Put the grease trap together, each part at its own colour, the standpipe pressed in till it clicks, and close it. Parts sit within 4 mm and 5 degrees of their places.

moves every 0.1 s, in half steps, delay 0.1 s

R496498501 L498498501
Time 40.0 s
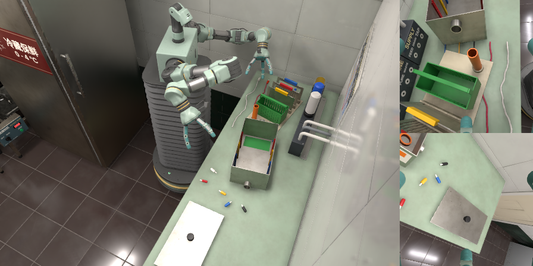C551 R499774463553567448464463415142t500418647i571541647m429541647e530725524 L585801603490563423402482499142t500582647i571459647m429459647e561801700

B500497498
B500488493
R497498499 B501476486
B501464479
B500453473
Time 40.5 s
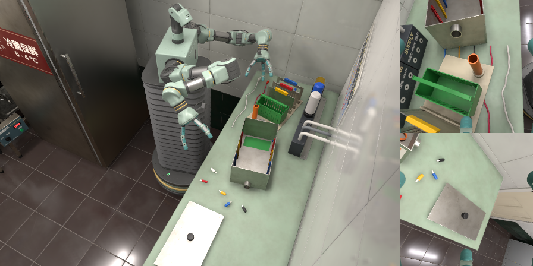C551 R495773459551567446462462416142t500418647i571541647m429541647e527725518 L584801596488562423402482501142t500582647i571459647m429459647e561801694

B500445468
B500439465
B500437464
B500437464
B500440466
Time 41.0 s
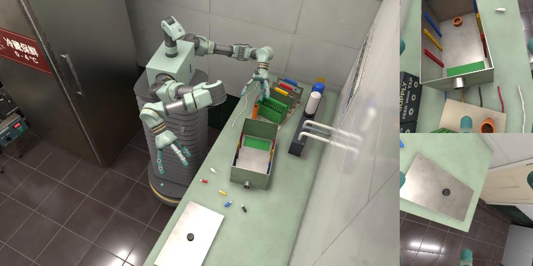C551 R469774425545567441452463421142t500418647i571541647m429541647e509725485 L573801551479563425402482512142t500582647i571459647m429459647e563801656

B500446468
B500454473
B500464479
B500475486
L502498512 B500488493
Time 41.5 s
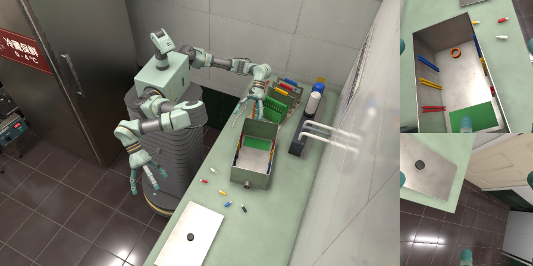C551 R446774403540567438445463425142t500418647i571541647m429541647e490725456 L561801519473563427404482521142t500582647i571459647m429459647e560801621

hold
hold
hold
hold
hold
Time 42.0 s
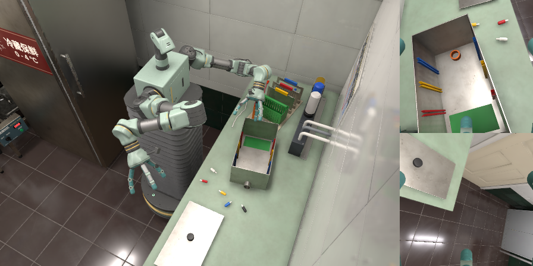C551 R444773402539567437444462426142t500418647i571541647m429541647e488725453 L561801517472562427404482522142t500582647i571459647m429459647e560801617

hold
hold
hold
hold
hold
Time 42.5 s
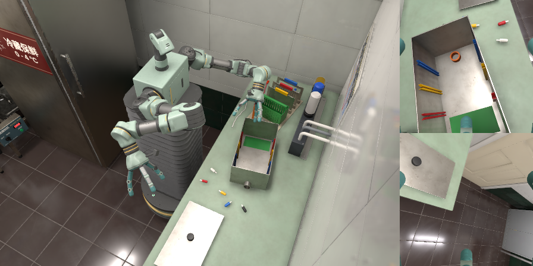C551 R443774401539567437444463426142t500418647i571541647m429541647e487725453 L560801516472563428404482522142t500582647i571459647m429459647e560801616

hold
hold
L504504524506490500500t500493500i494503500m506503500
L512512547513478500500t500488500i489506500m511506500
L519518568518466502500t500489500i490506500m510506500
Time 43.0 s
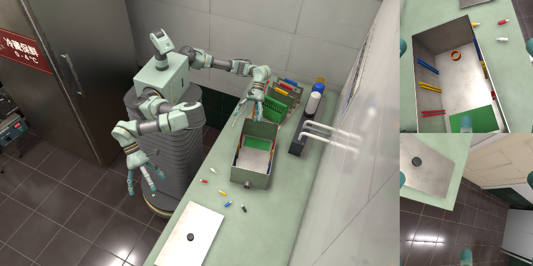C551 R444774401539567437444463426142t500418647i571541647m429541647e487725453 L561802517474564428404482519140t500578647i568461647m433461647e560801617

L518518572520462502500t500491500i491506500m509506500
L517516568520460504500t500494500i490506500m509506500
L517516562522460501500t500495500i490506500m510506500
L515516556522460503500t500495500i490505500m510505500
L514514554524460502500t500493500i496502500m508504500
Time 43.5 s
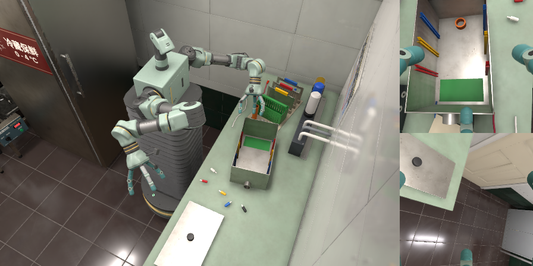C551 R444774401539567437444463426142t500418647i571541647m429541647e487725453 L566806532492574433403480489106t500565647i552470647m448470647e558798629

L514512552522460503500t500492500i496502500m504502500
L514512552523460500500t500492500i497502500m503502500e500480519
L514514552522458501500t500501500i495503500m504503500
L513514551522458503500t500489499i481511497m520512497
L513514551522460503500t500497500i499501500m500500499
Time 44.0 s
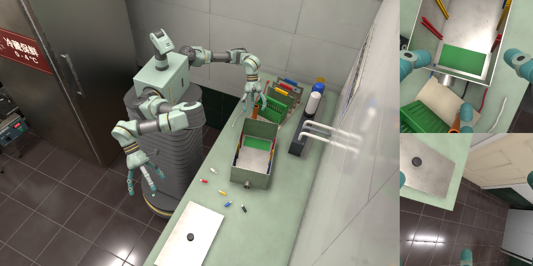C551 R444774401539567437444463426142t500418647i571541647m429541647e488725453 L570810543509584446411483458090t500557647i545474647m456475647e557794636

L515514550524460502500t500497500m496497500
L516514552524460502500i509495501
L516514552524460502500
L517514556522460501500
L517516556522460501500
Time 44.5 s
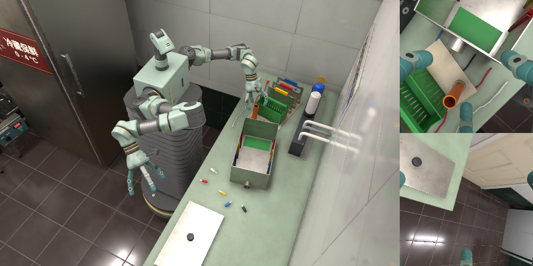C551 R444774401539567437444463426142t500418647i571541647m429541647e488725453 L574814554520592466428490431087t500552647i545474647m456474647e558788639

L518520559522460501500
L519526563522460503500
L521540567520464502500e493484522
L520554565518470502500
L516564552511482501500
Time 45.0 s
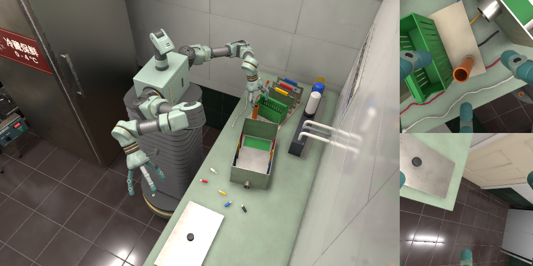C551 R444774401539567437444463426142t500418647i571541647m429541647e488725453 L578820568526596487450502413088t500552647i545474647m455474647e557784642

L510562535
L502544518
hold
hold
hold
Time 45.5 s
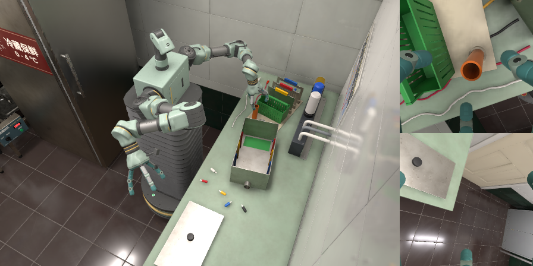C551 R444774401539567437444462426142t500418647i571541647m429541647e488725453 L580830574526596492455504411088t500552647i545474647m455474647e554787647

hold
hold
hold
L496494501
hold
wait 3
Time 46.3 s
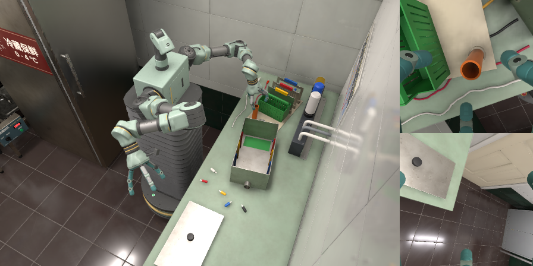C551 R444774401539567437444462426142t500418647i571541647m429541647e488725453 L580830574526596492455505411088t500552647i545474647m455474647e554787647

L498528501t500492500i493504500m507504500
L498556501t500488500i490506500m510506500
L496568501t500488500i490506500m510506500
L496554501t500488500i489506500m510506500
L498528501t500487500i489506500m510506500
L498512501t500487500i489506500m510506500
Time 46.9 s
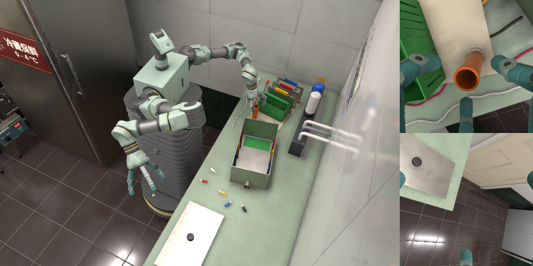C551 R444774401539567437444463426142t500418647i571541647m429541647e488725453 L580839574526596492455505411063t500539647i535480647m466480647e553791647

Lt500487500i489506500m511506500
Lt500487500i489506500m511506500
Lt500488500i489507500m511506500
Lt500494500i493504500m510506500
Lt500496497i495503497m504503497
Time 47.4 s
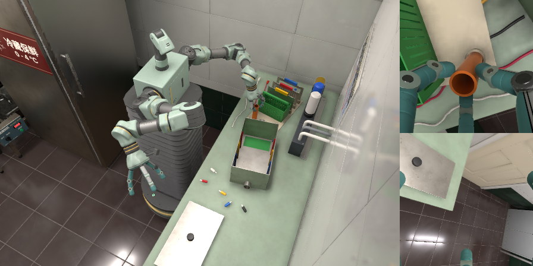C551 R444774401539567437444463426142t500418647i571541647m429541647e488725453 L580841574526596492455505411028t500520648i520488648m480488648e553792647

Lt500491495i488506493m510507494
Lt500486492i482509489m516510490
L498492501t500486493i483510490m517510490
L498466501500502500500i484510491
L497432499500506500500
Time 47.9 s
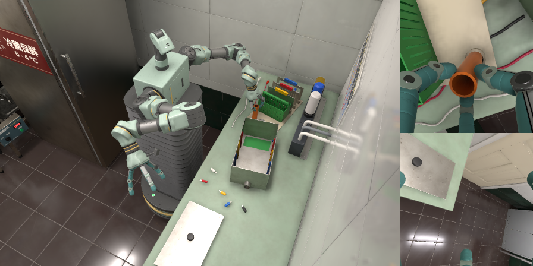C551 R444774401539567437444463426142t500418647i571541647m429541647e488725453 L580841574526596492455505411026t500519647i518489647m480489647e553792647

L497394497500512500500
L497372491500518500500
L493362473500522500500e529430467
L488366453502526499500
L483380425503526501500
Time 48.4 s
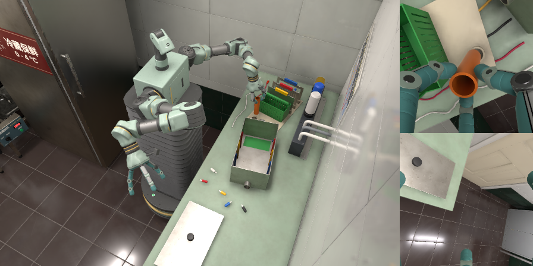C551 R444774401539567437444462426142t500418647i571541647m429541647e488725453 L580824573525596490449504414026t500519646i519489646m481489646e556781646

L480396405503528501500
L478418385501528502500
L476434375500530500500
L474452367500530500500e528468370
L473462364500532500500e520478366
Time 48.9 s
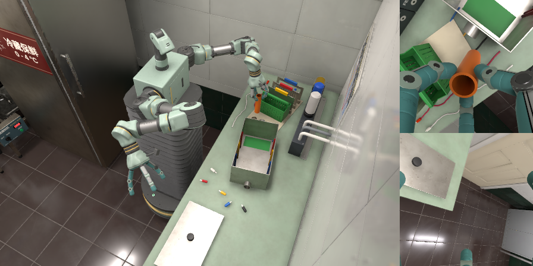C551 R444774401539567437444462426142t500418647i571541647m429541647e488725453 L576801552522597486431505427026t500519646i519489646m481489646e564768626

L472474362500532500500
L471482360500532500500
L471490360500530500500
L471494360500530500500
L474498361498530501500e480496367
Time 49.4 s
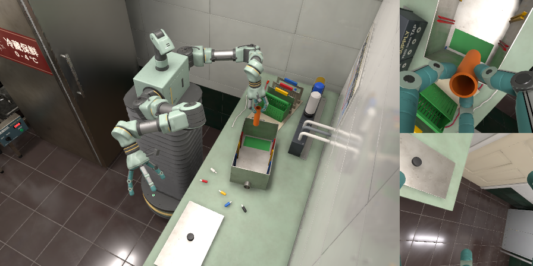C551 R444774401539567437444463426142t500418647i571541647m429541647e487725453 L570795522518597482416505445026t500519646i519489646m481489646e566762598

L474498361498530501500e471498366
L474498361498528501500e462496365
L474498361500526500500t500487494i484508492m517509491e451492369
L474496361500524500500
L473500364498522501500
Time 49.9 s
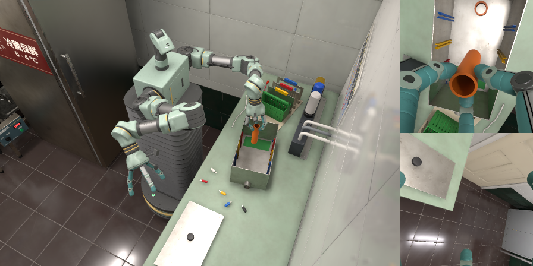C551 R444774401539567437444463426142t500418647i571541647m429541647e487725453 L565796492512597480407504464026t500519646i518489646m481489646e560760571

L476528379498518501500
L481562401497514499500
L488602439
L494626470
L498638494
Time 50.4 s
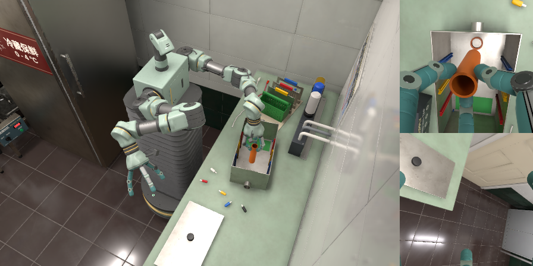C551 R443774401539567437444463426142t500418647i571541647m429541647e488725453 L560804466509597478403504476026t500519646i518489646m481488646e547763548

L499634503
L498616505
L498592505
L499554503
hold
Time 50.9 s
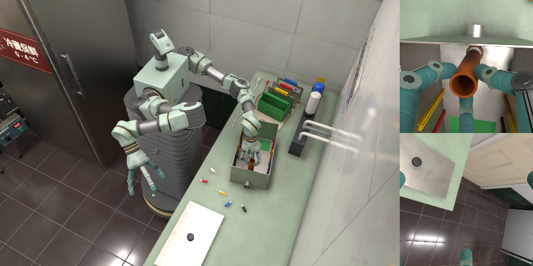C551 R444774401539567437444463426142t500418647i571541647m429541647e487725453 L560831465509597478403504476026t500519646i518489646m481488646e547780549

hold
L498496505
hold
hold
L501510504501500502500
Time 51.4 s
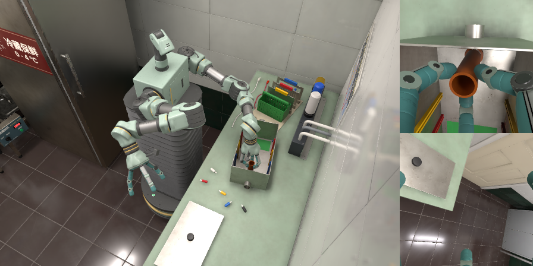C551 R444774401539567437444463426142t500418647i571541647m429541647e487725453 L560834465510597478403504476026t500519646i518489646m481488646e546782549

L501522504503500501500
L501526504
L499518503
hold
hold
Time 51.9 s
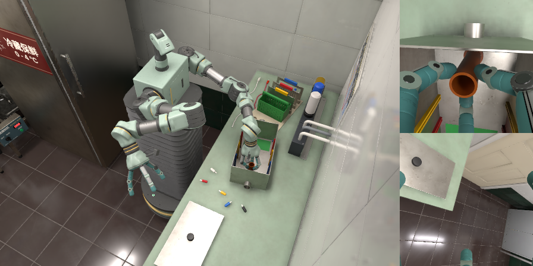C551 R444774401539567437444463426142t500418647i571541647m429541647e487725453 L560838465509597479403504476026t500519646i518489646m481488646e546784548

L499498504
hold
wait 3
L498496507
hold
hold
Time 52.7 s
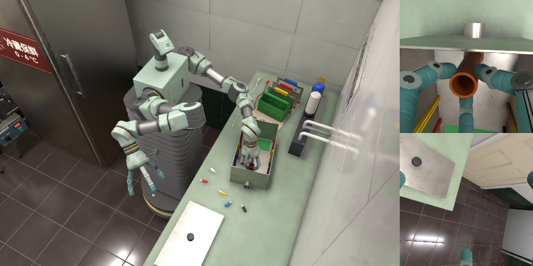C551 R444774401539567437444463426142t500418647i571541647m429541647e487725453 L560839465509597479403504476026t500519646i518489646m481488646e545784548

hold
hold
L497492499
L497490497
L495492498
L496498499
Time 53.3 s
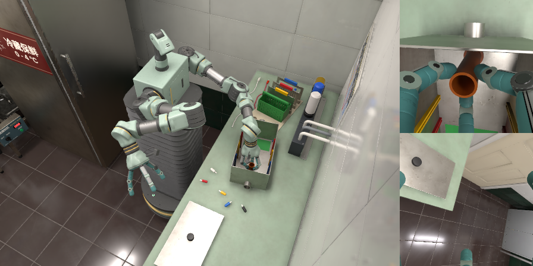C551 R444774401539567437444463426142t500418647i571541647m429541647e487725453 L560838465509597479403504476026t500519646i518489646m481488646e545784548

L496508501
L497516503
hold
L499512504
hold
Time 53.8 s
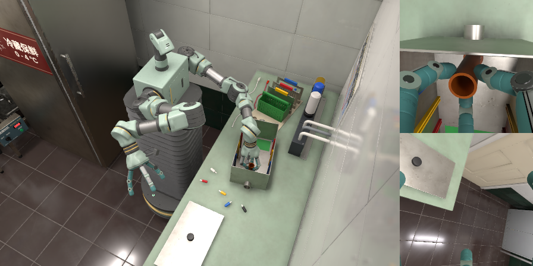C551 R443774401539567437444463426142t500418647i571541647m429541647e488725453 L560839465509597478403504476026t500518646i519489646m481488646e545784548

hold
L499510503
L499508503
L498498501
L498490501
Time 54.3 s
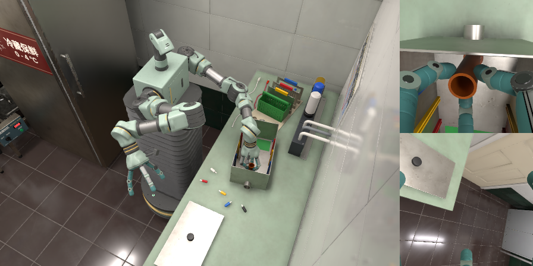C551 R443774401539567437444463426142t500418647i571541647m429541647e488725453 L560839465509597478403504476026t500518646i519489646m481488646e545784547

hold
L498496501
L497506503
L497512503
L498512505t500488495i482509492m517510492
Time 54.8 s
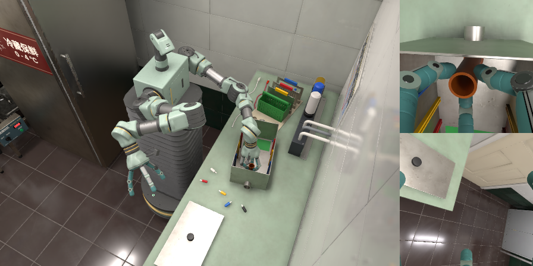C551 R444774401539567437444463426142t500418647i571541647m429541647e488725453 L560839464509597479403504476026t500518646i519489646m481488646e545784547

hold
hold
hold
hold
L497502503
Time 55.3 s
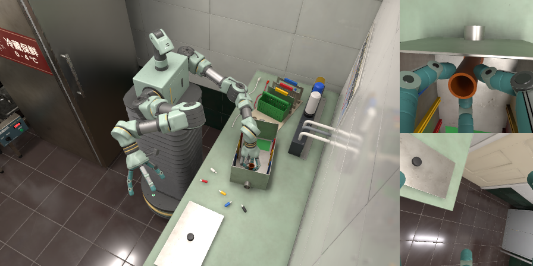C551 R443774401539567437444463426142t500418647i571541647m429541647e488725453 L560839464509597478403504476026t500518646i519489646m481488646e544784547

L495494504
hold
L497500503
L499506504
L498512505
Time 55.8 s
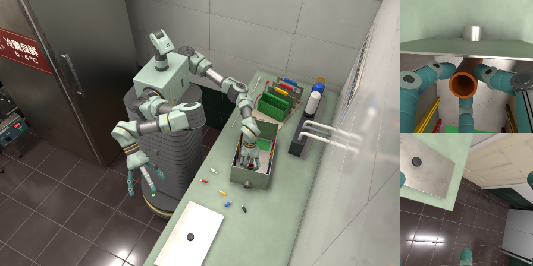C551 R444774401539567437444463426142t500418647i571541647m429541647e488725453 L560839464509597479403504476026t500518646i519489646m481488646e545784547

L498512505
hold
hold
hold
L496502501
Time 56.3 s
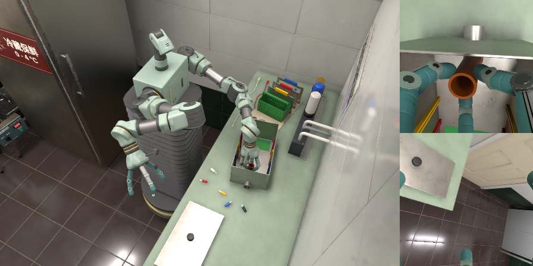C551 R443774401539567437444463426142t500418647i571541647m429541647e488725453 L560839464510597478403504476026t500518646i519489646m481488646e545784547

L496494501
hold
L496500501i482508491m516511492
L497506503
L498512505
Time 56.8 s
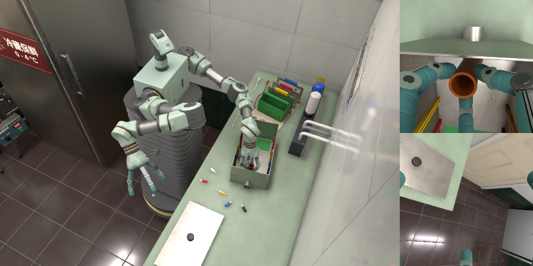C551 R444774401539567437444463426142t500418647i571541647m429541647e488725453 L560839464509597479403504476026t500518646i518488646m481488646e544783547

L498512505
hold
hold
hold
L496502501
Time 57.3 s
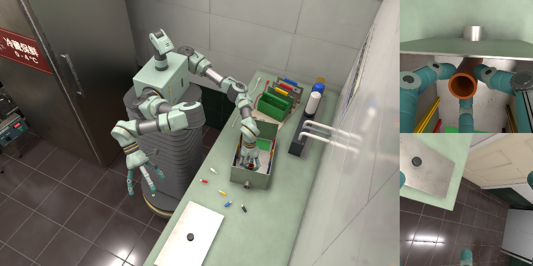C551 R443774401539567437444463426142t500418647i571541647m429541647e488725453 L560839464510597479403504476026t500518646i518488646m481488646e544784547

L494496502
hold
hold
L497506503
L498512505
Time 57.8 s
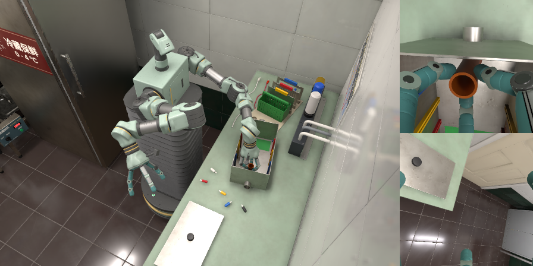C551 R444774401539567437444463426142t500418647i571541647m429541647e488725453 L559839464509597479403504476026t500518646i518488646m480489646e544783547

hold
L498512505
hold
hold
hold
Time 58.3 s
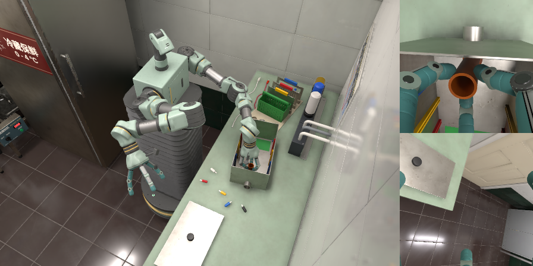C551 R443774401539567437444463426142t500418647i571541647m429541647e488725453 L559839464510597479403505476026t500518646i518488646m480488646e544784547

L497502503t499489495m517509492
L497494503
hold
L497500503
L498506505
L498512505
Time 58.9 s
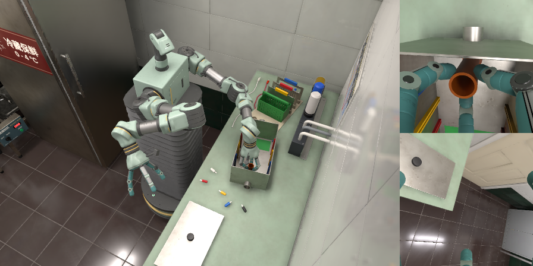C551 R444774401539567437444463426142t500418647i571541647m429541647e488725453 L559839464509597479403504476026t500518646i518488646m480488646e544783547

hold
hold
hold
hold
L497502503
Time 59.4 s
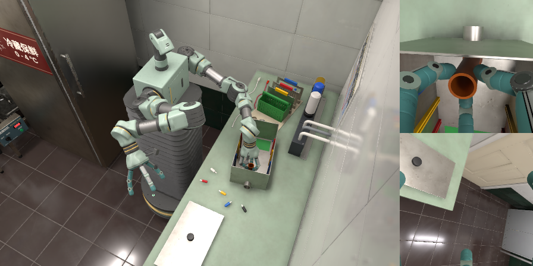C551 R443774401539567437444463426142t500418647i571541647m429541647e488725453 L559839464510597479403505476026t500518646i518488646m481488646e545784547

L497494503
hold
L497498503
L497506503
L498512505
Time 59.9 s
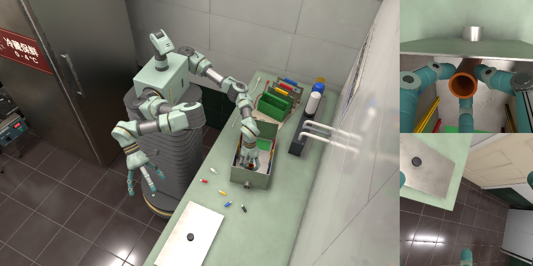C551 R444774401539567437444463426142t500418647i571541647m429541647e488725453 L559839464509597479403504476026t500518646i518488646m481488646e545783547

hold
Lt499489495i483510491
hold
hold
hold
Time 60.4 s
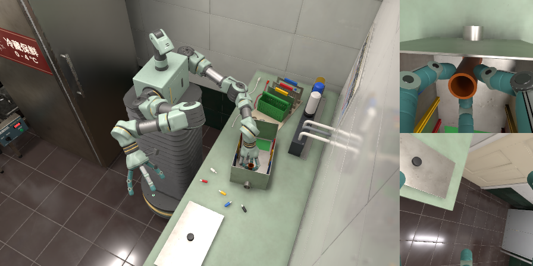C551 R443774401539567437444463426142t500418647i571541647m429541647e488725453 L559839464510597479403504476026t500518646i518488646m481488646e545783547

L497502503
L498494505
hold
L499498504
L498506505
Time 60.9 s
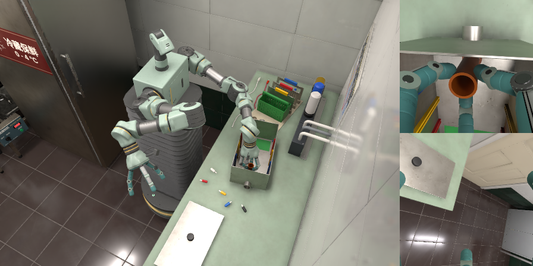C551 R444774401539567437444463426142t500418647i571541647m429541647e488725453 L559839464509597479403504476026t500518646i519489646m481488646e545783547

L498510505
L498512505
hold
hold
hold
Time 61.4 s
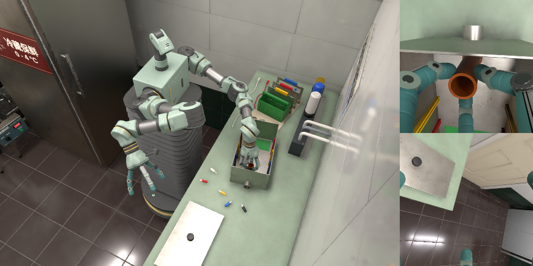C551 R443774401539567437444463426142t500418647i571541647m429541647e488725453 L559839465510597478403504476026t500518646i519489646m481488646e545783547

L496502501
L497494503
L496492506
L498492507
hold
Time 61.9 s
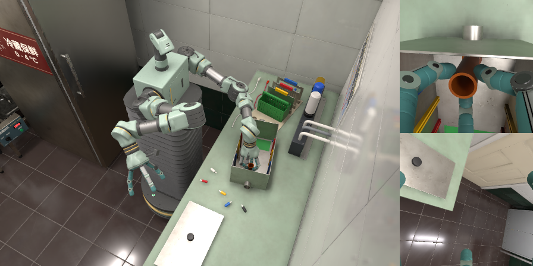C551 R444774401539567437444463426142t500418647i571541647m429541647e488725453 L559839464509597479403504476026t500518646i519489646m481488646e545783547

hold
hold
hold
hold
L500496506t499489495i482508491m518510491
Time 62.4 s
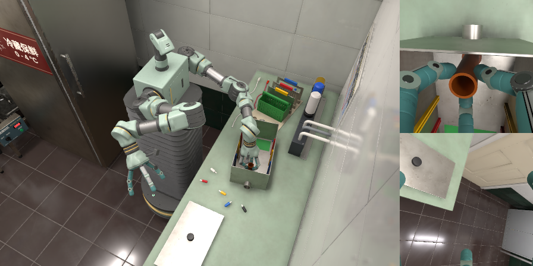C551 R444774401539567437444463426142t500418647i571541647m429541647e487725453 L559838465509597479403504476026t500518646i519489646m481488646e546783548

L500498506
L500500506
L498504505
L498508505
L498512505
L498512505
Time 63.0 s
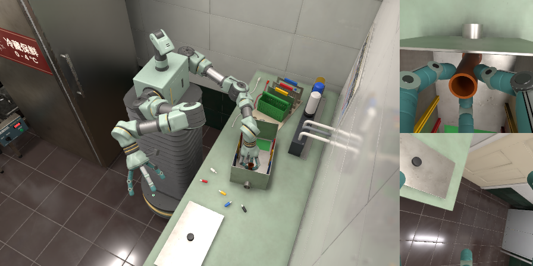C551 R444774401539567437444463426142t500418647i571541647m429541647e487725453 L559839465509597479403504476026t500518646i518488646m481488646e546783548

hold
L499510503501500502500
L499510503
hold
hold
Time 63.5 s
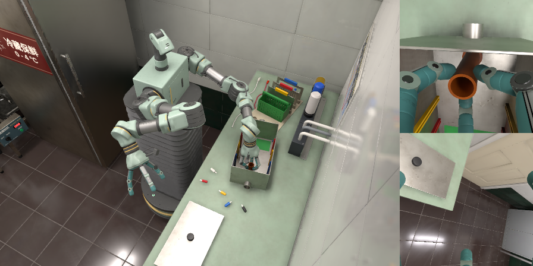C551 R443774401539567437444463426142t500418647i571541647m429541647e488725453 L560839465509597478403504476026t500518646i518488646m481488646e546783548

L496500506
L496494506
L496494506
L498496505
L498498507
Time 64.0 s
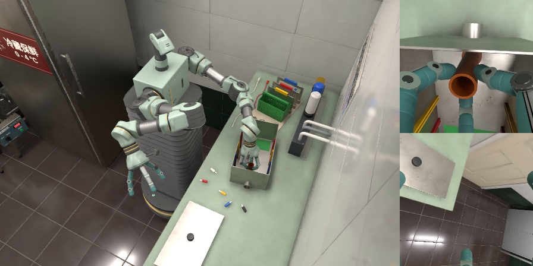C551 R444774401539567437444463426142t500418647i571541647m429541647e488725453 L559839465509597479403504476026t500518646i518488646m481488646e546783548

L498500507
L498502507
L498502507
L498504505
L498506505
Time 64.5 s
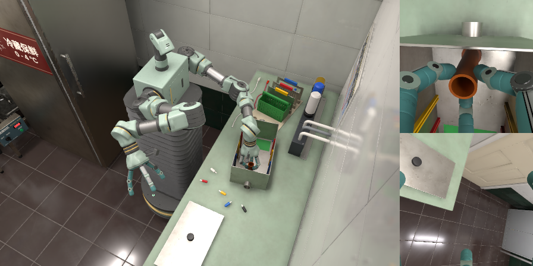C551 R443774401539567437444463426142t500418647i571541647m429541647e487725453 L559839466509597479403504476026t500518646i518488646m481488646e546783549

L497508503
L496510501t499489495i483509492m518509491
hold
L496510501
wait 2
L497500503t499490496
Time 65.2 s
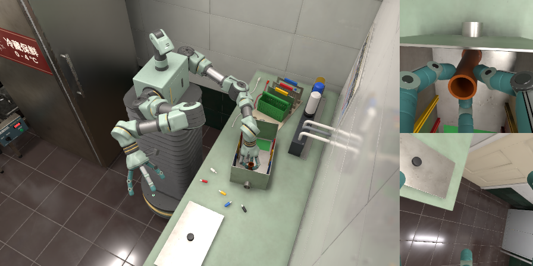C551 R443774401539567437444463426142t500418647i571541647m429541647e488725453 L559839466509597478403504476025t500517646i518488646m481488646e546784549

L497490503
L497490503
L499492504
hold
L499496504
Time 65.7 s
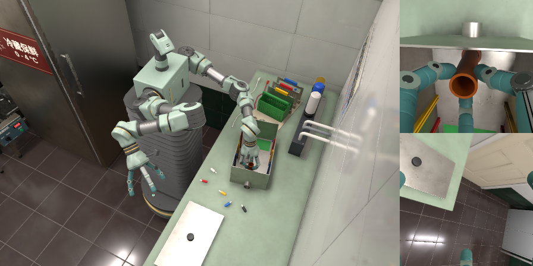C551 R444774401539567437444463426142t500418647i571541647m429541647e488725453 L559839466509597479403503476026t500518646i518489646m481488646e546783549

hold
Lt499489495i484509492m519510490
hold
hold
L497498503
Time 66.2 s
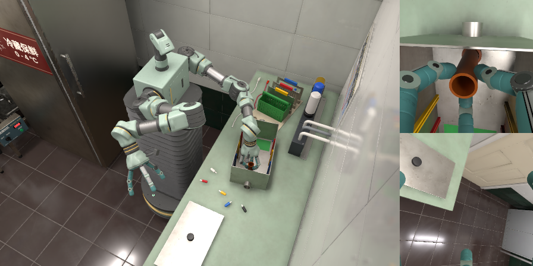C551 R444774401539567437444463426142t500418647i571541647m429541647e487725453 L560839466509597479403503476026t500518646i519489646m481488646e546783549

L495500504
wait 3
L499498504
L499500504
L499502504t499488495i483507493
L499502504
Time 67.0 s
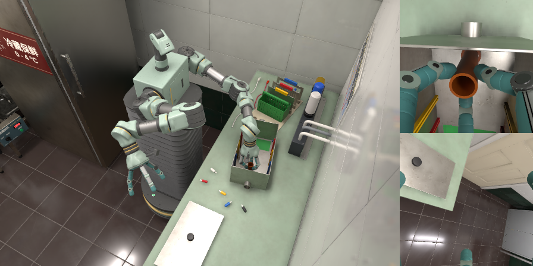C551 R444774401539567437444463426142t500418647i571541647m429541647e487725453 L559839466509597479403503476026t500518646i519489646m481488646e546783549

L501502502501500502500
L503502501503500501500
L502502499503500503500
L504502499506500504500
hold
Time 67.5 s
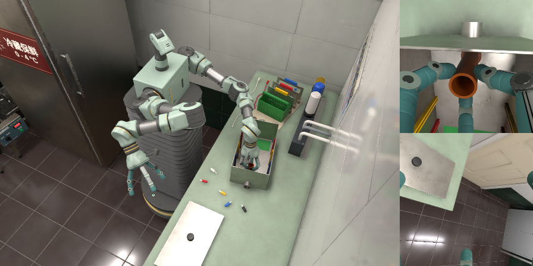C551 R444774401539567437444463426142t500418647i571541647m429541647e487725453 L560840466508598480403503477026t500518646i519488646m481488646e545783548

hold
hold
hold
L499506504t499485493i479511489m522512488
L501516504t499476486i468517478m532519477
L503524503t499471482i463520471m538522470
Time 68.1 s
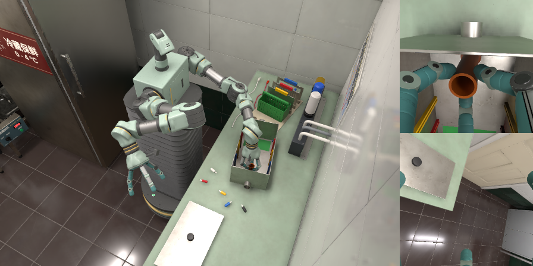C551 R444774401539567437444463426142t500418647i571541647m429541647e488725453 L560841465506598482403502477026t500518646i519488646m481488646e544783546

L503524503t499471481m538522469
L502520506t499472482i463520471
Lt499472483m537521471
Lt499473483
L501518504
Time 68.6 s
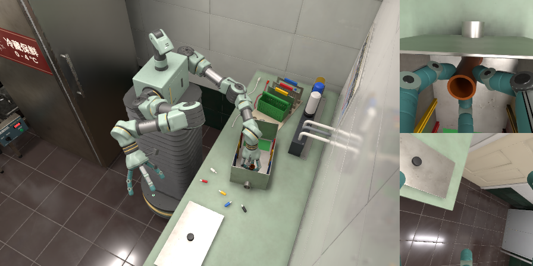C551 R443774401539567437444463426142t500418647i571541647m429541647e488725453 L561843465506598481403502477024t500516645i518488646m482488645e543784545

Lt500471481i463522471m536522472
hold
L504516505
L501508504
L498500505
L498496505
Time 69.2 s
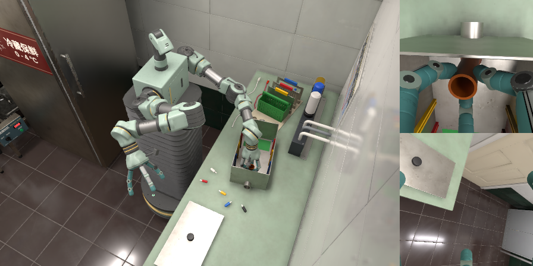C551 R443774401539567437444463426142t500418647i571541647m429541647e488726453 L560843465506598482403502477024t500517645i518490646m482489645e543784545

L495492504e497502499
L495490504e495506498
Le494504496
hold
L498492505
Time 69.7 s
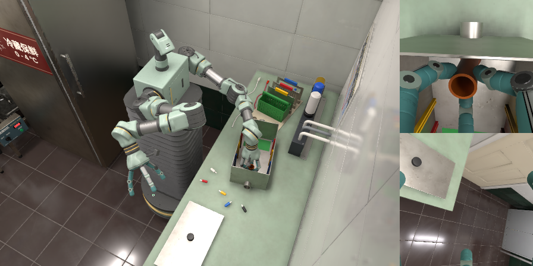C551 R444774401539567437444463426142t500418647i571541647m429541647e488725453 L560843465506598482403502476024t500517645i518490646m482489645e543785546

hold
Lt500477487i470517480m529517481
L498494505t500492496i489506495m511506495
Lt500501500i501500500m499500500
Lt500502500i502499500m498499500
Lt500502500i502499500m498499500
L498492505t500503500i502498500m497498500
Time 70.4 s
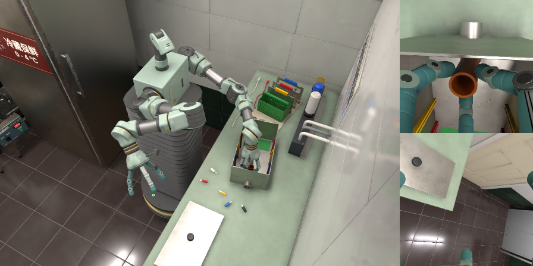C551 R444774401539567437444463426142t500418647i571541647m429541647e487725453 L560842465506598482403502477030t500520646i521488647m479487646e543784546

L499484504t500514500i510494500m490494500
L499458504498498501500t500522501i517490500m482490501
L501432508497494499500t500521500i516491500
L505400520497490499500t500513500
L511386539497488497500
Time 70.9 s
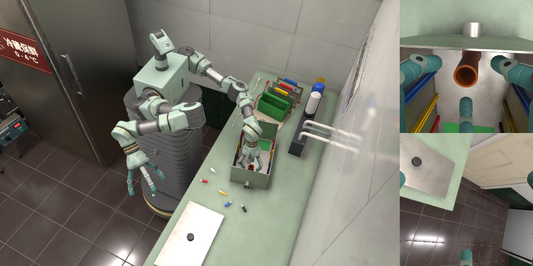C551 R444774401539567437444463426142t500418647i571541647m429541647e487725453 L560835465507598481403502475069t500543647i537479647m463478647e545781546

L523394568495486498500m498499500
L535418598493484498500i501499500e563470593
L546452622493484498500e567496615
L551478631493482498500e560512627
L552494634494482496500e551520631
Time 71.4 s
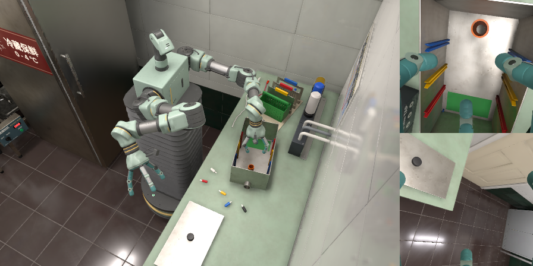C551 R444774401539567437444463426142t500418647i571541647m429541647e488725453 L567818482511597478407502464075t500546647i540477647m461477647e556772562

L550498635494480496500e541518627
L550498635494480496500e532520631
L550498635494480496500
L550498635492480496500
L552498634492480496500
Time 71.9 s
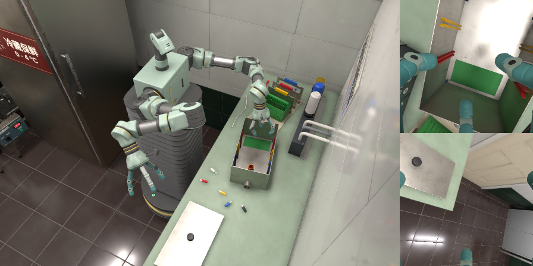C551 R443774401539567437444463426142t500418647i571541647m429541647e487725453 L579818510517595475413503451075t500546647i540477647m461477647e565776591

L552498634492478496500
L552500634494478496500e491514621
L551498632494480496500e483518618
L550498633494480496500
L550498633493480498500
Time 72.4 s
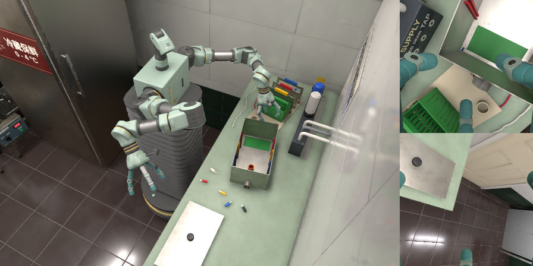C551 R444774401539567437444463426142t500418647i571541647m429541647e487725453 L589818535524593473421503439075t500546647i540477647m461477647e565778619

L550498633493480498500
L551498632492482496500
L551498632494484496500
L551498632494484496500
L551500632495484498500
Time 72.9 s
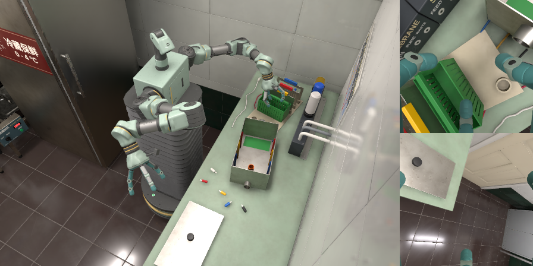C551 R444774401539567437444463426142t500418647i571541647m429541647e487725453 L601818563530591472430501429075t500546647i540477647m461477647e557780643

L550510629497486497500
L545522620497490497500
L533538592499494498500
L520546559
L509536527
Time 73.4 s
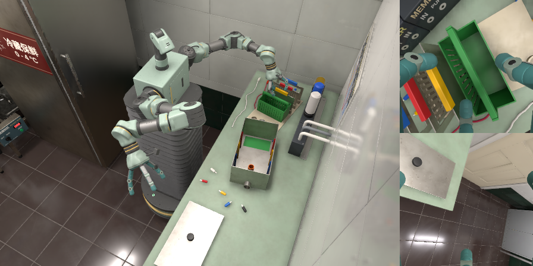C551 R444774401539567437444462426142t500418647i571541647m429541647e488725453 L612822590534590472436500423075t500546647i540477647m461477647e548780660

hold
hold
hold
hold
hold
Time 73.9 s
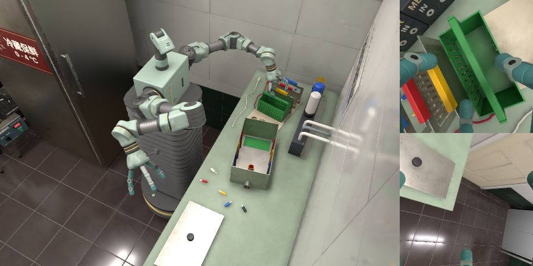C551 R444774401539567437444462426142t500418647i571541647m429541647e488725453 L613826592534590472437500423075t500546647i540477647m461477647e546781661

hold
L497498497
hold
hold
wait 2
L497526499t500492500i493504500m507505500
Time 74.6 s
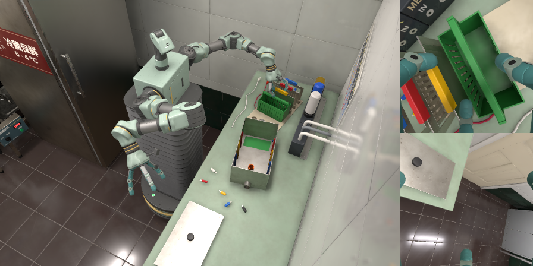C551 R444774401539567437444462426142t500418647i571541647m429541647e488725453 L613826592534590473437500423075t500546647i540477647m461477647e546781661

L496554499t500488500i490506500m510506500
L496568499t500488500i490506500m510506500
L497552499t500488500i490506500m511506500
L497528499t500488500i489506500m511507500
L497510499t500488500i489506500m511507500
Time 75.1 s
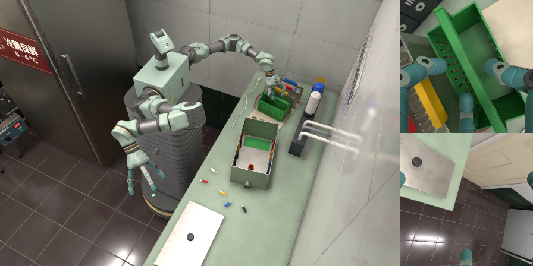C551 R444774401539567437444462426142t500418647i571541647m429541647e488725453 L613836592534590472437500423046t500530647i528484647m473484647e546785661

Lt500488500i489506500m512507500
Lt500488500i489506500m512507500
Lt500497500i494504500m503501499
L498498501t500498498i497502497m504502497
Lt500494495i493505494m509506493
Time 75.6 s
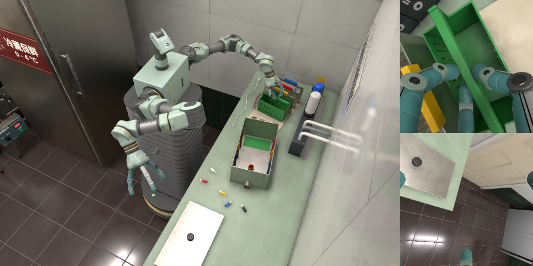C551 R444774401539567437444462426142t500418647i571541647m429541647e488725453 L613837592534590472437500423018t500516647i515491647m486491648e546786661

Lt500489494i487508491m514509491
Li489507494m511507493
Lt500488494m508507495
Lt500487494i496507497
Lm505508496
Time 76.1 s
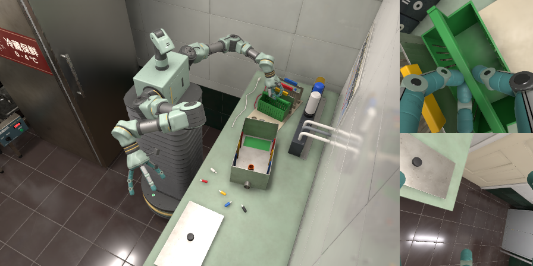C551 R444774401539567437444462426142t500418647i571541647m429541647e488725453 L613837592534590472437500423008t500516645i508493643m493493643e546786661

Li497508497
hold
Lm504509496
L497492499
L496468499i498509497m504509497
L496438499499498498500
L496402499
L494378494500496500500
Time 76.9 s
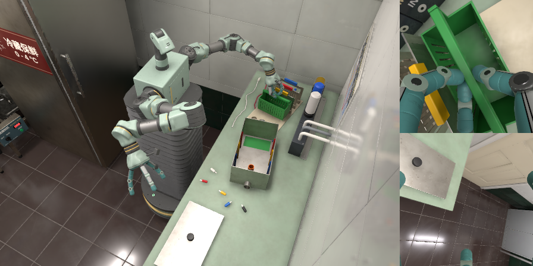C551 R444774401539567437444462426142t500418647i571541647m429541647e488725453 L613834592534590472437500423008t500516646i508493643m493494643e546784661

L487368481500496500500t500488494i492506495m508507494
L480370465498496501500
L468382443498496501500
L460394425500496500500
L450412409500492500500
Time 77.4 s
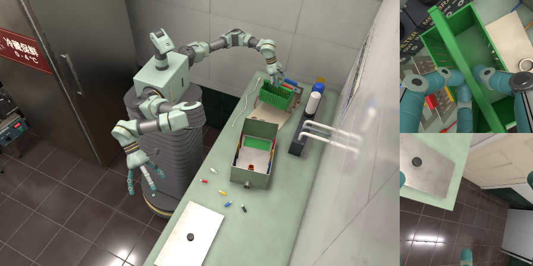C551 R444774401539567437444462426142t500418647i571541647m429541647e488725453 L610806586535590473439499421007t500516646i507493643m494493643e549775658

L444428399498488501500
L439446390498482501500e548478416
L437456384496478501500e547480404
L436468380496476499500e546484393
L436476380496476499500
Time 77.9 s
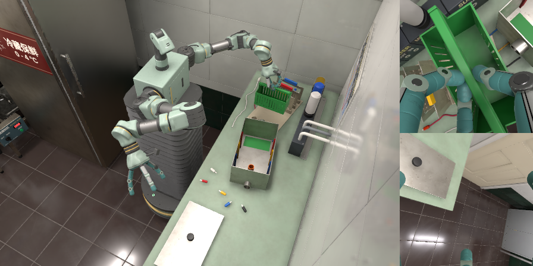C551 R444774401539567437444462426142t500418647i571541647m429541647e488725453 L598794564537590476448498414007t500516646i507493643m494493643e558768643

L436486380496476499500
L434492381496478501500e527458381
L435498383496480501500e519450382
L439502390497482499500e511444389
L451514411497488499500e506468405
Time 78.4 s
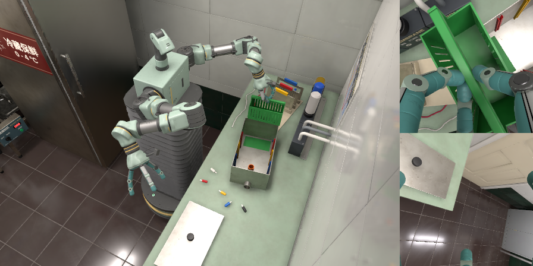C551 R444774401539567437444463426142t500418647i571541647m429541647e488725453 L585792538541589480463496407007t500516646i507493643m494493643e565761619

L463522434
L478520465498498501500
hold
hold
hold
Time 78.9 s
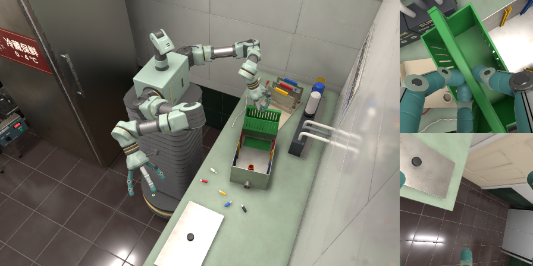C551 R444774401539567437444463426142t500418647i571541647m429541647e487725453 L579795527542589481468496405007t500516646i507493643m494493643e566758606

hold
hold
hold
hold
L499496504
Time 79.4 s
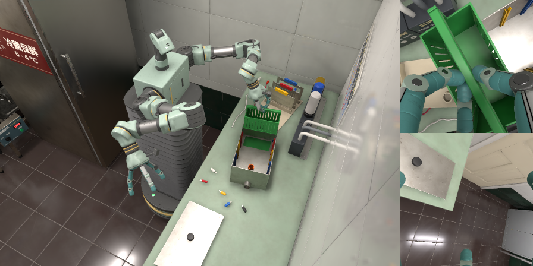C551 R444774401539567437444463426142t500418647i571541647m429541647e487725453 L579795527542589481467495406007t500516646i507493643m494493643e566758606

hold
hold
hold
hold
L499512503497500499500e501508502
L498526505496498499500e501514510
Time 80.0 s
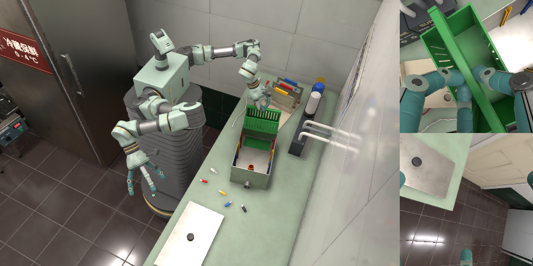C551 R444774401539567437444463426142t500418647i571541647m429541647e487725453 L579795527542589481467495406007t500516646i507493643m494493643e566758606

L498534507e501518510
L497530510e501518510
L499522511499500503500e501518510
L503518514499500504500
L504514511
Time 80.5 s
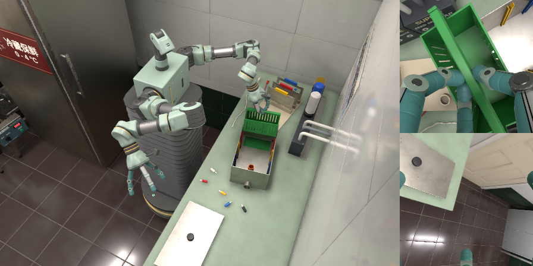C551 R444774401539567437444463426142t500418647i571541647m429541647e487725453 L579801528542588480468494405007t500516646i507493643m494493643e566760608

L503518509501500504500
L501526504
L500538500
L497556499
L496574499
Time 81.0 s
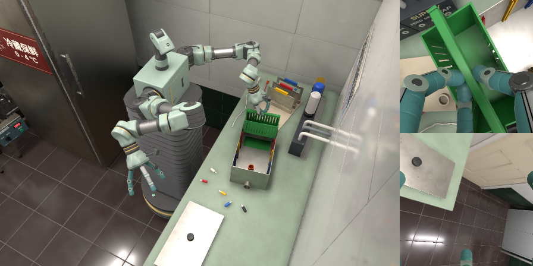C551 R444774401539567437444463426142t500418647i571541647m429541647e487725453 L580806529540589480468493405007t500516646i507493643m494493643e566764610

L496594499e500550500
L498604501e499552503
L498602501e497554499
L498590501
L496572501e496544501
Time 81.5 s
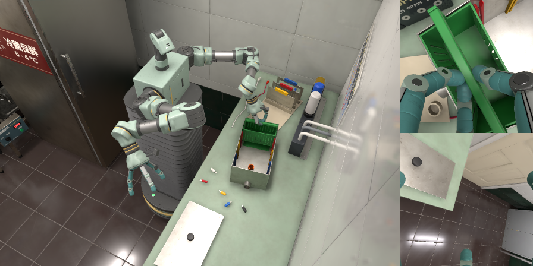C551 R444774401539567437444463426142t500418647i571541647m429541647e487725453 L580826529540590480468494405007t500516646i507493643m494493643e566774610

L497554503e497522499
L497532503e499508496
L499520503e499506498
Le499508498
hold
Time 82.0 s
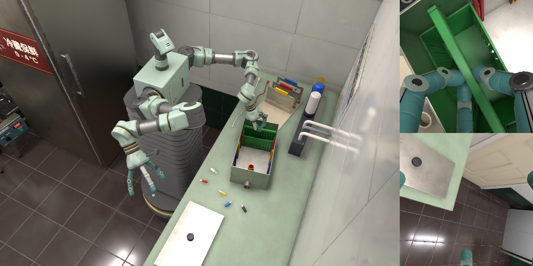C551 R444774401539567437444463426142t500418647i571541647m429541647e487725453 L580838529540589480468493405007t500516646i507493643m494493643e566780610

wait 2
Lt500491496i497505497m504505497
Lt500505499i509497501m491498501
Lt500519501i523489504m476489504
L499492503t500524501i527487504m472487504
L499468503500502500500i522489503m476488503
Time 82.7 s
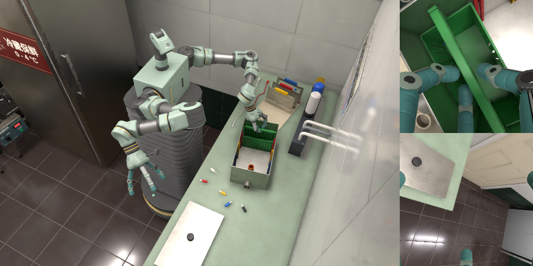C551 R444774401539567437444463426142t500418647i571541647m429541647e487725453 L580839529540589480468493405032t500527646i520488645m481488645e566780610

L499438504500504500500i511494501m488494500
L506408519500508500500
L517396537500510500500
L535408566501514497500
L551432593501514497500
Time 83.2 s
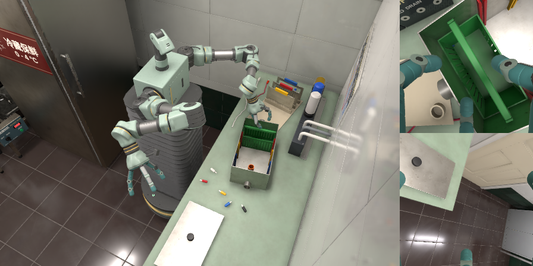C551 R444774401539567437444463426142t500418647i571541647m429541647e487725453 L582824532539589479464494407066t500541647i535480647m464480646e566772613

L561462612502516499500
L566482619500516500500
L567494621500518500500
L567498621501518497500
L566498619501518497500
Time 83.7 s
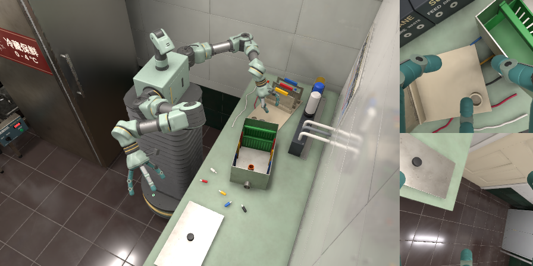C551 R444774401539567437444463426142t500418647i571541647m429541647e487725453 L593818552537589475454494411066t500541647i535480647m464480646e561768636

L564498620502516499500
L566498619502516499500
L566498619502516499500
L566498619501516497500
L566500619501514497500
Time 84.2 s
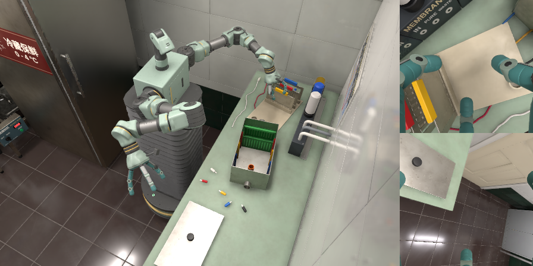C551 R444774401539567437444463426142t500418647i571541647m429541647e488725453 L609818580534589471442496419066t500541647i535480647m464480646e552769655

L563506616501512497500
L560514608502510499500
L546528586
L530536557
L514530529
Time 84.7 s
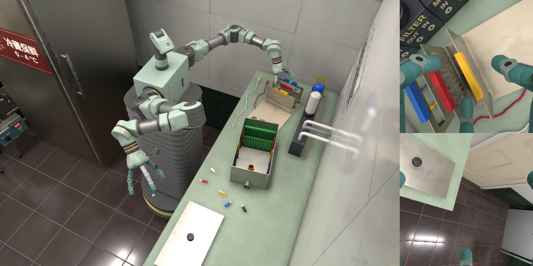C551 R444774402539567437444462426142t500418647i571541647m429541647e488725453 L622821602532589469436496423066t500541647i535480647m464480646e546770662

L504516511499500498500
hold
hold
hold
hold
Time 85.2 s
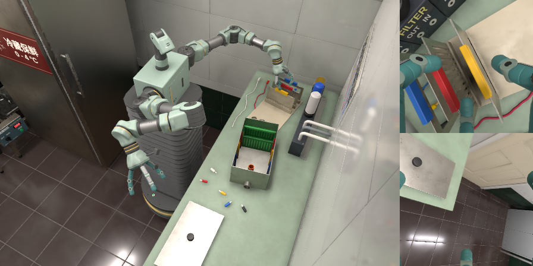C551 R444774401539567437444462426142t500418647i571541647m429541647e488725453 L624825604533589468436496423066t500541647i535480647m464480646e546771663

hold
L497496497
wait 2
L495526498t500491500i492504500m507504500
L495554498t500488500i489506500m510505500
L496568499t500488500i489506500m510506500
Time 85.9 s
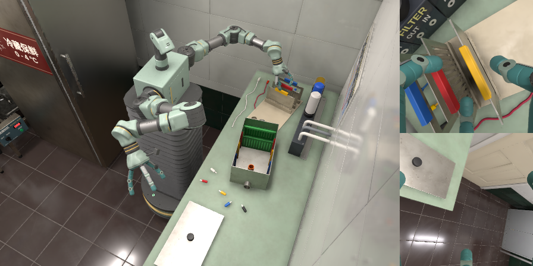C551 R444774401539567437444462426142t500418647i571541647m429541647e488725453 L624826604533589468436496423058t500537647i532481647m467481646e546772663

L498554501t500487500i489507500m510506500
L498530501t500488500i489507500m510506500
Lt500487500i489507500m510506500
L497500499500500500500t500489499i489506499m510506500
Lt500494500i494503499m510505500
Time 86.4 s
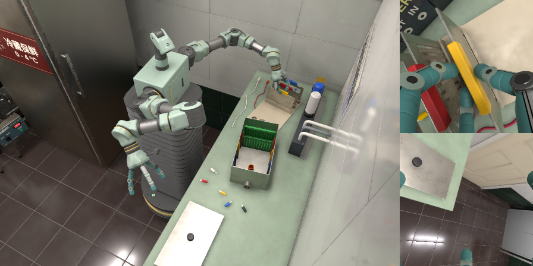C551 R444774401539567437444462426142t500418647i571541647m429541647e488725453 L624836604533589468436496423021t500517647i516491647m482490647e546775662

Lt500500499i495503499m502501500
Lt500493497i494506496m505504497
Lt500487494i488509492m509507493
L497492499t500483491i485511489m514510490
L496466499500498500500i487512491m512510492
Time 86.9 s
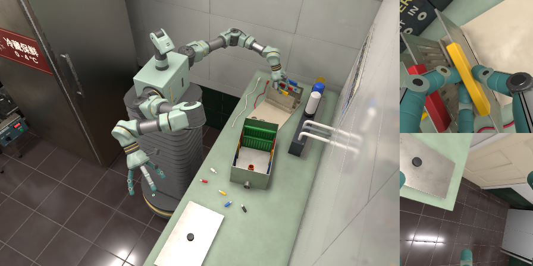C551 R444774401539567437444462426142t500418647i571541647m429541647e488725453 L624836604532589468436496423011t500515647i508492645m489492645e546776662

L496436499i492512493m507510494
L495398498499494498500t500485493i494512494
L494376494499494498500i495513494m505511495
L487366479499492498500
L479368463500492500500
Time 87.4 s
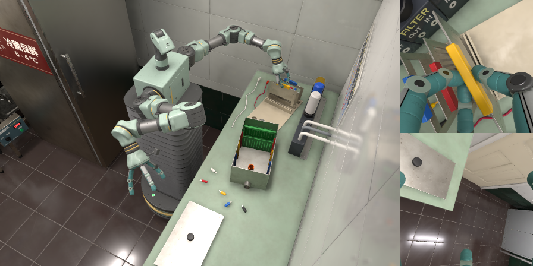C551 R444773402539567437444462426142t500418647i571541647m429541647e488725453 L623820604534589469438496421008t500516647i506493644m492493644e546771663

L467380440500490500500t500484491i496513495m504510496
L458394421500490500500
L448412404499490498500e525458462
L442430393499490498500t500483491i498513495m503510496
L439446388499488498500
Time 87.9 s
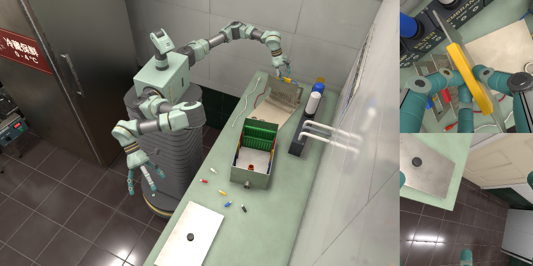C551 R444774401539567437444462426142t500418647i571541647m429541647e488725453 L616798589536589471444496417007t500516647i506494644m492494644e549762659

L437458384497488499500i499513496m502510496
L436468380497488499500
L435478378497490499500
L435486376499490498500t500482490i499513496m501511496
L435490378499488498500
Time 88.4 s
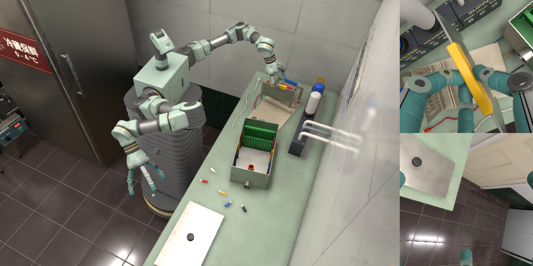C551 R444774401539567437444462426142t500418647i571541647m429541647e488725453 L604790564540588474451496413008t500516647i506494644m491494644e556756646

L435494378500488500500
L435496378498488501500
L435496378497490499500
L435496378497490499500
L433496379499490498500
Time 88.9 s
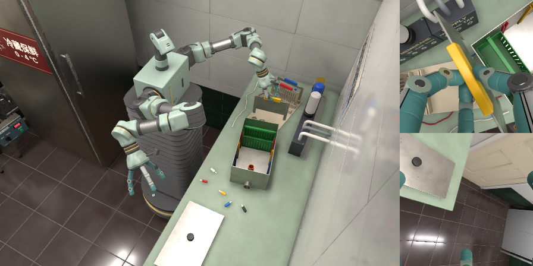C551 R444774401539567437444462426142t500418647i571541647m429541647e487725453 L590790538542588477459496409008t500516647i506494644m491494644e563751624

L435496378499490498500t500481490m500511497
L435496378499492498500
L436496380497492499500
L437500382497492499500
L439504390e478502372
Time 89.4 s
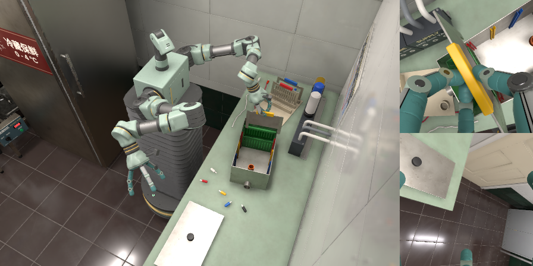C551 R444774401539567437444463426142t500418647i571541647m429541647e487725453 L577790512545587479465496406008t500516647i506494644m491494644e563746596

L450514409
L464522436
L480518467498498501500
hold
hold
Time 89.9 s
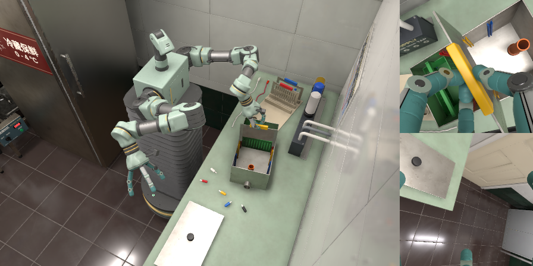C551 R444774401539567437444463426142t500418647i571541647m429541647e487725453 L568794496545587480467496406008t500516647i506494644m491494644e559747576

L498498505
hold
L499500503
L500508506501504497500
L503520509502506495500
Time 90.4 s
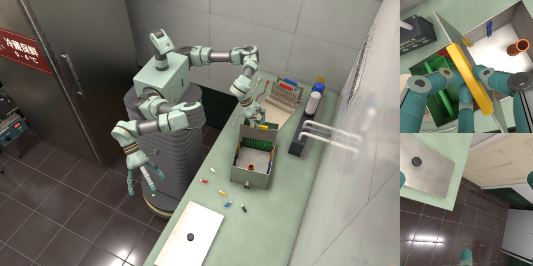C551 R444774401539567437444463426142t500418647i571541647m429541647e487725453 L568794496545587480468495406008t500516647i506494644m491494644e559748576

L502524512
L499524509
L494516506
L491514505
L495516504501502502500
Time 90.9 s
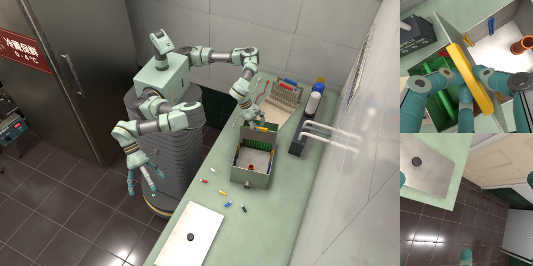C551 R444774401539567437444463426142t500418647i571541647m429541647e487725453 L569799497547586480465497406008t500516647i506494644m491494644e560750577

L501520502502502506500
L509528501501500508500
L513534500501500508500
L509550501500500506500
L503566501
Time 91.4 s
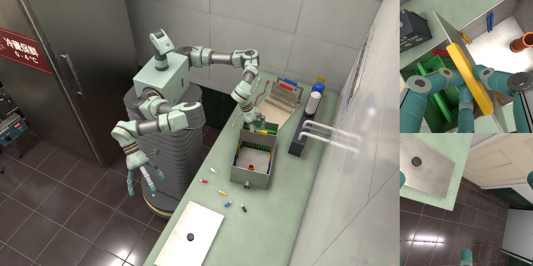C551 R444774401539567437444463426142t500418647i571541647m429541647e487725453 L569804497543588480465496406008t500516647i506494644m491494644e561754577

L499586503
L499598503e503556497
L497604503
L497600503
L497584503e499538492
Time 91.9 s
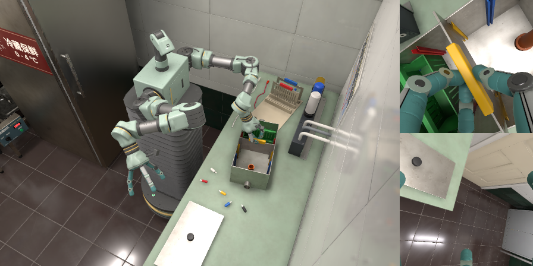C551 R444774401539567437444463426142t500418647i571541647m429541647e487726453 L570825496542589481465496407008t500516647i506494644m491494644e562765576

L499562504e497526491
L499540504
L498524505
L497512503
hold
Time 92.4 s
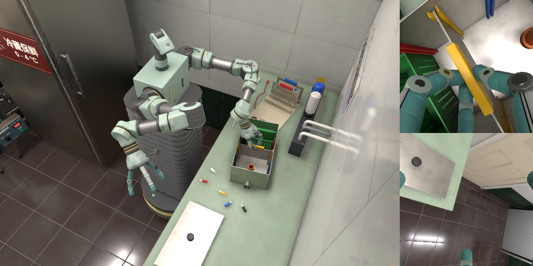C551 R444774401539567437444463426142t500418647i571541647m429541647e487725453 L570837496542589480464496407008t500516647i506494644m491494644e562771575

hold
hold
Lt500490496i499504499m501504499
Lt500499500i499500500m501500500
Lt500502500i501499500m499499500
L499494504t500503500i503499500m497499500
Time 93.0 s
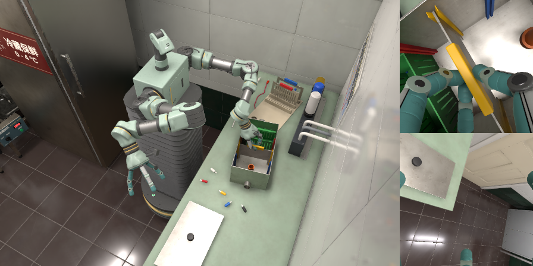C551 R444774401539567437444463426142t500418647i571541647m429541647e487725453 L570837496542589480464496407009t500517648i506493644m491493644e562772575

L499470504t500503499i504499500m495499500
L502440506500502500500t500507499i511496501m491496501
L509408520500504500500t500514499i518492502m483491502
L519398542502506499500t500520500i524488502m478488502
L533412573502508499500
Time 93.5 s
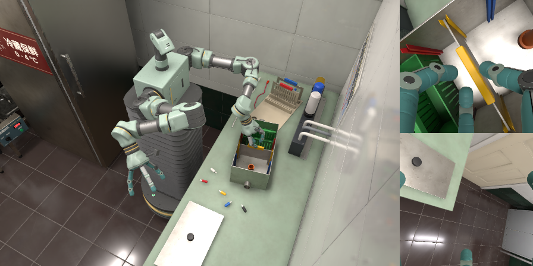C551 R444774401539567437444463426142t500418647i571541647m429541647e487725453 L570830497542589480464496407028t500526647i516489645m482489645e562766577

L548440598500508500500m490494501
L558470615501508502500i505498500
L563486622501508502500
L562494625501510502500
L562498625500510500500i501500500m499500500
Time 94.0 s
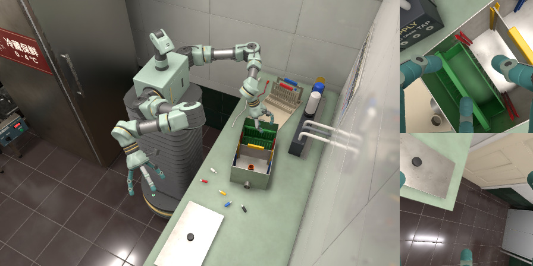C551 R444774401539567437444463426142t500418647i571541647m429541647e487725453 L580818516540589478458497409065t500541647i534480647m465480647e566758598

L561498623502510499500
L561498623502510499500
L561498623502510499500
L561498623501510502500
L561498623501510502500
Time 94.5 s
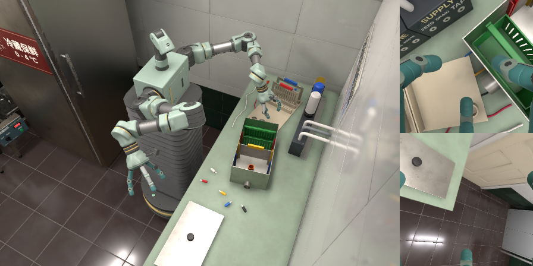C551 R444774401539567437444463426142t500418647i571541647m429541647e487725453 L595818544538589476451497413066t500541647i535480647m465480647e564760626

L563498622500510500500
L561498623502510499500
L561498623502510499500
L560498621502510499500
L560496621500510500500
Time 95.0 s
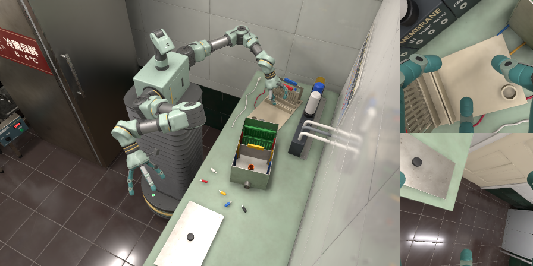C551 R444774401539567437444463426142t500418647i571541647m429541647e487725453 L609818570536590473444498417066t500541647i535480647m465480647e556762647

L560498621500510500500
L560496621500510500500
L560498621502508499500
L562498618502508499500
L559506617502506499500
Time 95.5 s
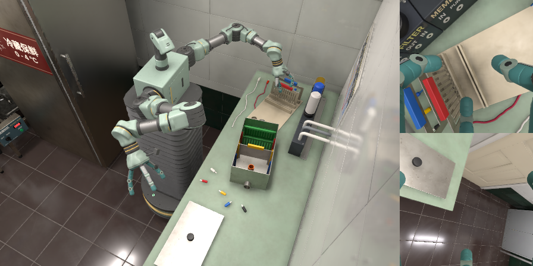C551 R444774401539567437444462426142t500418647i571541647m429541647e488725453 L621818593534590471439497421066t500541647i535480647m465480647e549764658

L554514610502506499500
L542530587
L528538558
L512530530
hold
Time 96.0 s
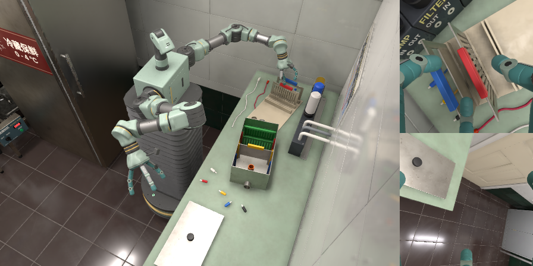C551 R444774402539567437444462426142t500418647i571541647m429541647e488725453 L633824615533590471436498423066t500541647i535480647m465480647e548767660

hold
hold
hold
hold
L497528499t500491500i493504500m507504500
L497554497t500488500i490506500m511506500
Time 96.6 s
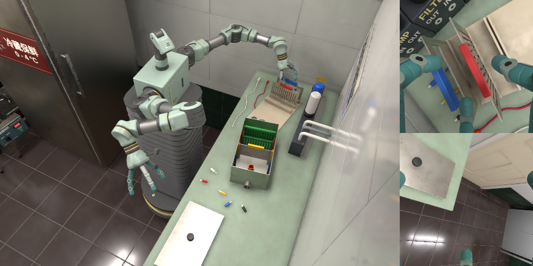C551 R444774401539567437444462426142t500418647i571541647m429541647e488725453 L633825616533590471436498423066t500541647i535480647m465480647e548768660

L497566497t500487500i490506500
L497552499t500487500i490506500m511506500
L497528499t500487500i490506500m511506500
Lt500487500i489506500m511506500
Li489506500m511506500
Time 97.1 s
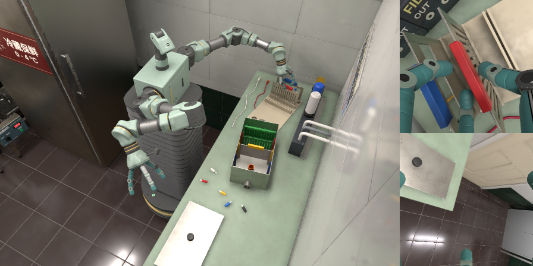C551 R444774401539567437444462426142t500418647i571541647m429541647e488725453 L633836616533590471436498423032t500522647i522488647m479488647e549772659

Lt500494500i495503500m505503500
Lt500500499i495503499m501501499
Lt500494497i496504497m504504497
Lt500489494i489508493m511508493
Lt500483492i485510490m517511490
Lt500483492i486511491
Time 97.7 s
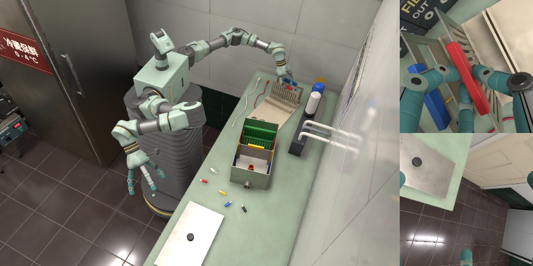C551 R444774401539567437444462426142t500418647i571541647m429541647e488725453 L633836615533590471436498423013t500516647i511492646m488492646e549772659

Lt500483491i491510493m510510493
Lt500484492i493511494m507511494
hold
hold
Li494512495m506512495
hold
L496494501
Lt500483491i494512494m505512494
hold
Li495512494m504513494
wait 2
L496464499500498500500t500482491i496512495m503512495
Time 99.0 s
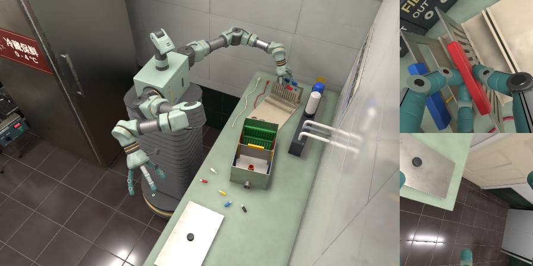C551 R444774401539567437444462426142t500418647i571541647m429541647e488725453 L633836616533590471436498423007t500516647i507494644m493494644e549772659

L496432499
L494390496499494498500t500481490i497513495
L490370491499492498500m502513495
L483360476499490498500
L473364458498490501500
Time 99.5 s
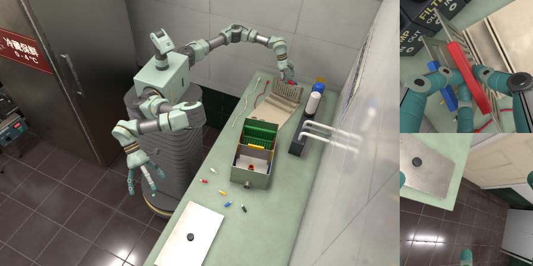C551 R444774402539567437444462426142t500418647i571541647m429541647e487725453 L633825616533590471438498422007t500516647i507494644m493494644e548767661

L458378434498490501500
L448396416498490501500
L439416400499490498500e510456480
L433432390499488498500e516462471
L430448382499488498500i498512495m501512496e518466466
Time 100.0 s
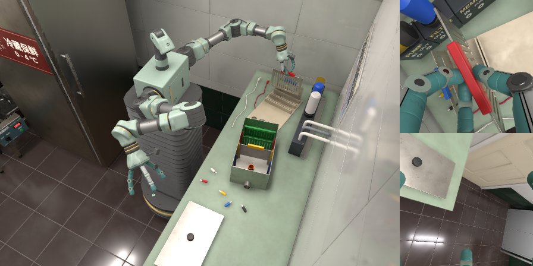C551 R444774401539567437444462426142t500418647i571541647m429541647e488725453 L626799604536589473444497417007t500516647i507494644m493494644e548758660

L426462377497488499500
L426474377497488499500
L426482375497488499500
L426488375498488501500
L426492375498488501500t500480489i498512496
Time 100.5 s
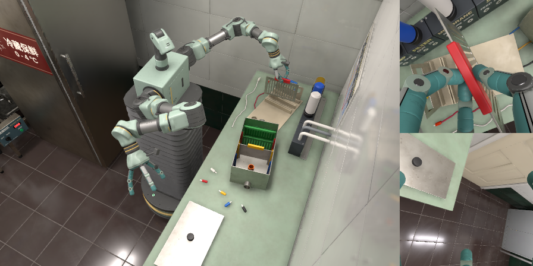C551 R444774401539567437444462426142t500418647i571541647m429541647e488725453 L610790577540589476452498412007t500516647i508494644m493494644e552751651

L424494376498488501500
L424496376497488499500
L424496376497490499500
L426498377497490499500
L426496377497490499500
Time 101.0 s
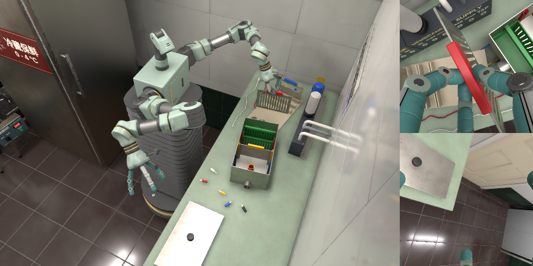C551 R444774401539567437444462426142t500418647i571541647m429541647e488725453 L595790551542588479460497408007t500516647i508494644m493494644e560746632

L426498377497490499500
L425498378497492499500
L429502385497494499500
L441514406498496501500
L455522431
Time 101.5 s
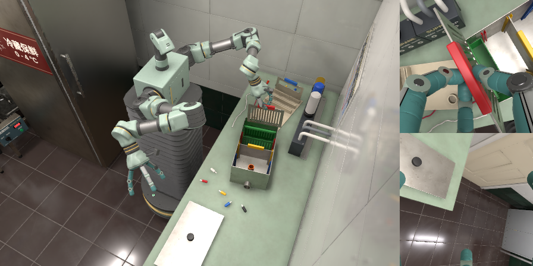C551 R444774401539567437444463426142t500418647i571541647m429541647e487725453 L580790524544588480466496406007t500516647i508494644m493494644e563741606

L475520464
L489510487
hold
hold
hold
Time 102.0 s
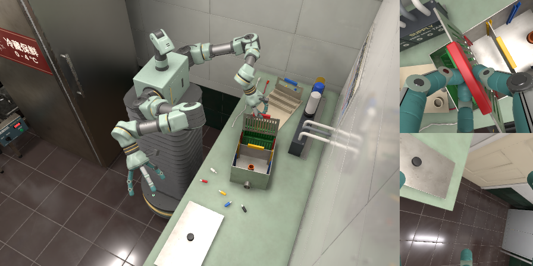C551 R444774401539567437444463426142t500418647i571541647m429541647e487725453 L574794515544588481467495406007t500516647i508494644m493494644e562742596

hold
hold
L499498503
L499498504
L500498506
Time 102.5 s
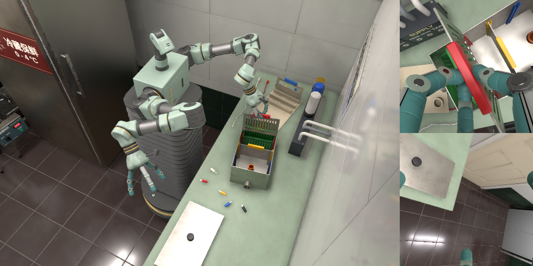C551 R444774401539567437444463426142t500418647i571541647m429541647e487725453 L574794515544588480467495406007t500516647i508494644m493494644e562743596

hold
hold
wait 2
L499506503501498497500
L498516505501496497500
L498524505
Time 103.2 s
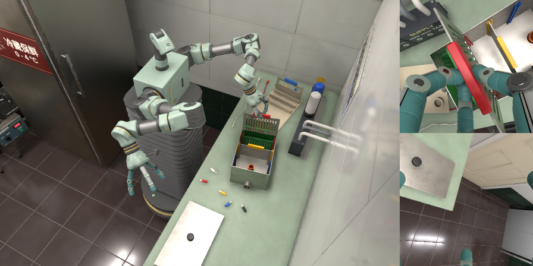C551 R444774401539567437444463426142t500418647i571541647m429541647e487725453 L575794515544588480467495406007t500516647i508494644m493494644e563743596

L497522503
L493518504
L489516506
L493516504501500502500
L501520502501500504500
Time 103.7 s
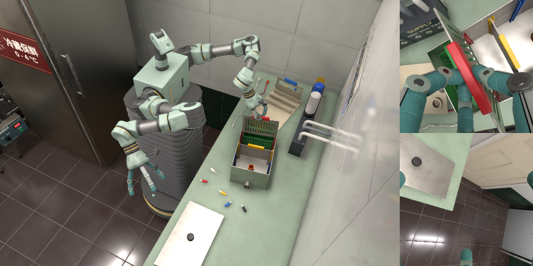C551 R444774401539567437444463426142t500418647i571541647m429541647e487725453 L574799515545587482468496405007t500516647i508494644m493494644e563745595

L510526499503500508500
L512534498503500508500
L510550499502500506500
L504566501
L499586504
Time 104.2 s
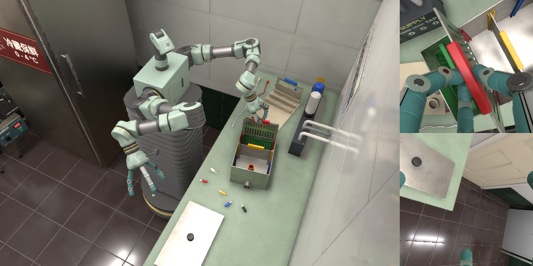C551 R444774401539567437444463426142t500418647i571541647m429541647e487725453 L575806515541589483469497405007t500516647i508494644m493494644e564750594

L497598503
L498604505
L497602503
L499584503
L497564503
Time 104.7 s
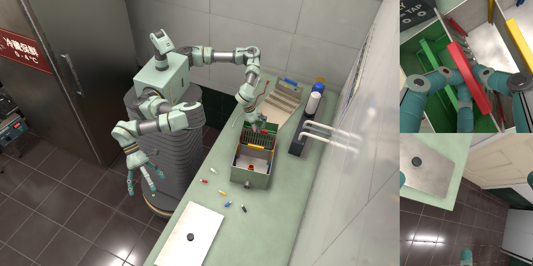C551 R444774401539567437444463426142t500418647i571541647m429541647e487725453 L576825515541590484469497405007t500516647i508494644m493494644e566763593

L499540503
L497526503
hold
hold
hold
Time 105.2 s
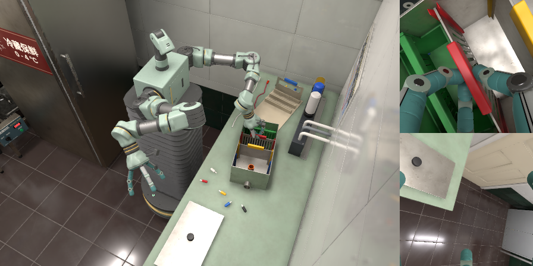C551 R444774401539567437444463426142t500418647i571541647m429541647e487725453 L575837515541590483469497405007t500516647i508494644m493494644e566770592

Lt500489495i498505498m502505498
Lt500499500i499500500m501500500
Lt500502500i501499500m499499500
L499492504t500503500i503499500m497499500
L499468504t500503499i504499500m496499500
L503436508500502500500t500507499i509496501m490496501
L512406523500506500500t500514499i516492502m483492502
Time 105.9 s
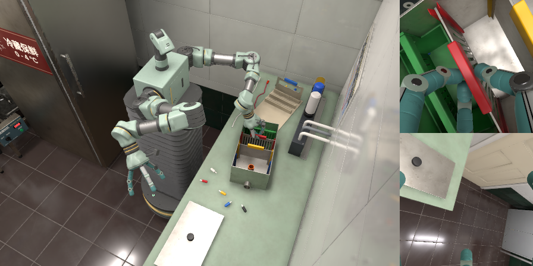C551 R444774401539567437444463426142t500418647i571541647m429541647e487725453 L575837515541590483469497405012t500519648i509492644m492492644e566769592

L525398549500508500500t500520500i522488502m477488502
L544416580500510500500i519491501m481490501
L559444605500510500500i512494500
L569474622500510500500
L570490626500510500500
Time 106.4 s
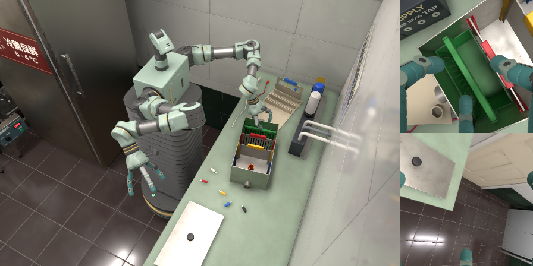C551 R443774401539567437444463426142t500418647i571541647m429541647e487725453 L582819526540590481463497407062t500541647i533481647m467480646e566758607

L570496626499512498500m499500500
L570498626499512498500
L570498626499512498500
L570498624501512497500
L572496623501512497500
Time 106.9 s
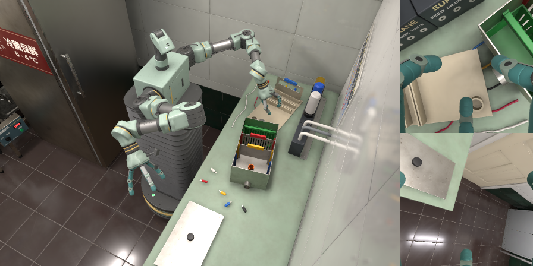C551 R444774401539567437444463426142t500418647i571541647m429541647e487725453 L596818549539589478456497410065t500541647i535480646m465480646e561760634

L572498623501514497500
L572498623500514500500
L570498624500514500500
L570496624499512498500
L570496624499512498500
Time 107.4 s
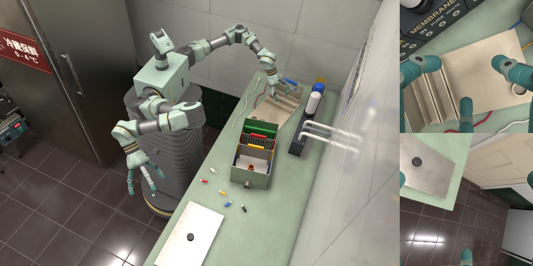C551 R444774401539567437444463426142t500418647i571541647m429541647e487725453 L613818578537589474447497415065t500541647i535480646m465480646e553763653

L570496624501510497500
L569498622501510497500
L569498622501510497500
L568498620499510498500
L568504620499510498500
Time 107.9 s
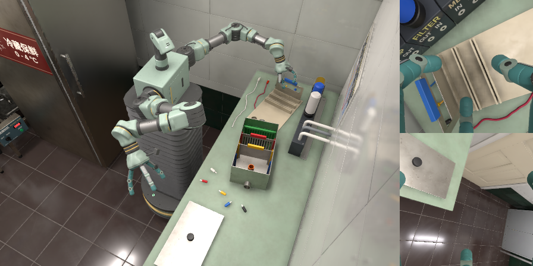C551 R444774401539567437444462426142t500418647i571541647m429541647e488725453 L629818604536589471441497420065t500541647i535480646m465480646e548765660

L564514613501508497500
L550530591
L533538560
L517530530
hold
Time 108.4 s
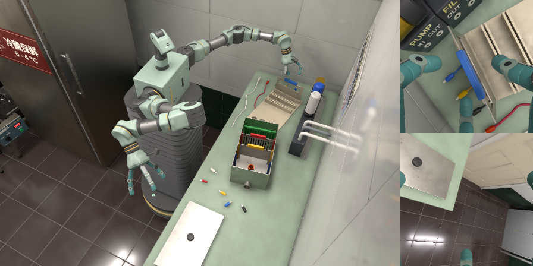C551 R444774402539567437444462426142t500418647i571541647m429541647e488725453 L641821625535588469437498423065t500541647i535480646m465480646e551768656

L499500503
hold
hold
hold
hold
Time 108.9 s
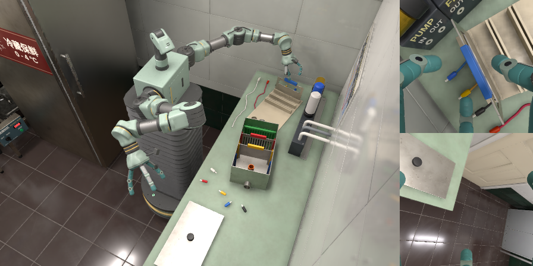C551 R444774401539567437444462426142t500418647i571541647m429541647e487725453 L643825627535588469437498423065t500541647i535480646m465480646e552769655

L495496498
L494496496
hold
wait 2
L496526499t500495499i497502500m503502500
L497554499t500487499i490506500m510506500
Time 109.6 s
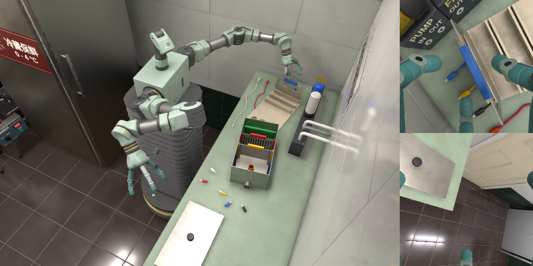C551 R444774401539567437444462426142t500418647i571541647m429541647e488725453 L642825627535588469437498423065t500541647i535480646m465480646e551769655

L496568499
L497552497498500501500t500488500i490506500m510506500
L497528499t500489500i490506500m510506500
Lt500489500i490506500m510506500
Lt500488500i490506500m510506500
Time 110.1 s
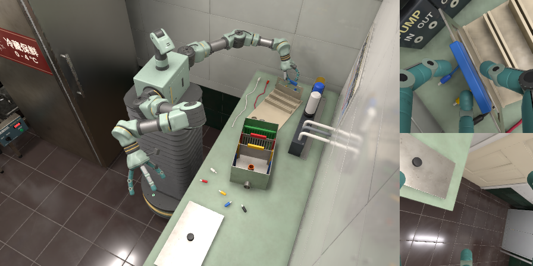C551 R444774401539567437444462426142t500418647i571541647m429541647e488725453 L643835627535588469437498423039t500526646i524486646m476486646e552774654

L495496498t500490500i490506500m510506500
Lt500497499i496502498m504502498
Lt500494495i492505494m508505494
Lt500489492i487509490m512509490
L496492499t500488493i489509492
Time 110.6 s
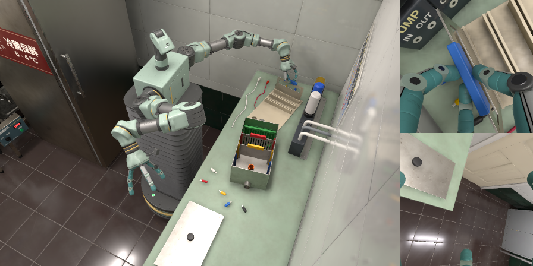C551 R444774401539567437444462426142t500418647i571541647m429541647e488725453 L642836627535588469437498423016t500516647i513491646m487491646e552774654

L496466499t500486494i492508495m508508495
L496434499t500486494i496508497m505508497
L494398496499496498500i496509497
L490374491t500486493m504509496
L484364478500494500500
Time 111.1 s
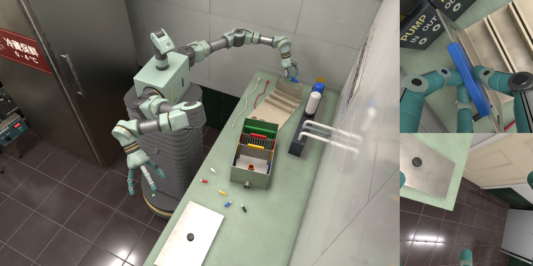C551 R444773402539567437444462426142t500418647i571541647m429541647e487725453 L643831627535588469437497423008t500515646i508493643m492493643e552771655

L476366462500494500500t500487494i491508494m508508494
L465380440500492500500
L456394422499492498500
L447412406499492498500
L441428395499494498500e500464494
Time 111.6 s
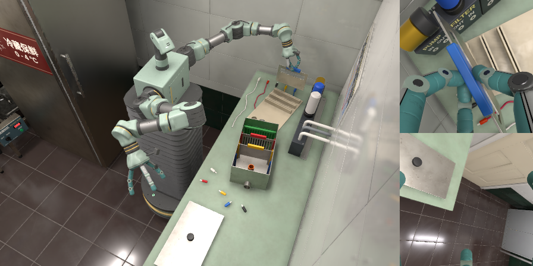C551 R444774401539567437444462426142t500418647i571541647m429541647e487725453 L638803618537588470441498419007t500516646i506493643m493493643e549760658

L436444387498494501500t500487493i494508495
L434458381498492501500
L433470379498492501500
L433478377497492499500
L433486377497492499500
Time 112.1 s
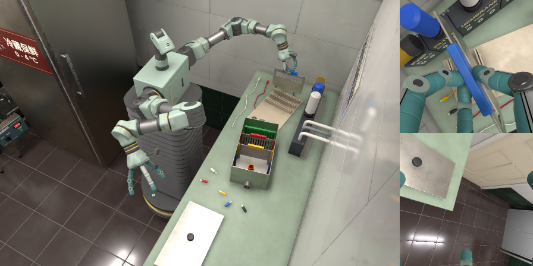C551 R444774401539567437444462426142t500418647i571541647m429541647e488725453 L625792595539588472445498416007t500516646i506493643m493493643e549754656

L430490376497492499500
L431494378498492501500
L431494378498492501500
L433496377497492499500
L433496377497492499500
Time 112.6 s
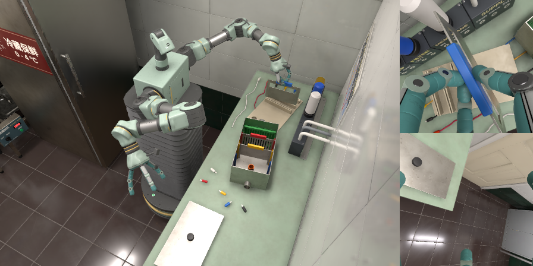C551 R444774401539567437444462426142t500418647i571541647m429541647e488725453 L612790569541587473451497413007t500516646i506493643m493493643e555750646

L431496378497492499500
L432496380498492501500
L432496380499492498500
L433496379499492498500
L433496379499492498500i495509495
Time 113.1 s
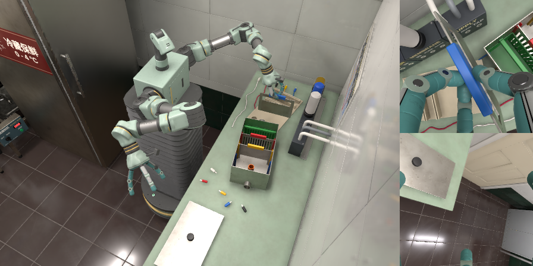C551 R444774401539567437444462426142t500418647i571541647m429541647e487725453 L598790543543587475456496410007t500516646i506493643m493493643e561746627

L433496379497492499500
L432496380497492499500
L432496380497492499500
L432496380497492499500
L434494381
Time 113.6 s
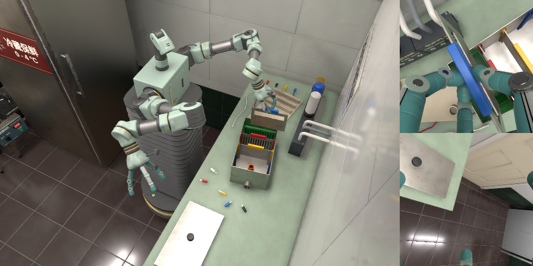C551 R444774401539567437444463426142t500418647i571541647m429541647e487725453 L584790517546586477462496408007t500516646i506493643m493493643e562741601

L434496381500494500500
L434496381500494500500
L435500383499494498500t500486493i495509495m506508495
L437504388497496499500
L448514410
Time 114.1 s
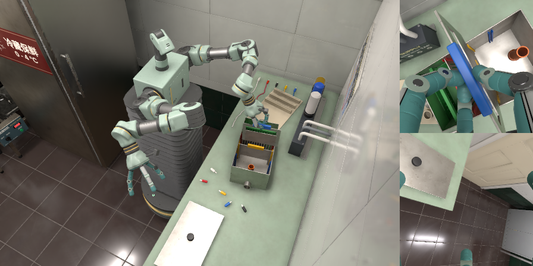C551 R444774401539567437444463426142t500418647i571541647m429541647e487725453 L570790491547586480466496406007t500516646i506493643m493493643e555738572

L462522437
L478518467
hold
hold
hold
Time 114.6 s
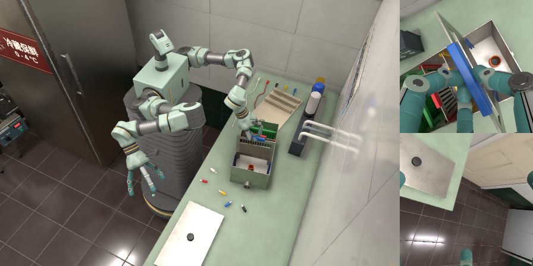C551 R444774401539567437444463426142t500418647i571541647m429541647e488725453 L562794477547586480467496406007t500516646i506493643m493493643e549741558

hold
hold
hold
L499498504
L501498508i496510495m506509495
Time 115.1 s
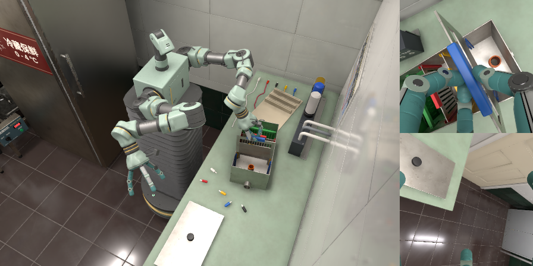C551 R444774401539567437444463426142t500418647i571541647m429541647e487725453 L562794477547586479467496406007t500516646i506493643m493493643e549741558

L501498508500498500500
hold
Lt500487493i492507494m508507494
hold
hold
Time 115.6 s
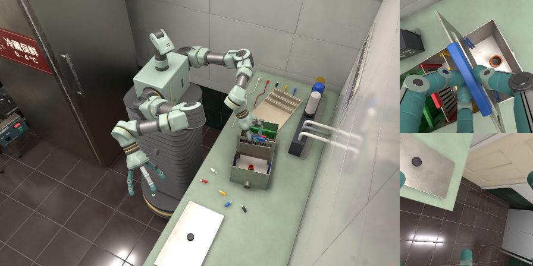C551 R444774401539567437444463426142t500418647i571541647m429541647e488725453 L563794478547586480468496405007t500516646i506493643m493493643e549741559

L500506506497500499500
L501518508
L501524508
L500522506498500501500
L495516504
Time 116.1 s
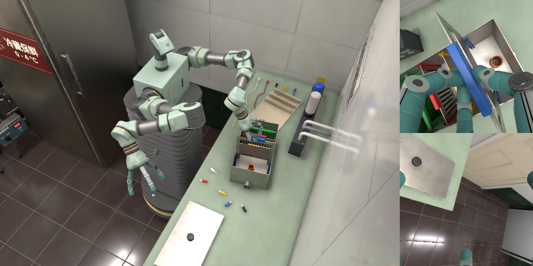C551 R444774401539567437444463426142t500418647i571541647m429541647e487725453 L563797478548585479468495405007t500516646i506493643m494493642e550743559

L491516505
L493516504501500502500
L499520503501500504500
L509526501503500508500
L513534500501500510500
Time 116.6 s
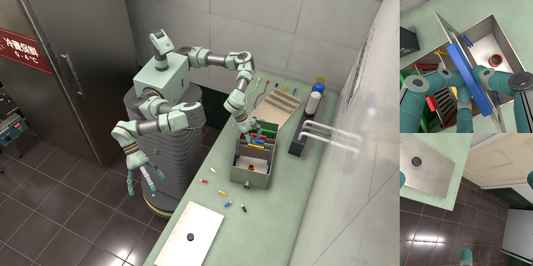C551 R444774401539567437444463426142t500418647i571541647m429541647e487725453 L562801478547586479468495406007t500516646i506493643m494493642e551745559

L511550501
L505566502i493508495
L499586504e509570490
L497598503
L497604503
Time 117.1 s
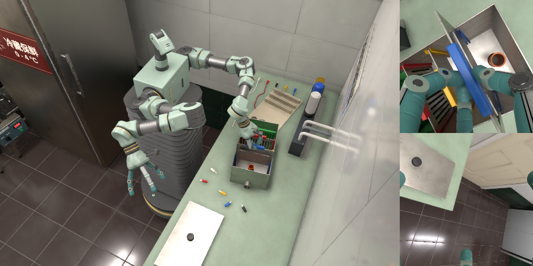C551 R444774401539567437444463426142t500418647i571541647m429541647e487725453 L564813478543588480468494405007t500516646i506493643m494493642e553754558

L497600503
L499584503
L497564503
L499540504
L498524505
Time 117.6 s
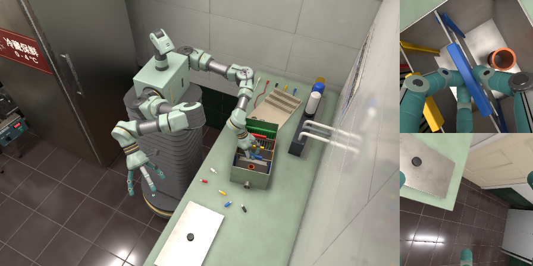C551 R444774401539567437444463426142t500418647i571541647m429541647e487725453 L564832477543588480468494405007t500516646i506493643m494493642e553768557

hold
hold
L499498503
hold
hold
Lt500490495i494506496m505506496
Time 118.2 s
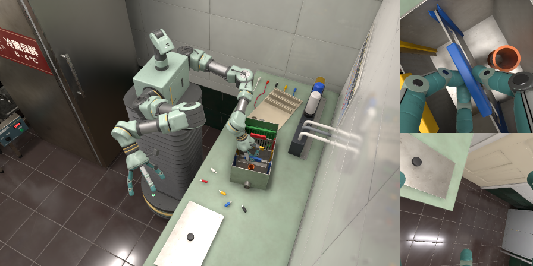C551 R444774401539567437444463426142t500418647i571541647m429541647e487725453 L564837478543588480468494405007t500516646i506493643m494493642e553770557

L499496503t500497499i498502499m502502499
Lt500501500i501500500m499500500
L499492503t500502500i502499500m498499500
L499470504t500503499i503498500m497498500
L499442503t500503499i504498500m496498500
L497412503t500512500i515493502m486494502
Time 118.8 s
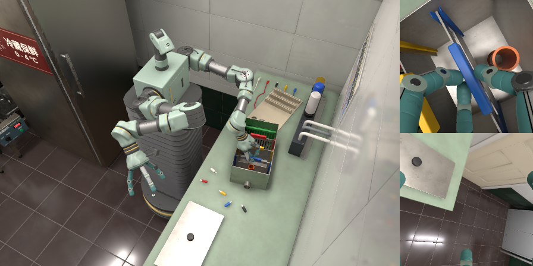C551 R444774401539567437444463426142t500418647i571541647m429541647e488725453 L564835478543588480468494405013t500519646i509492643m491492643e553770557

L497398503t500515501i519492503m481492503
L498402505i517493503m483493503
L499418504
L499450504i505498501m495498501
L499476503
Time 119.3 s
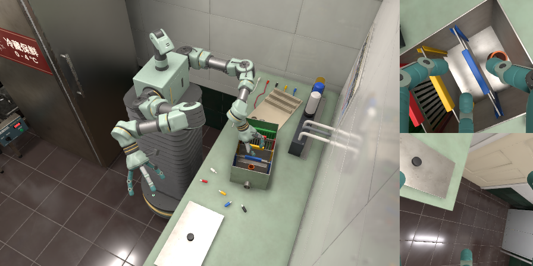C551 R443774401539567437444463426142t500418647i571541647m429541647e487725453 L564817478543588480468494405050t500534647i528483646m472484646e553757558

Lm498499501
hold
Li501500500
hold
B500495497
B499486492
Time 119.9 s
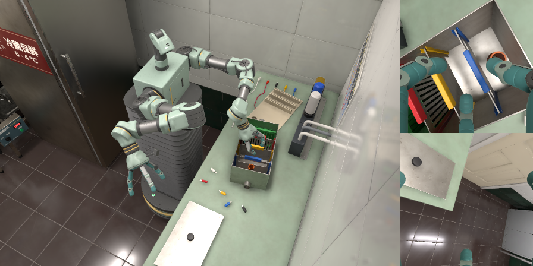C551 R444774401539567437444463426142t500418647i571541647m429541647e488725453 L564815478543588480468494405053t500535647i530483647m470482647e553755558

B498475486
B498466480
B497457474
B497450470
B496444467
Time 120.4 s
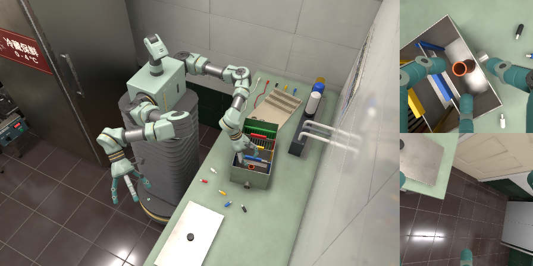C551 R429773391535567435440462429142t500418647i571541647m429541647e475725439 L553815461542588477463494407054t500535647i530483647m470482647e546755541

B496441465
B495439463
B495440463
B495441464
B495445467
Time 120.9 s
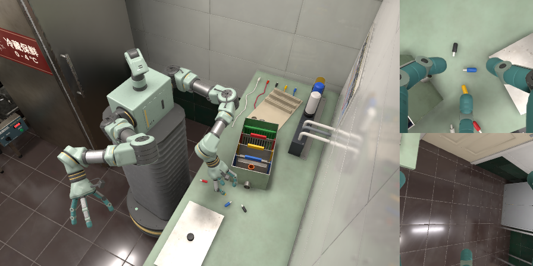C551 R389774366526567431431463437142t500418647i571541647m429541647e445725411 L521815419539588472451494413054t500535647i530483647m470482647e528755504

B496451471
B497458475
B498467480
B499476486
B499487492
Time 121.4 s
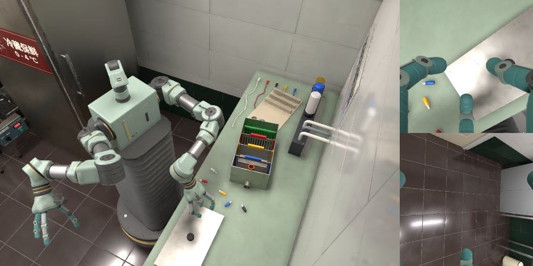C551 R360774353520567429426463444142t500418647i571541647m429541647e419724393 L497815393536588469443494418054t500535647i530483647m470482647e510755476

hold
hold
hold
hold
hold
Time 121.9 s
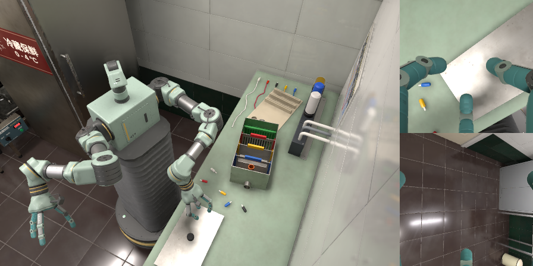C551 R358773353519567428426462445142t500418647i571541647m429541647e415725390 L495815392535588468443494418054t500535647i530483647m470482647e507755473

hold
hold
hold
hold
R502496506 L483508493496494508500
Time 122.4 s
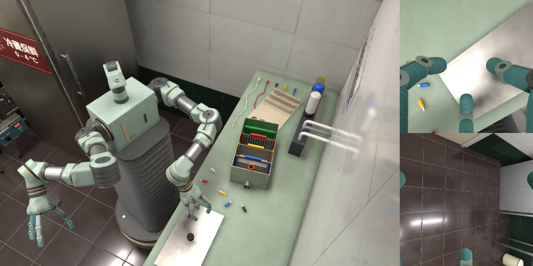C551 R357774352519567429426463445142t500418647i571541647m429541647e414725389 L494815391536588468443494418054t500535647i530483647m470482647e507755472

L461524477493486515500
L444546466489478523500
R496498501 L446564466488474525500
L455588473490478520500
L465608478494486513500
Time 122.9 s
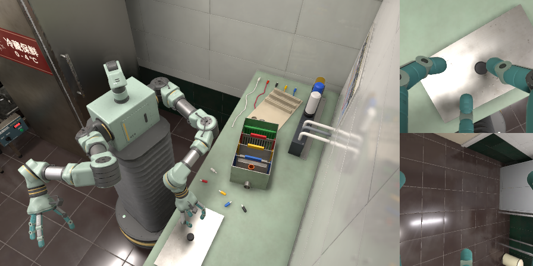C551 R357774352519567429426463445142t500418647i571541647m429541647e414725389 L487822387529590467452484413054t500535647i530483647m470482647e503762468

L477620487496494506500
L483622493
L489606499
L494582500500500500500
L496548501
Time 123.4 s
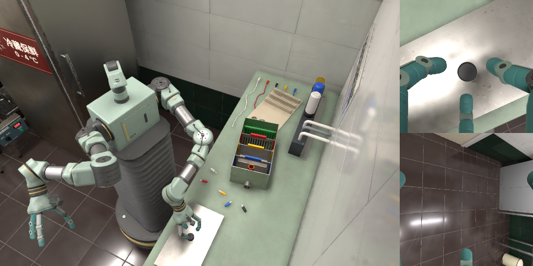C551 R357774352519567429426463445142t500418647i571541647m429541647e414725389 L482848383526591467459479411054t500535647i530483647m470482647e498780465

hold
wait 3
L501496504
hold
L503496503
hold
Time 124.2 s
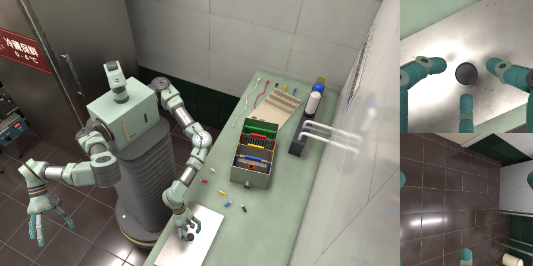C551 R357774352519567429426463445142t500418647i571541647m429541647e414725389 L481853383526591467459479411054t500535647i530483647m470482647e497784464

hold
L499526504t500495500i496502500m505503500
L499554504e484532497
L499566504t500495500i496502500m505503500e480540496
L499552503t500495500i496502500m505503500e482532498
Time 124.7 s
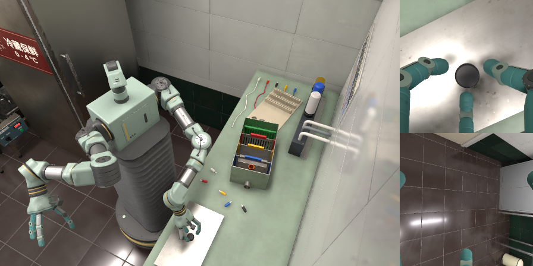C551 R357774352519567429426463445142t500418647i571541647m429541647e414725389 L482858383526591467459479411046t500530647i527484647m474485647e496786465

L499528503t500495500i496502500m505503500e489520499
Lt500495500i496502500m502501500
Lt500495500i496503500m500500499
Lt500495500i496503500
Lt500500499i496503500
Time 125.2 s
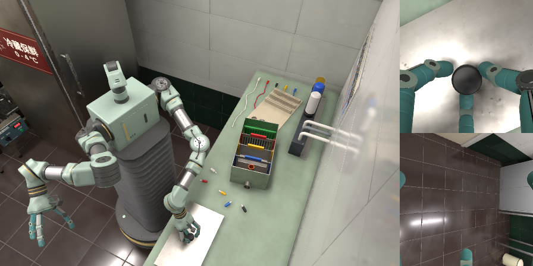C551 R357774352519567429426463445142t500418647i571541647m429541647e414725389 L482864383526591467459479411035t500524647i522487647m477487647e494790464

Li495502500
L499498503t500492497i491505496m509505497
L499498503t500483494i483510490m518511492
Li483510490m519511492
hold
hold
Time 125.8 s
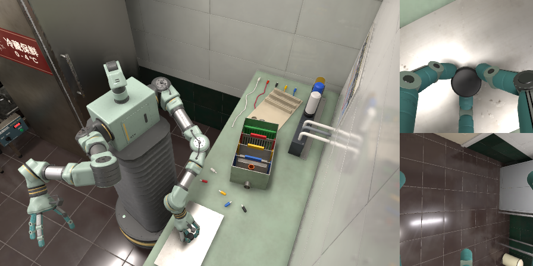C551 R357774352519567429426463445142t500418647i571541647m429541647e414725390 L482864383526591467459479411029t500521646i518489646m478487646e494790464

Lm517511491
hold
L499496504
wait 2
L499468504
L499436504500498500500
L501396504t500485493i483510490m519511490
L503370509t500483492i481512489m522512489
L512360521500498500500t500481491i479513487m524513487
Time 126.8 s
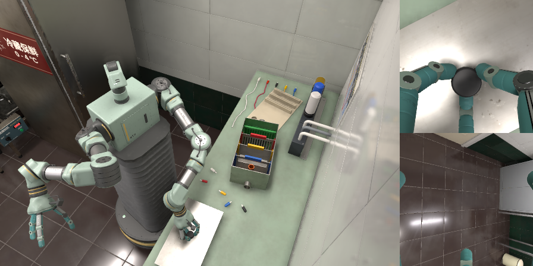C551 R357774352519567429426463445142t500418647i571541647m429541647e414725390 L482857383526591467460479411029t500521646i518489646m478487646e496785464

L522362535500496500500t500480490i478514486m525514486
L540376554t500481490
L551390569500496500500
L564408584500496500500
L570424594500496500500
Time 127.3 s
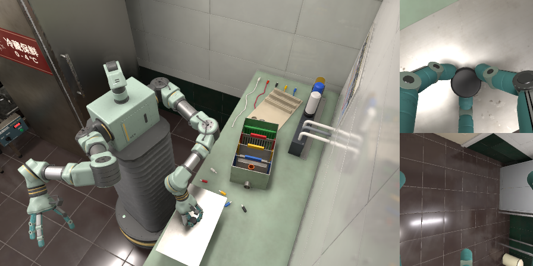C551 R357774352519567429426463445142t500418647i571541647m429541647e414725390 L487830390527591467462479410028t500520646i517489646m478487646e506766470

L577442603500494500500e576470592
L578454606e571478596
L581466608500494500500
L582476610
L582484611500496500500
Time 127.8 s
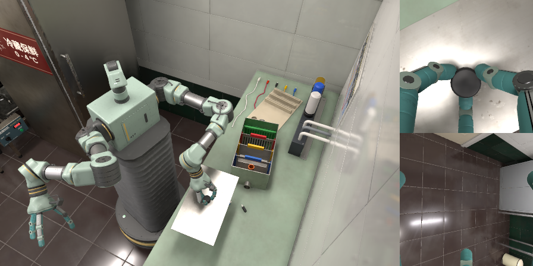C551 R357774352519567429426463445142t500418647i571541647m429541647e414725389 L504819410528590468465478409028t500520646i517488646m479487646e522758490

L582488611500496500500
L584492611500494500500m526514485
L584492611
L583494613502494499500
L582494611
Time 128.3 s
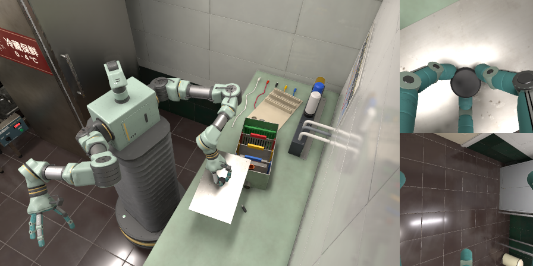C551 R357774352519567429426463445142t500418647i571541647m429541647e414725389 L522817433529590468468478408028t500520646i518488646m479486646e533757516

L582496611500496500500
L582496611500496500500
L582494611499496498500
L582494610501496497500
L582494610501496497500
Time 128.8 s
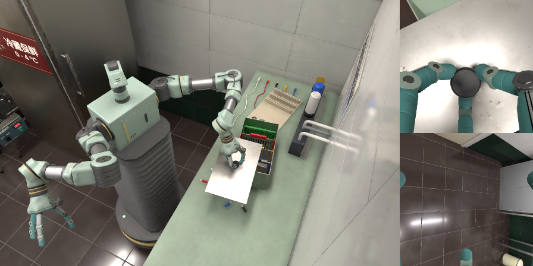C551 R358774352519567429426463445142t500418647i571541647m429541647e414725389 L540817456530590469470478407028t500520646i518489646m479486646e536759543

L582494610502496499500
L582494610500496500500
L580494610500496500500
L579496608
L575502603500496500500
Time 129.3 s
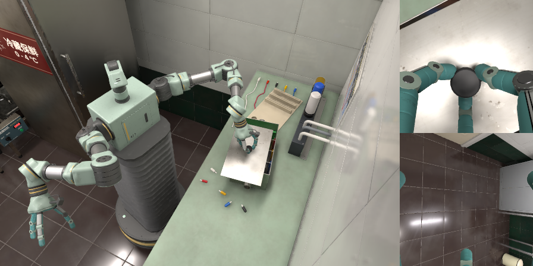C551 R358774352519567428426463445142t500418647i571541647m429541647e414725389 L556817477531590470473479406028t500520646i518489646m479486646e532761567

L562512582i479514487
L544520561
L522516533
L507506515
hold
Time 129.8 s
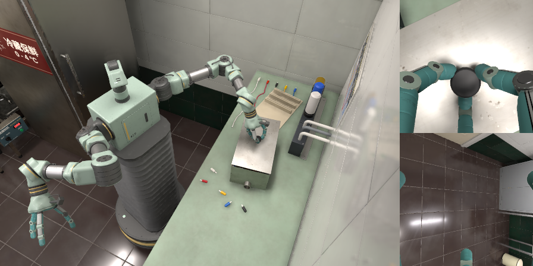C551 R358774353519567428426462445142t500418647i571541647m429541647e414725389 L571820495531590471474478406028t500519646i518489646m479486646e527765579

hold
hold
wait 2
L496492499
L492492496
hold
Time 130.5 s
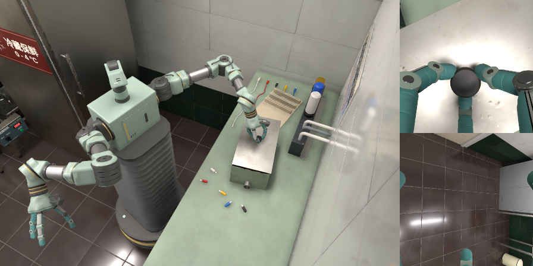C551 R358774353519567428426462445142t500418647i571541647m429541647e414725389 L572821496532590471475479406028t500519646i518489646m479486646e527765579

hold
hold
hold
L496502501494500496500
L496510501489500491500
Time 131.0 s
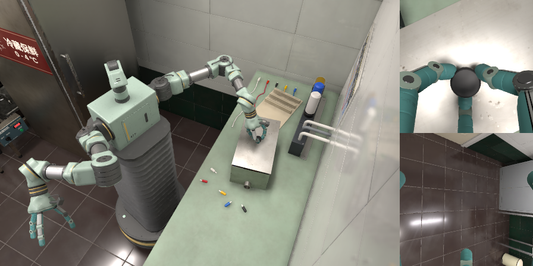C551 R358774352519567428426462445142t500418647i571541647m429541647e414725389 L571821496532590471475479406028t500519646i518489646m479486646e527765579

L495516504
L495512504492500496500
L492506509
L489502512t500481490i479513488
L489502512
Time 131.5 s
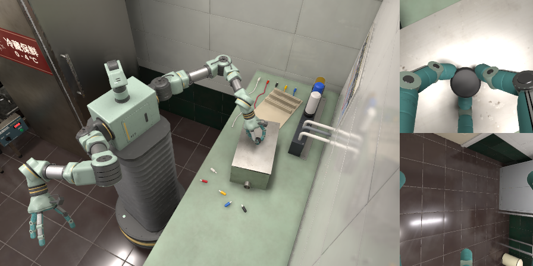C551 R358774353519567428426462445142t500418647i571541647m429541647e414725389 L571825497534587466474474407028t500519646i518489646m479486646e526767582

L492502507
L496506499503500503500
L499508496506500504500
L499506496
L499500496
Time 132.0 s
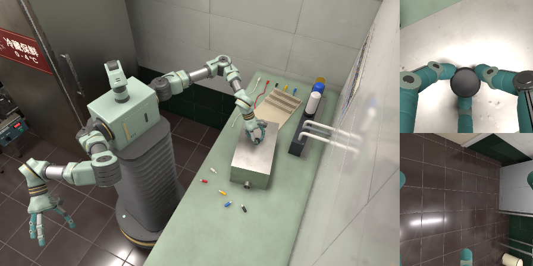C551 R358774353519567428426462445142t500418647i571541647m429541647e414725389 L570827497533589467474475407028t500519646i518489646m480486646e526768583

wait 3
L498500501t500490496i488507495m513508494
Lt500499500i499500500m500500501
L498498501t500501500i501499500m499499500
L498496501t500503500i502499500m498499500
L498492501t500504499i503498499m497498499
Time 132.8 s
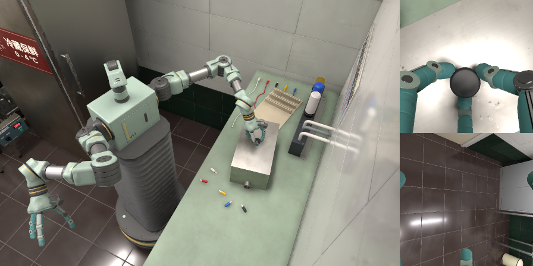C551 R358774352519567428426462445142t500418647i571541647m429541647e414725389 L571827497533589468474476406031t500521646i520488647m478485646e526767582

L498482501t500510500i508496500m492496500
L496462501t500512500i509495500m488495500
L492440503t500509501m491497501e499478498
L480416505i504498500m497500500e496470506
L465404510m502502500
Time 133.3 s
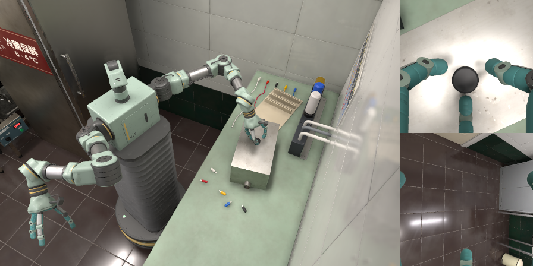C551 R358774353519567428426462445142t500418647i571541647m429541647e414725389 L570821497533589468474476406054t500534646i529483646m467480646e526766582

L437414519t500501500
L414432527
L397452533
L395464534
L408474529
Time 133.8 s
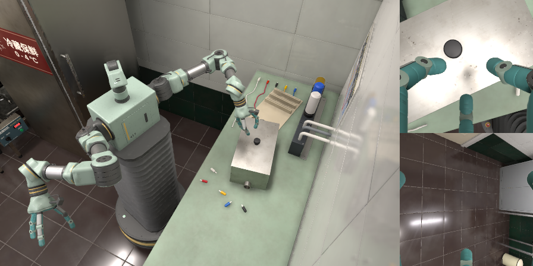C551 R358774352519567428426462445142t500418647i571541647m429541647e414725389 L556806502533589468474476407054t500535646i530482646m470482646e522762588

L429482522
L458490512
L479494507
hold
hold
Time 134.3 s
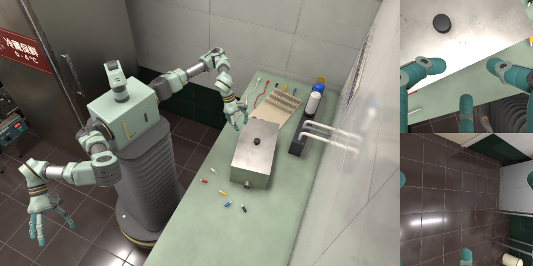C551 R358774352519567428426462445142t500418647i571541647m429541647e414725389 L544803505533589468474476406054t500535646i530482646m470482646e519763593

hold
hold
hold
hold
hold
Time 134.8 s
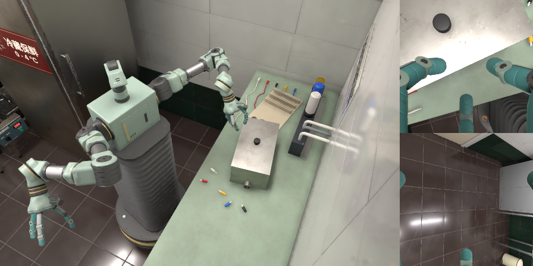C551 R358774352519567428426462445142t500418647i571541647m429541647e414725389 L544803506533589468474476406054t500535646i530482646m470482646e519763593

hold
hold
hold
hold
hold
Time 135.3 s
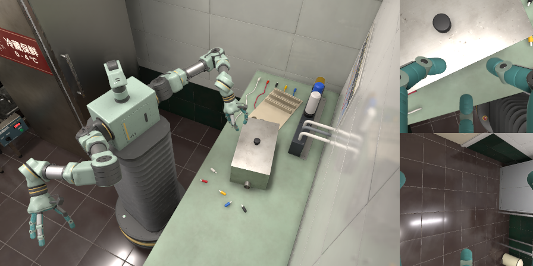C551 R358774352519567428426462445142t500418647i571541647m429541647e414725389 L544803506533589468474476406054t500535646i530482646m470482646e519763593

done
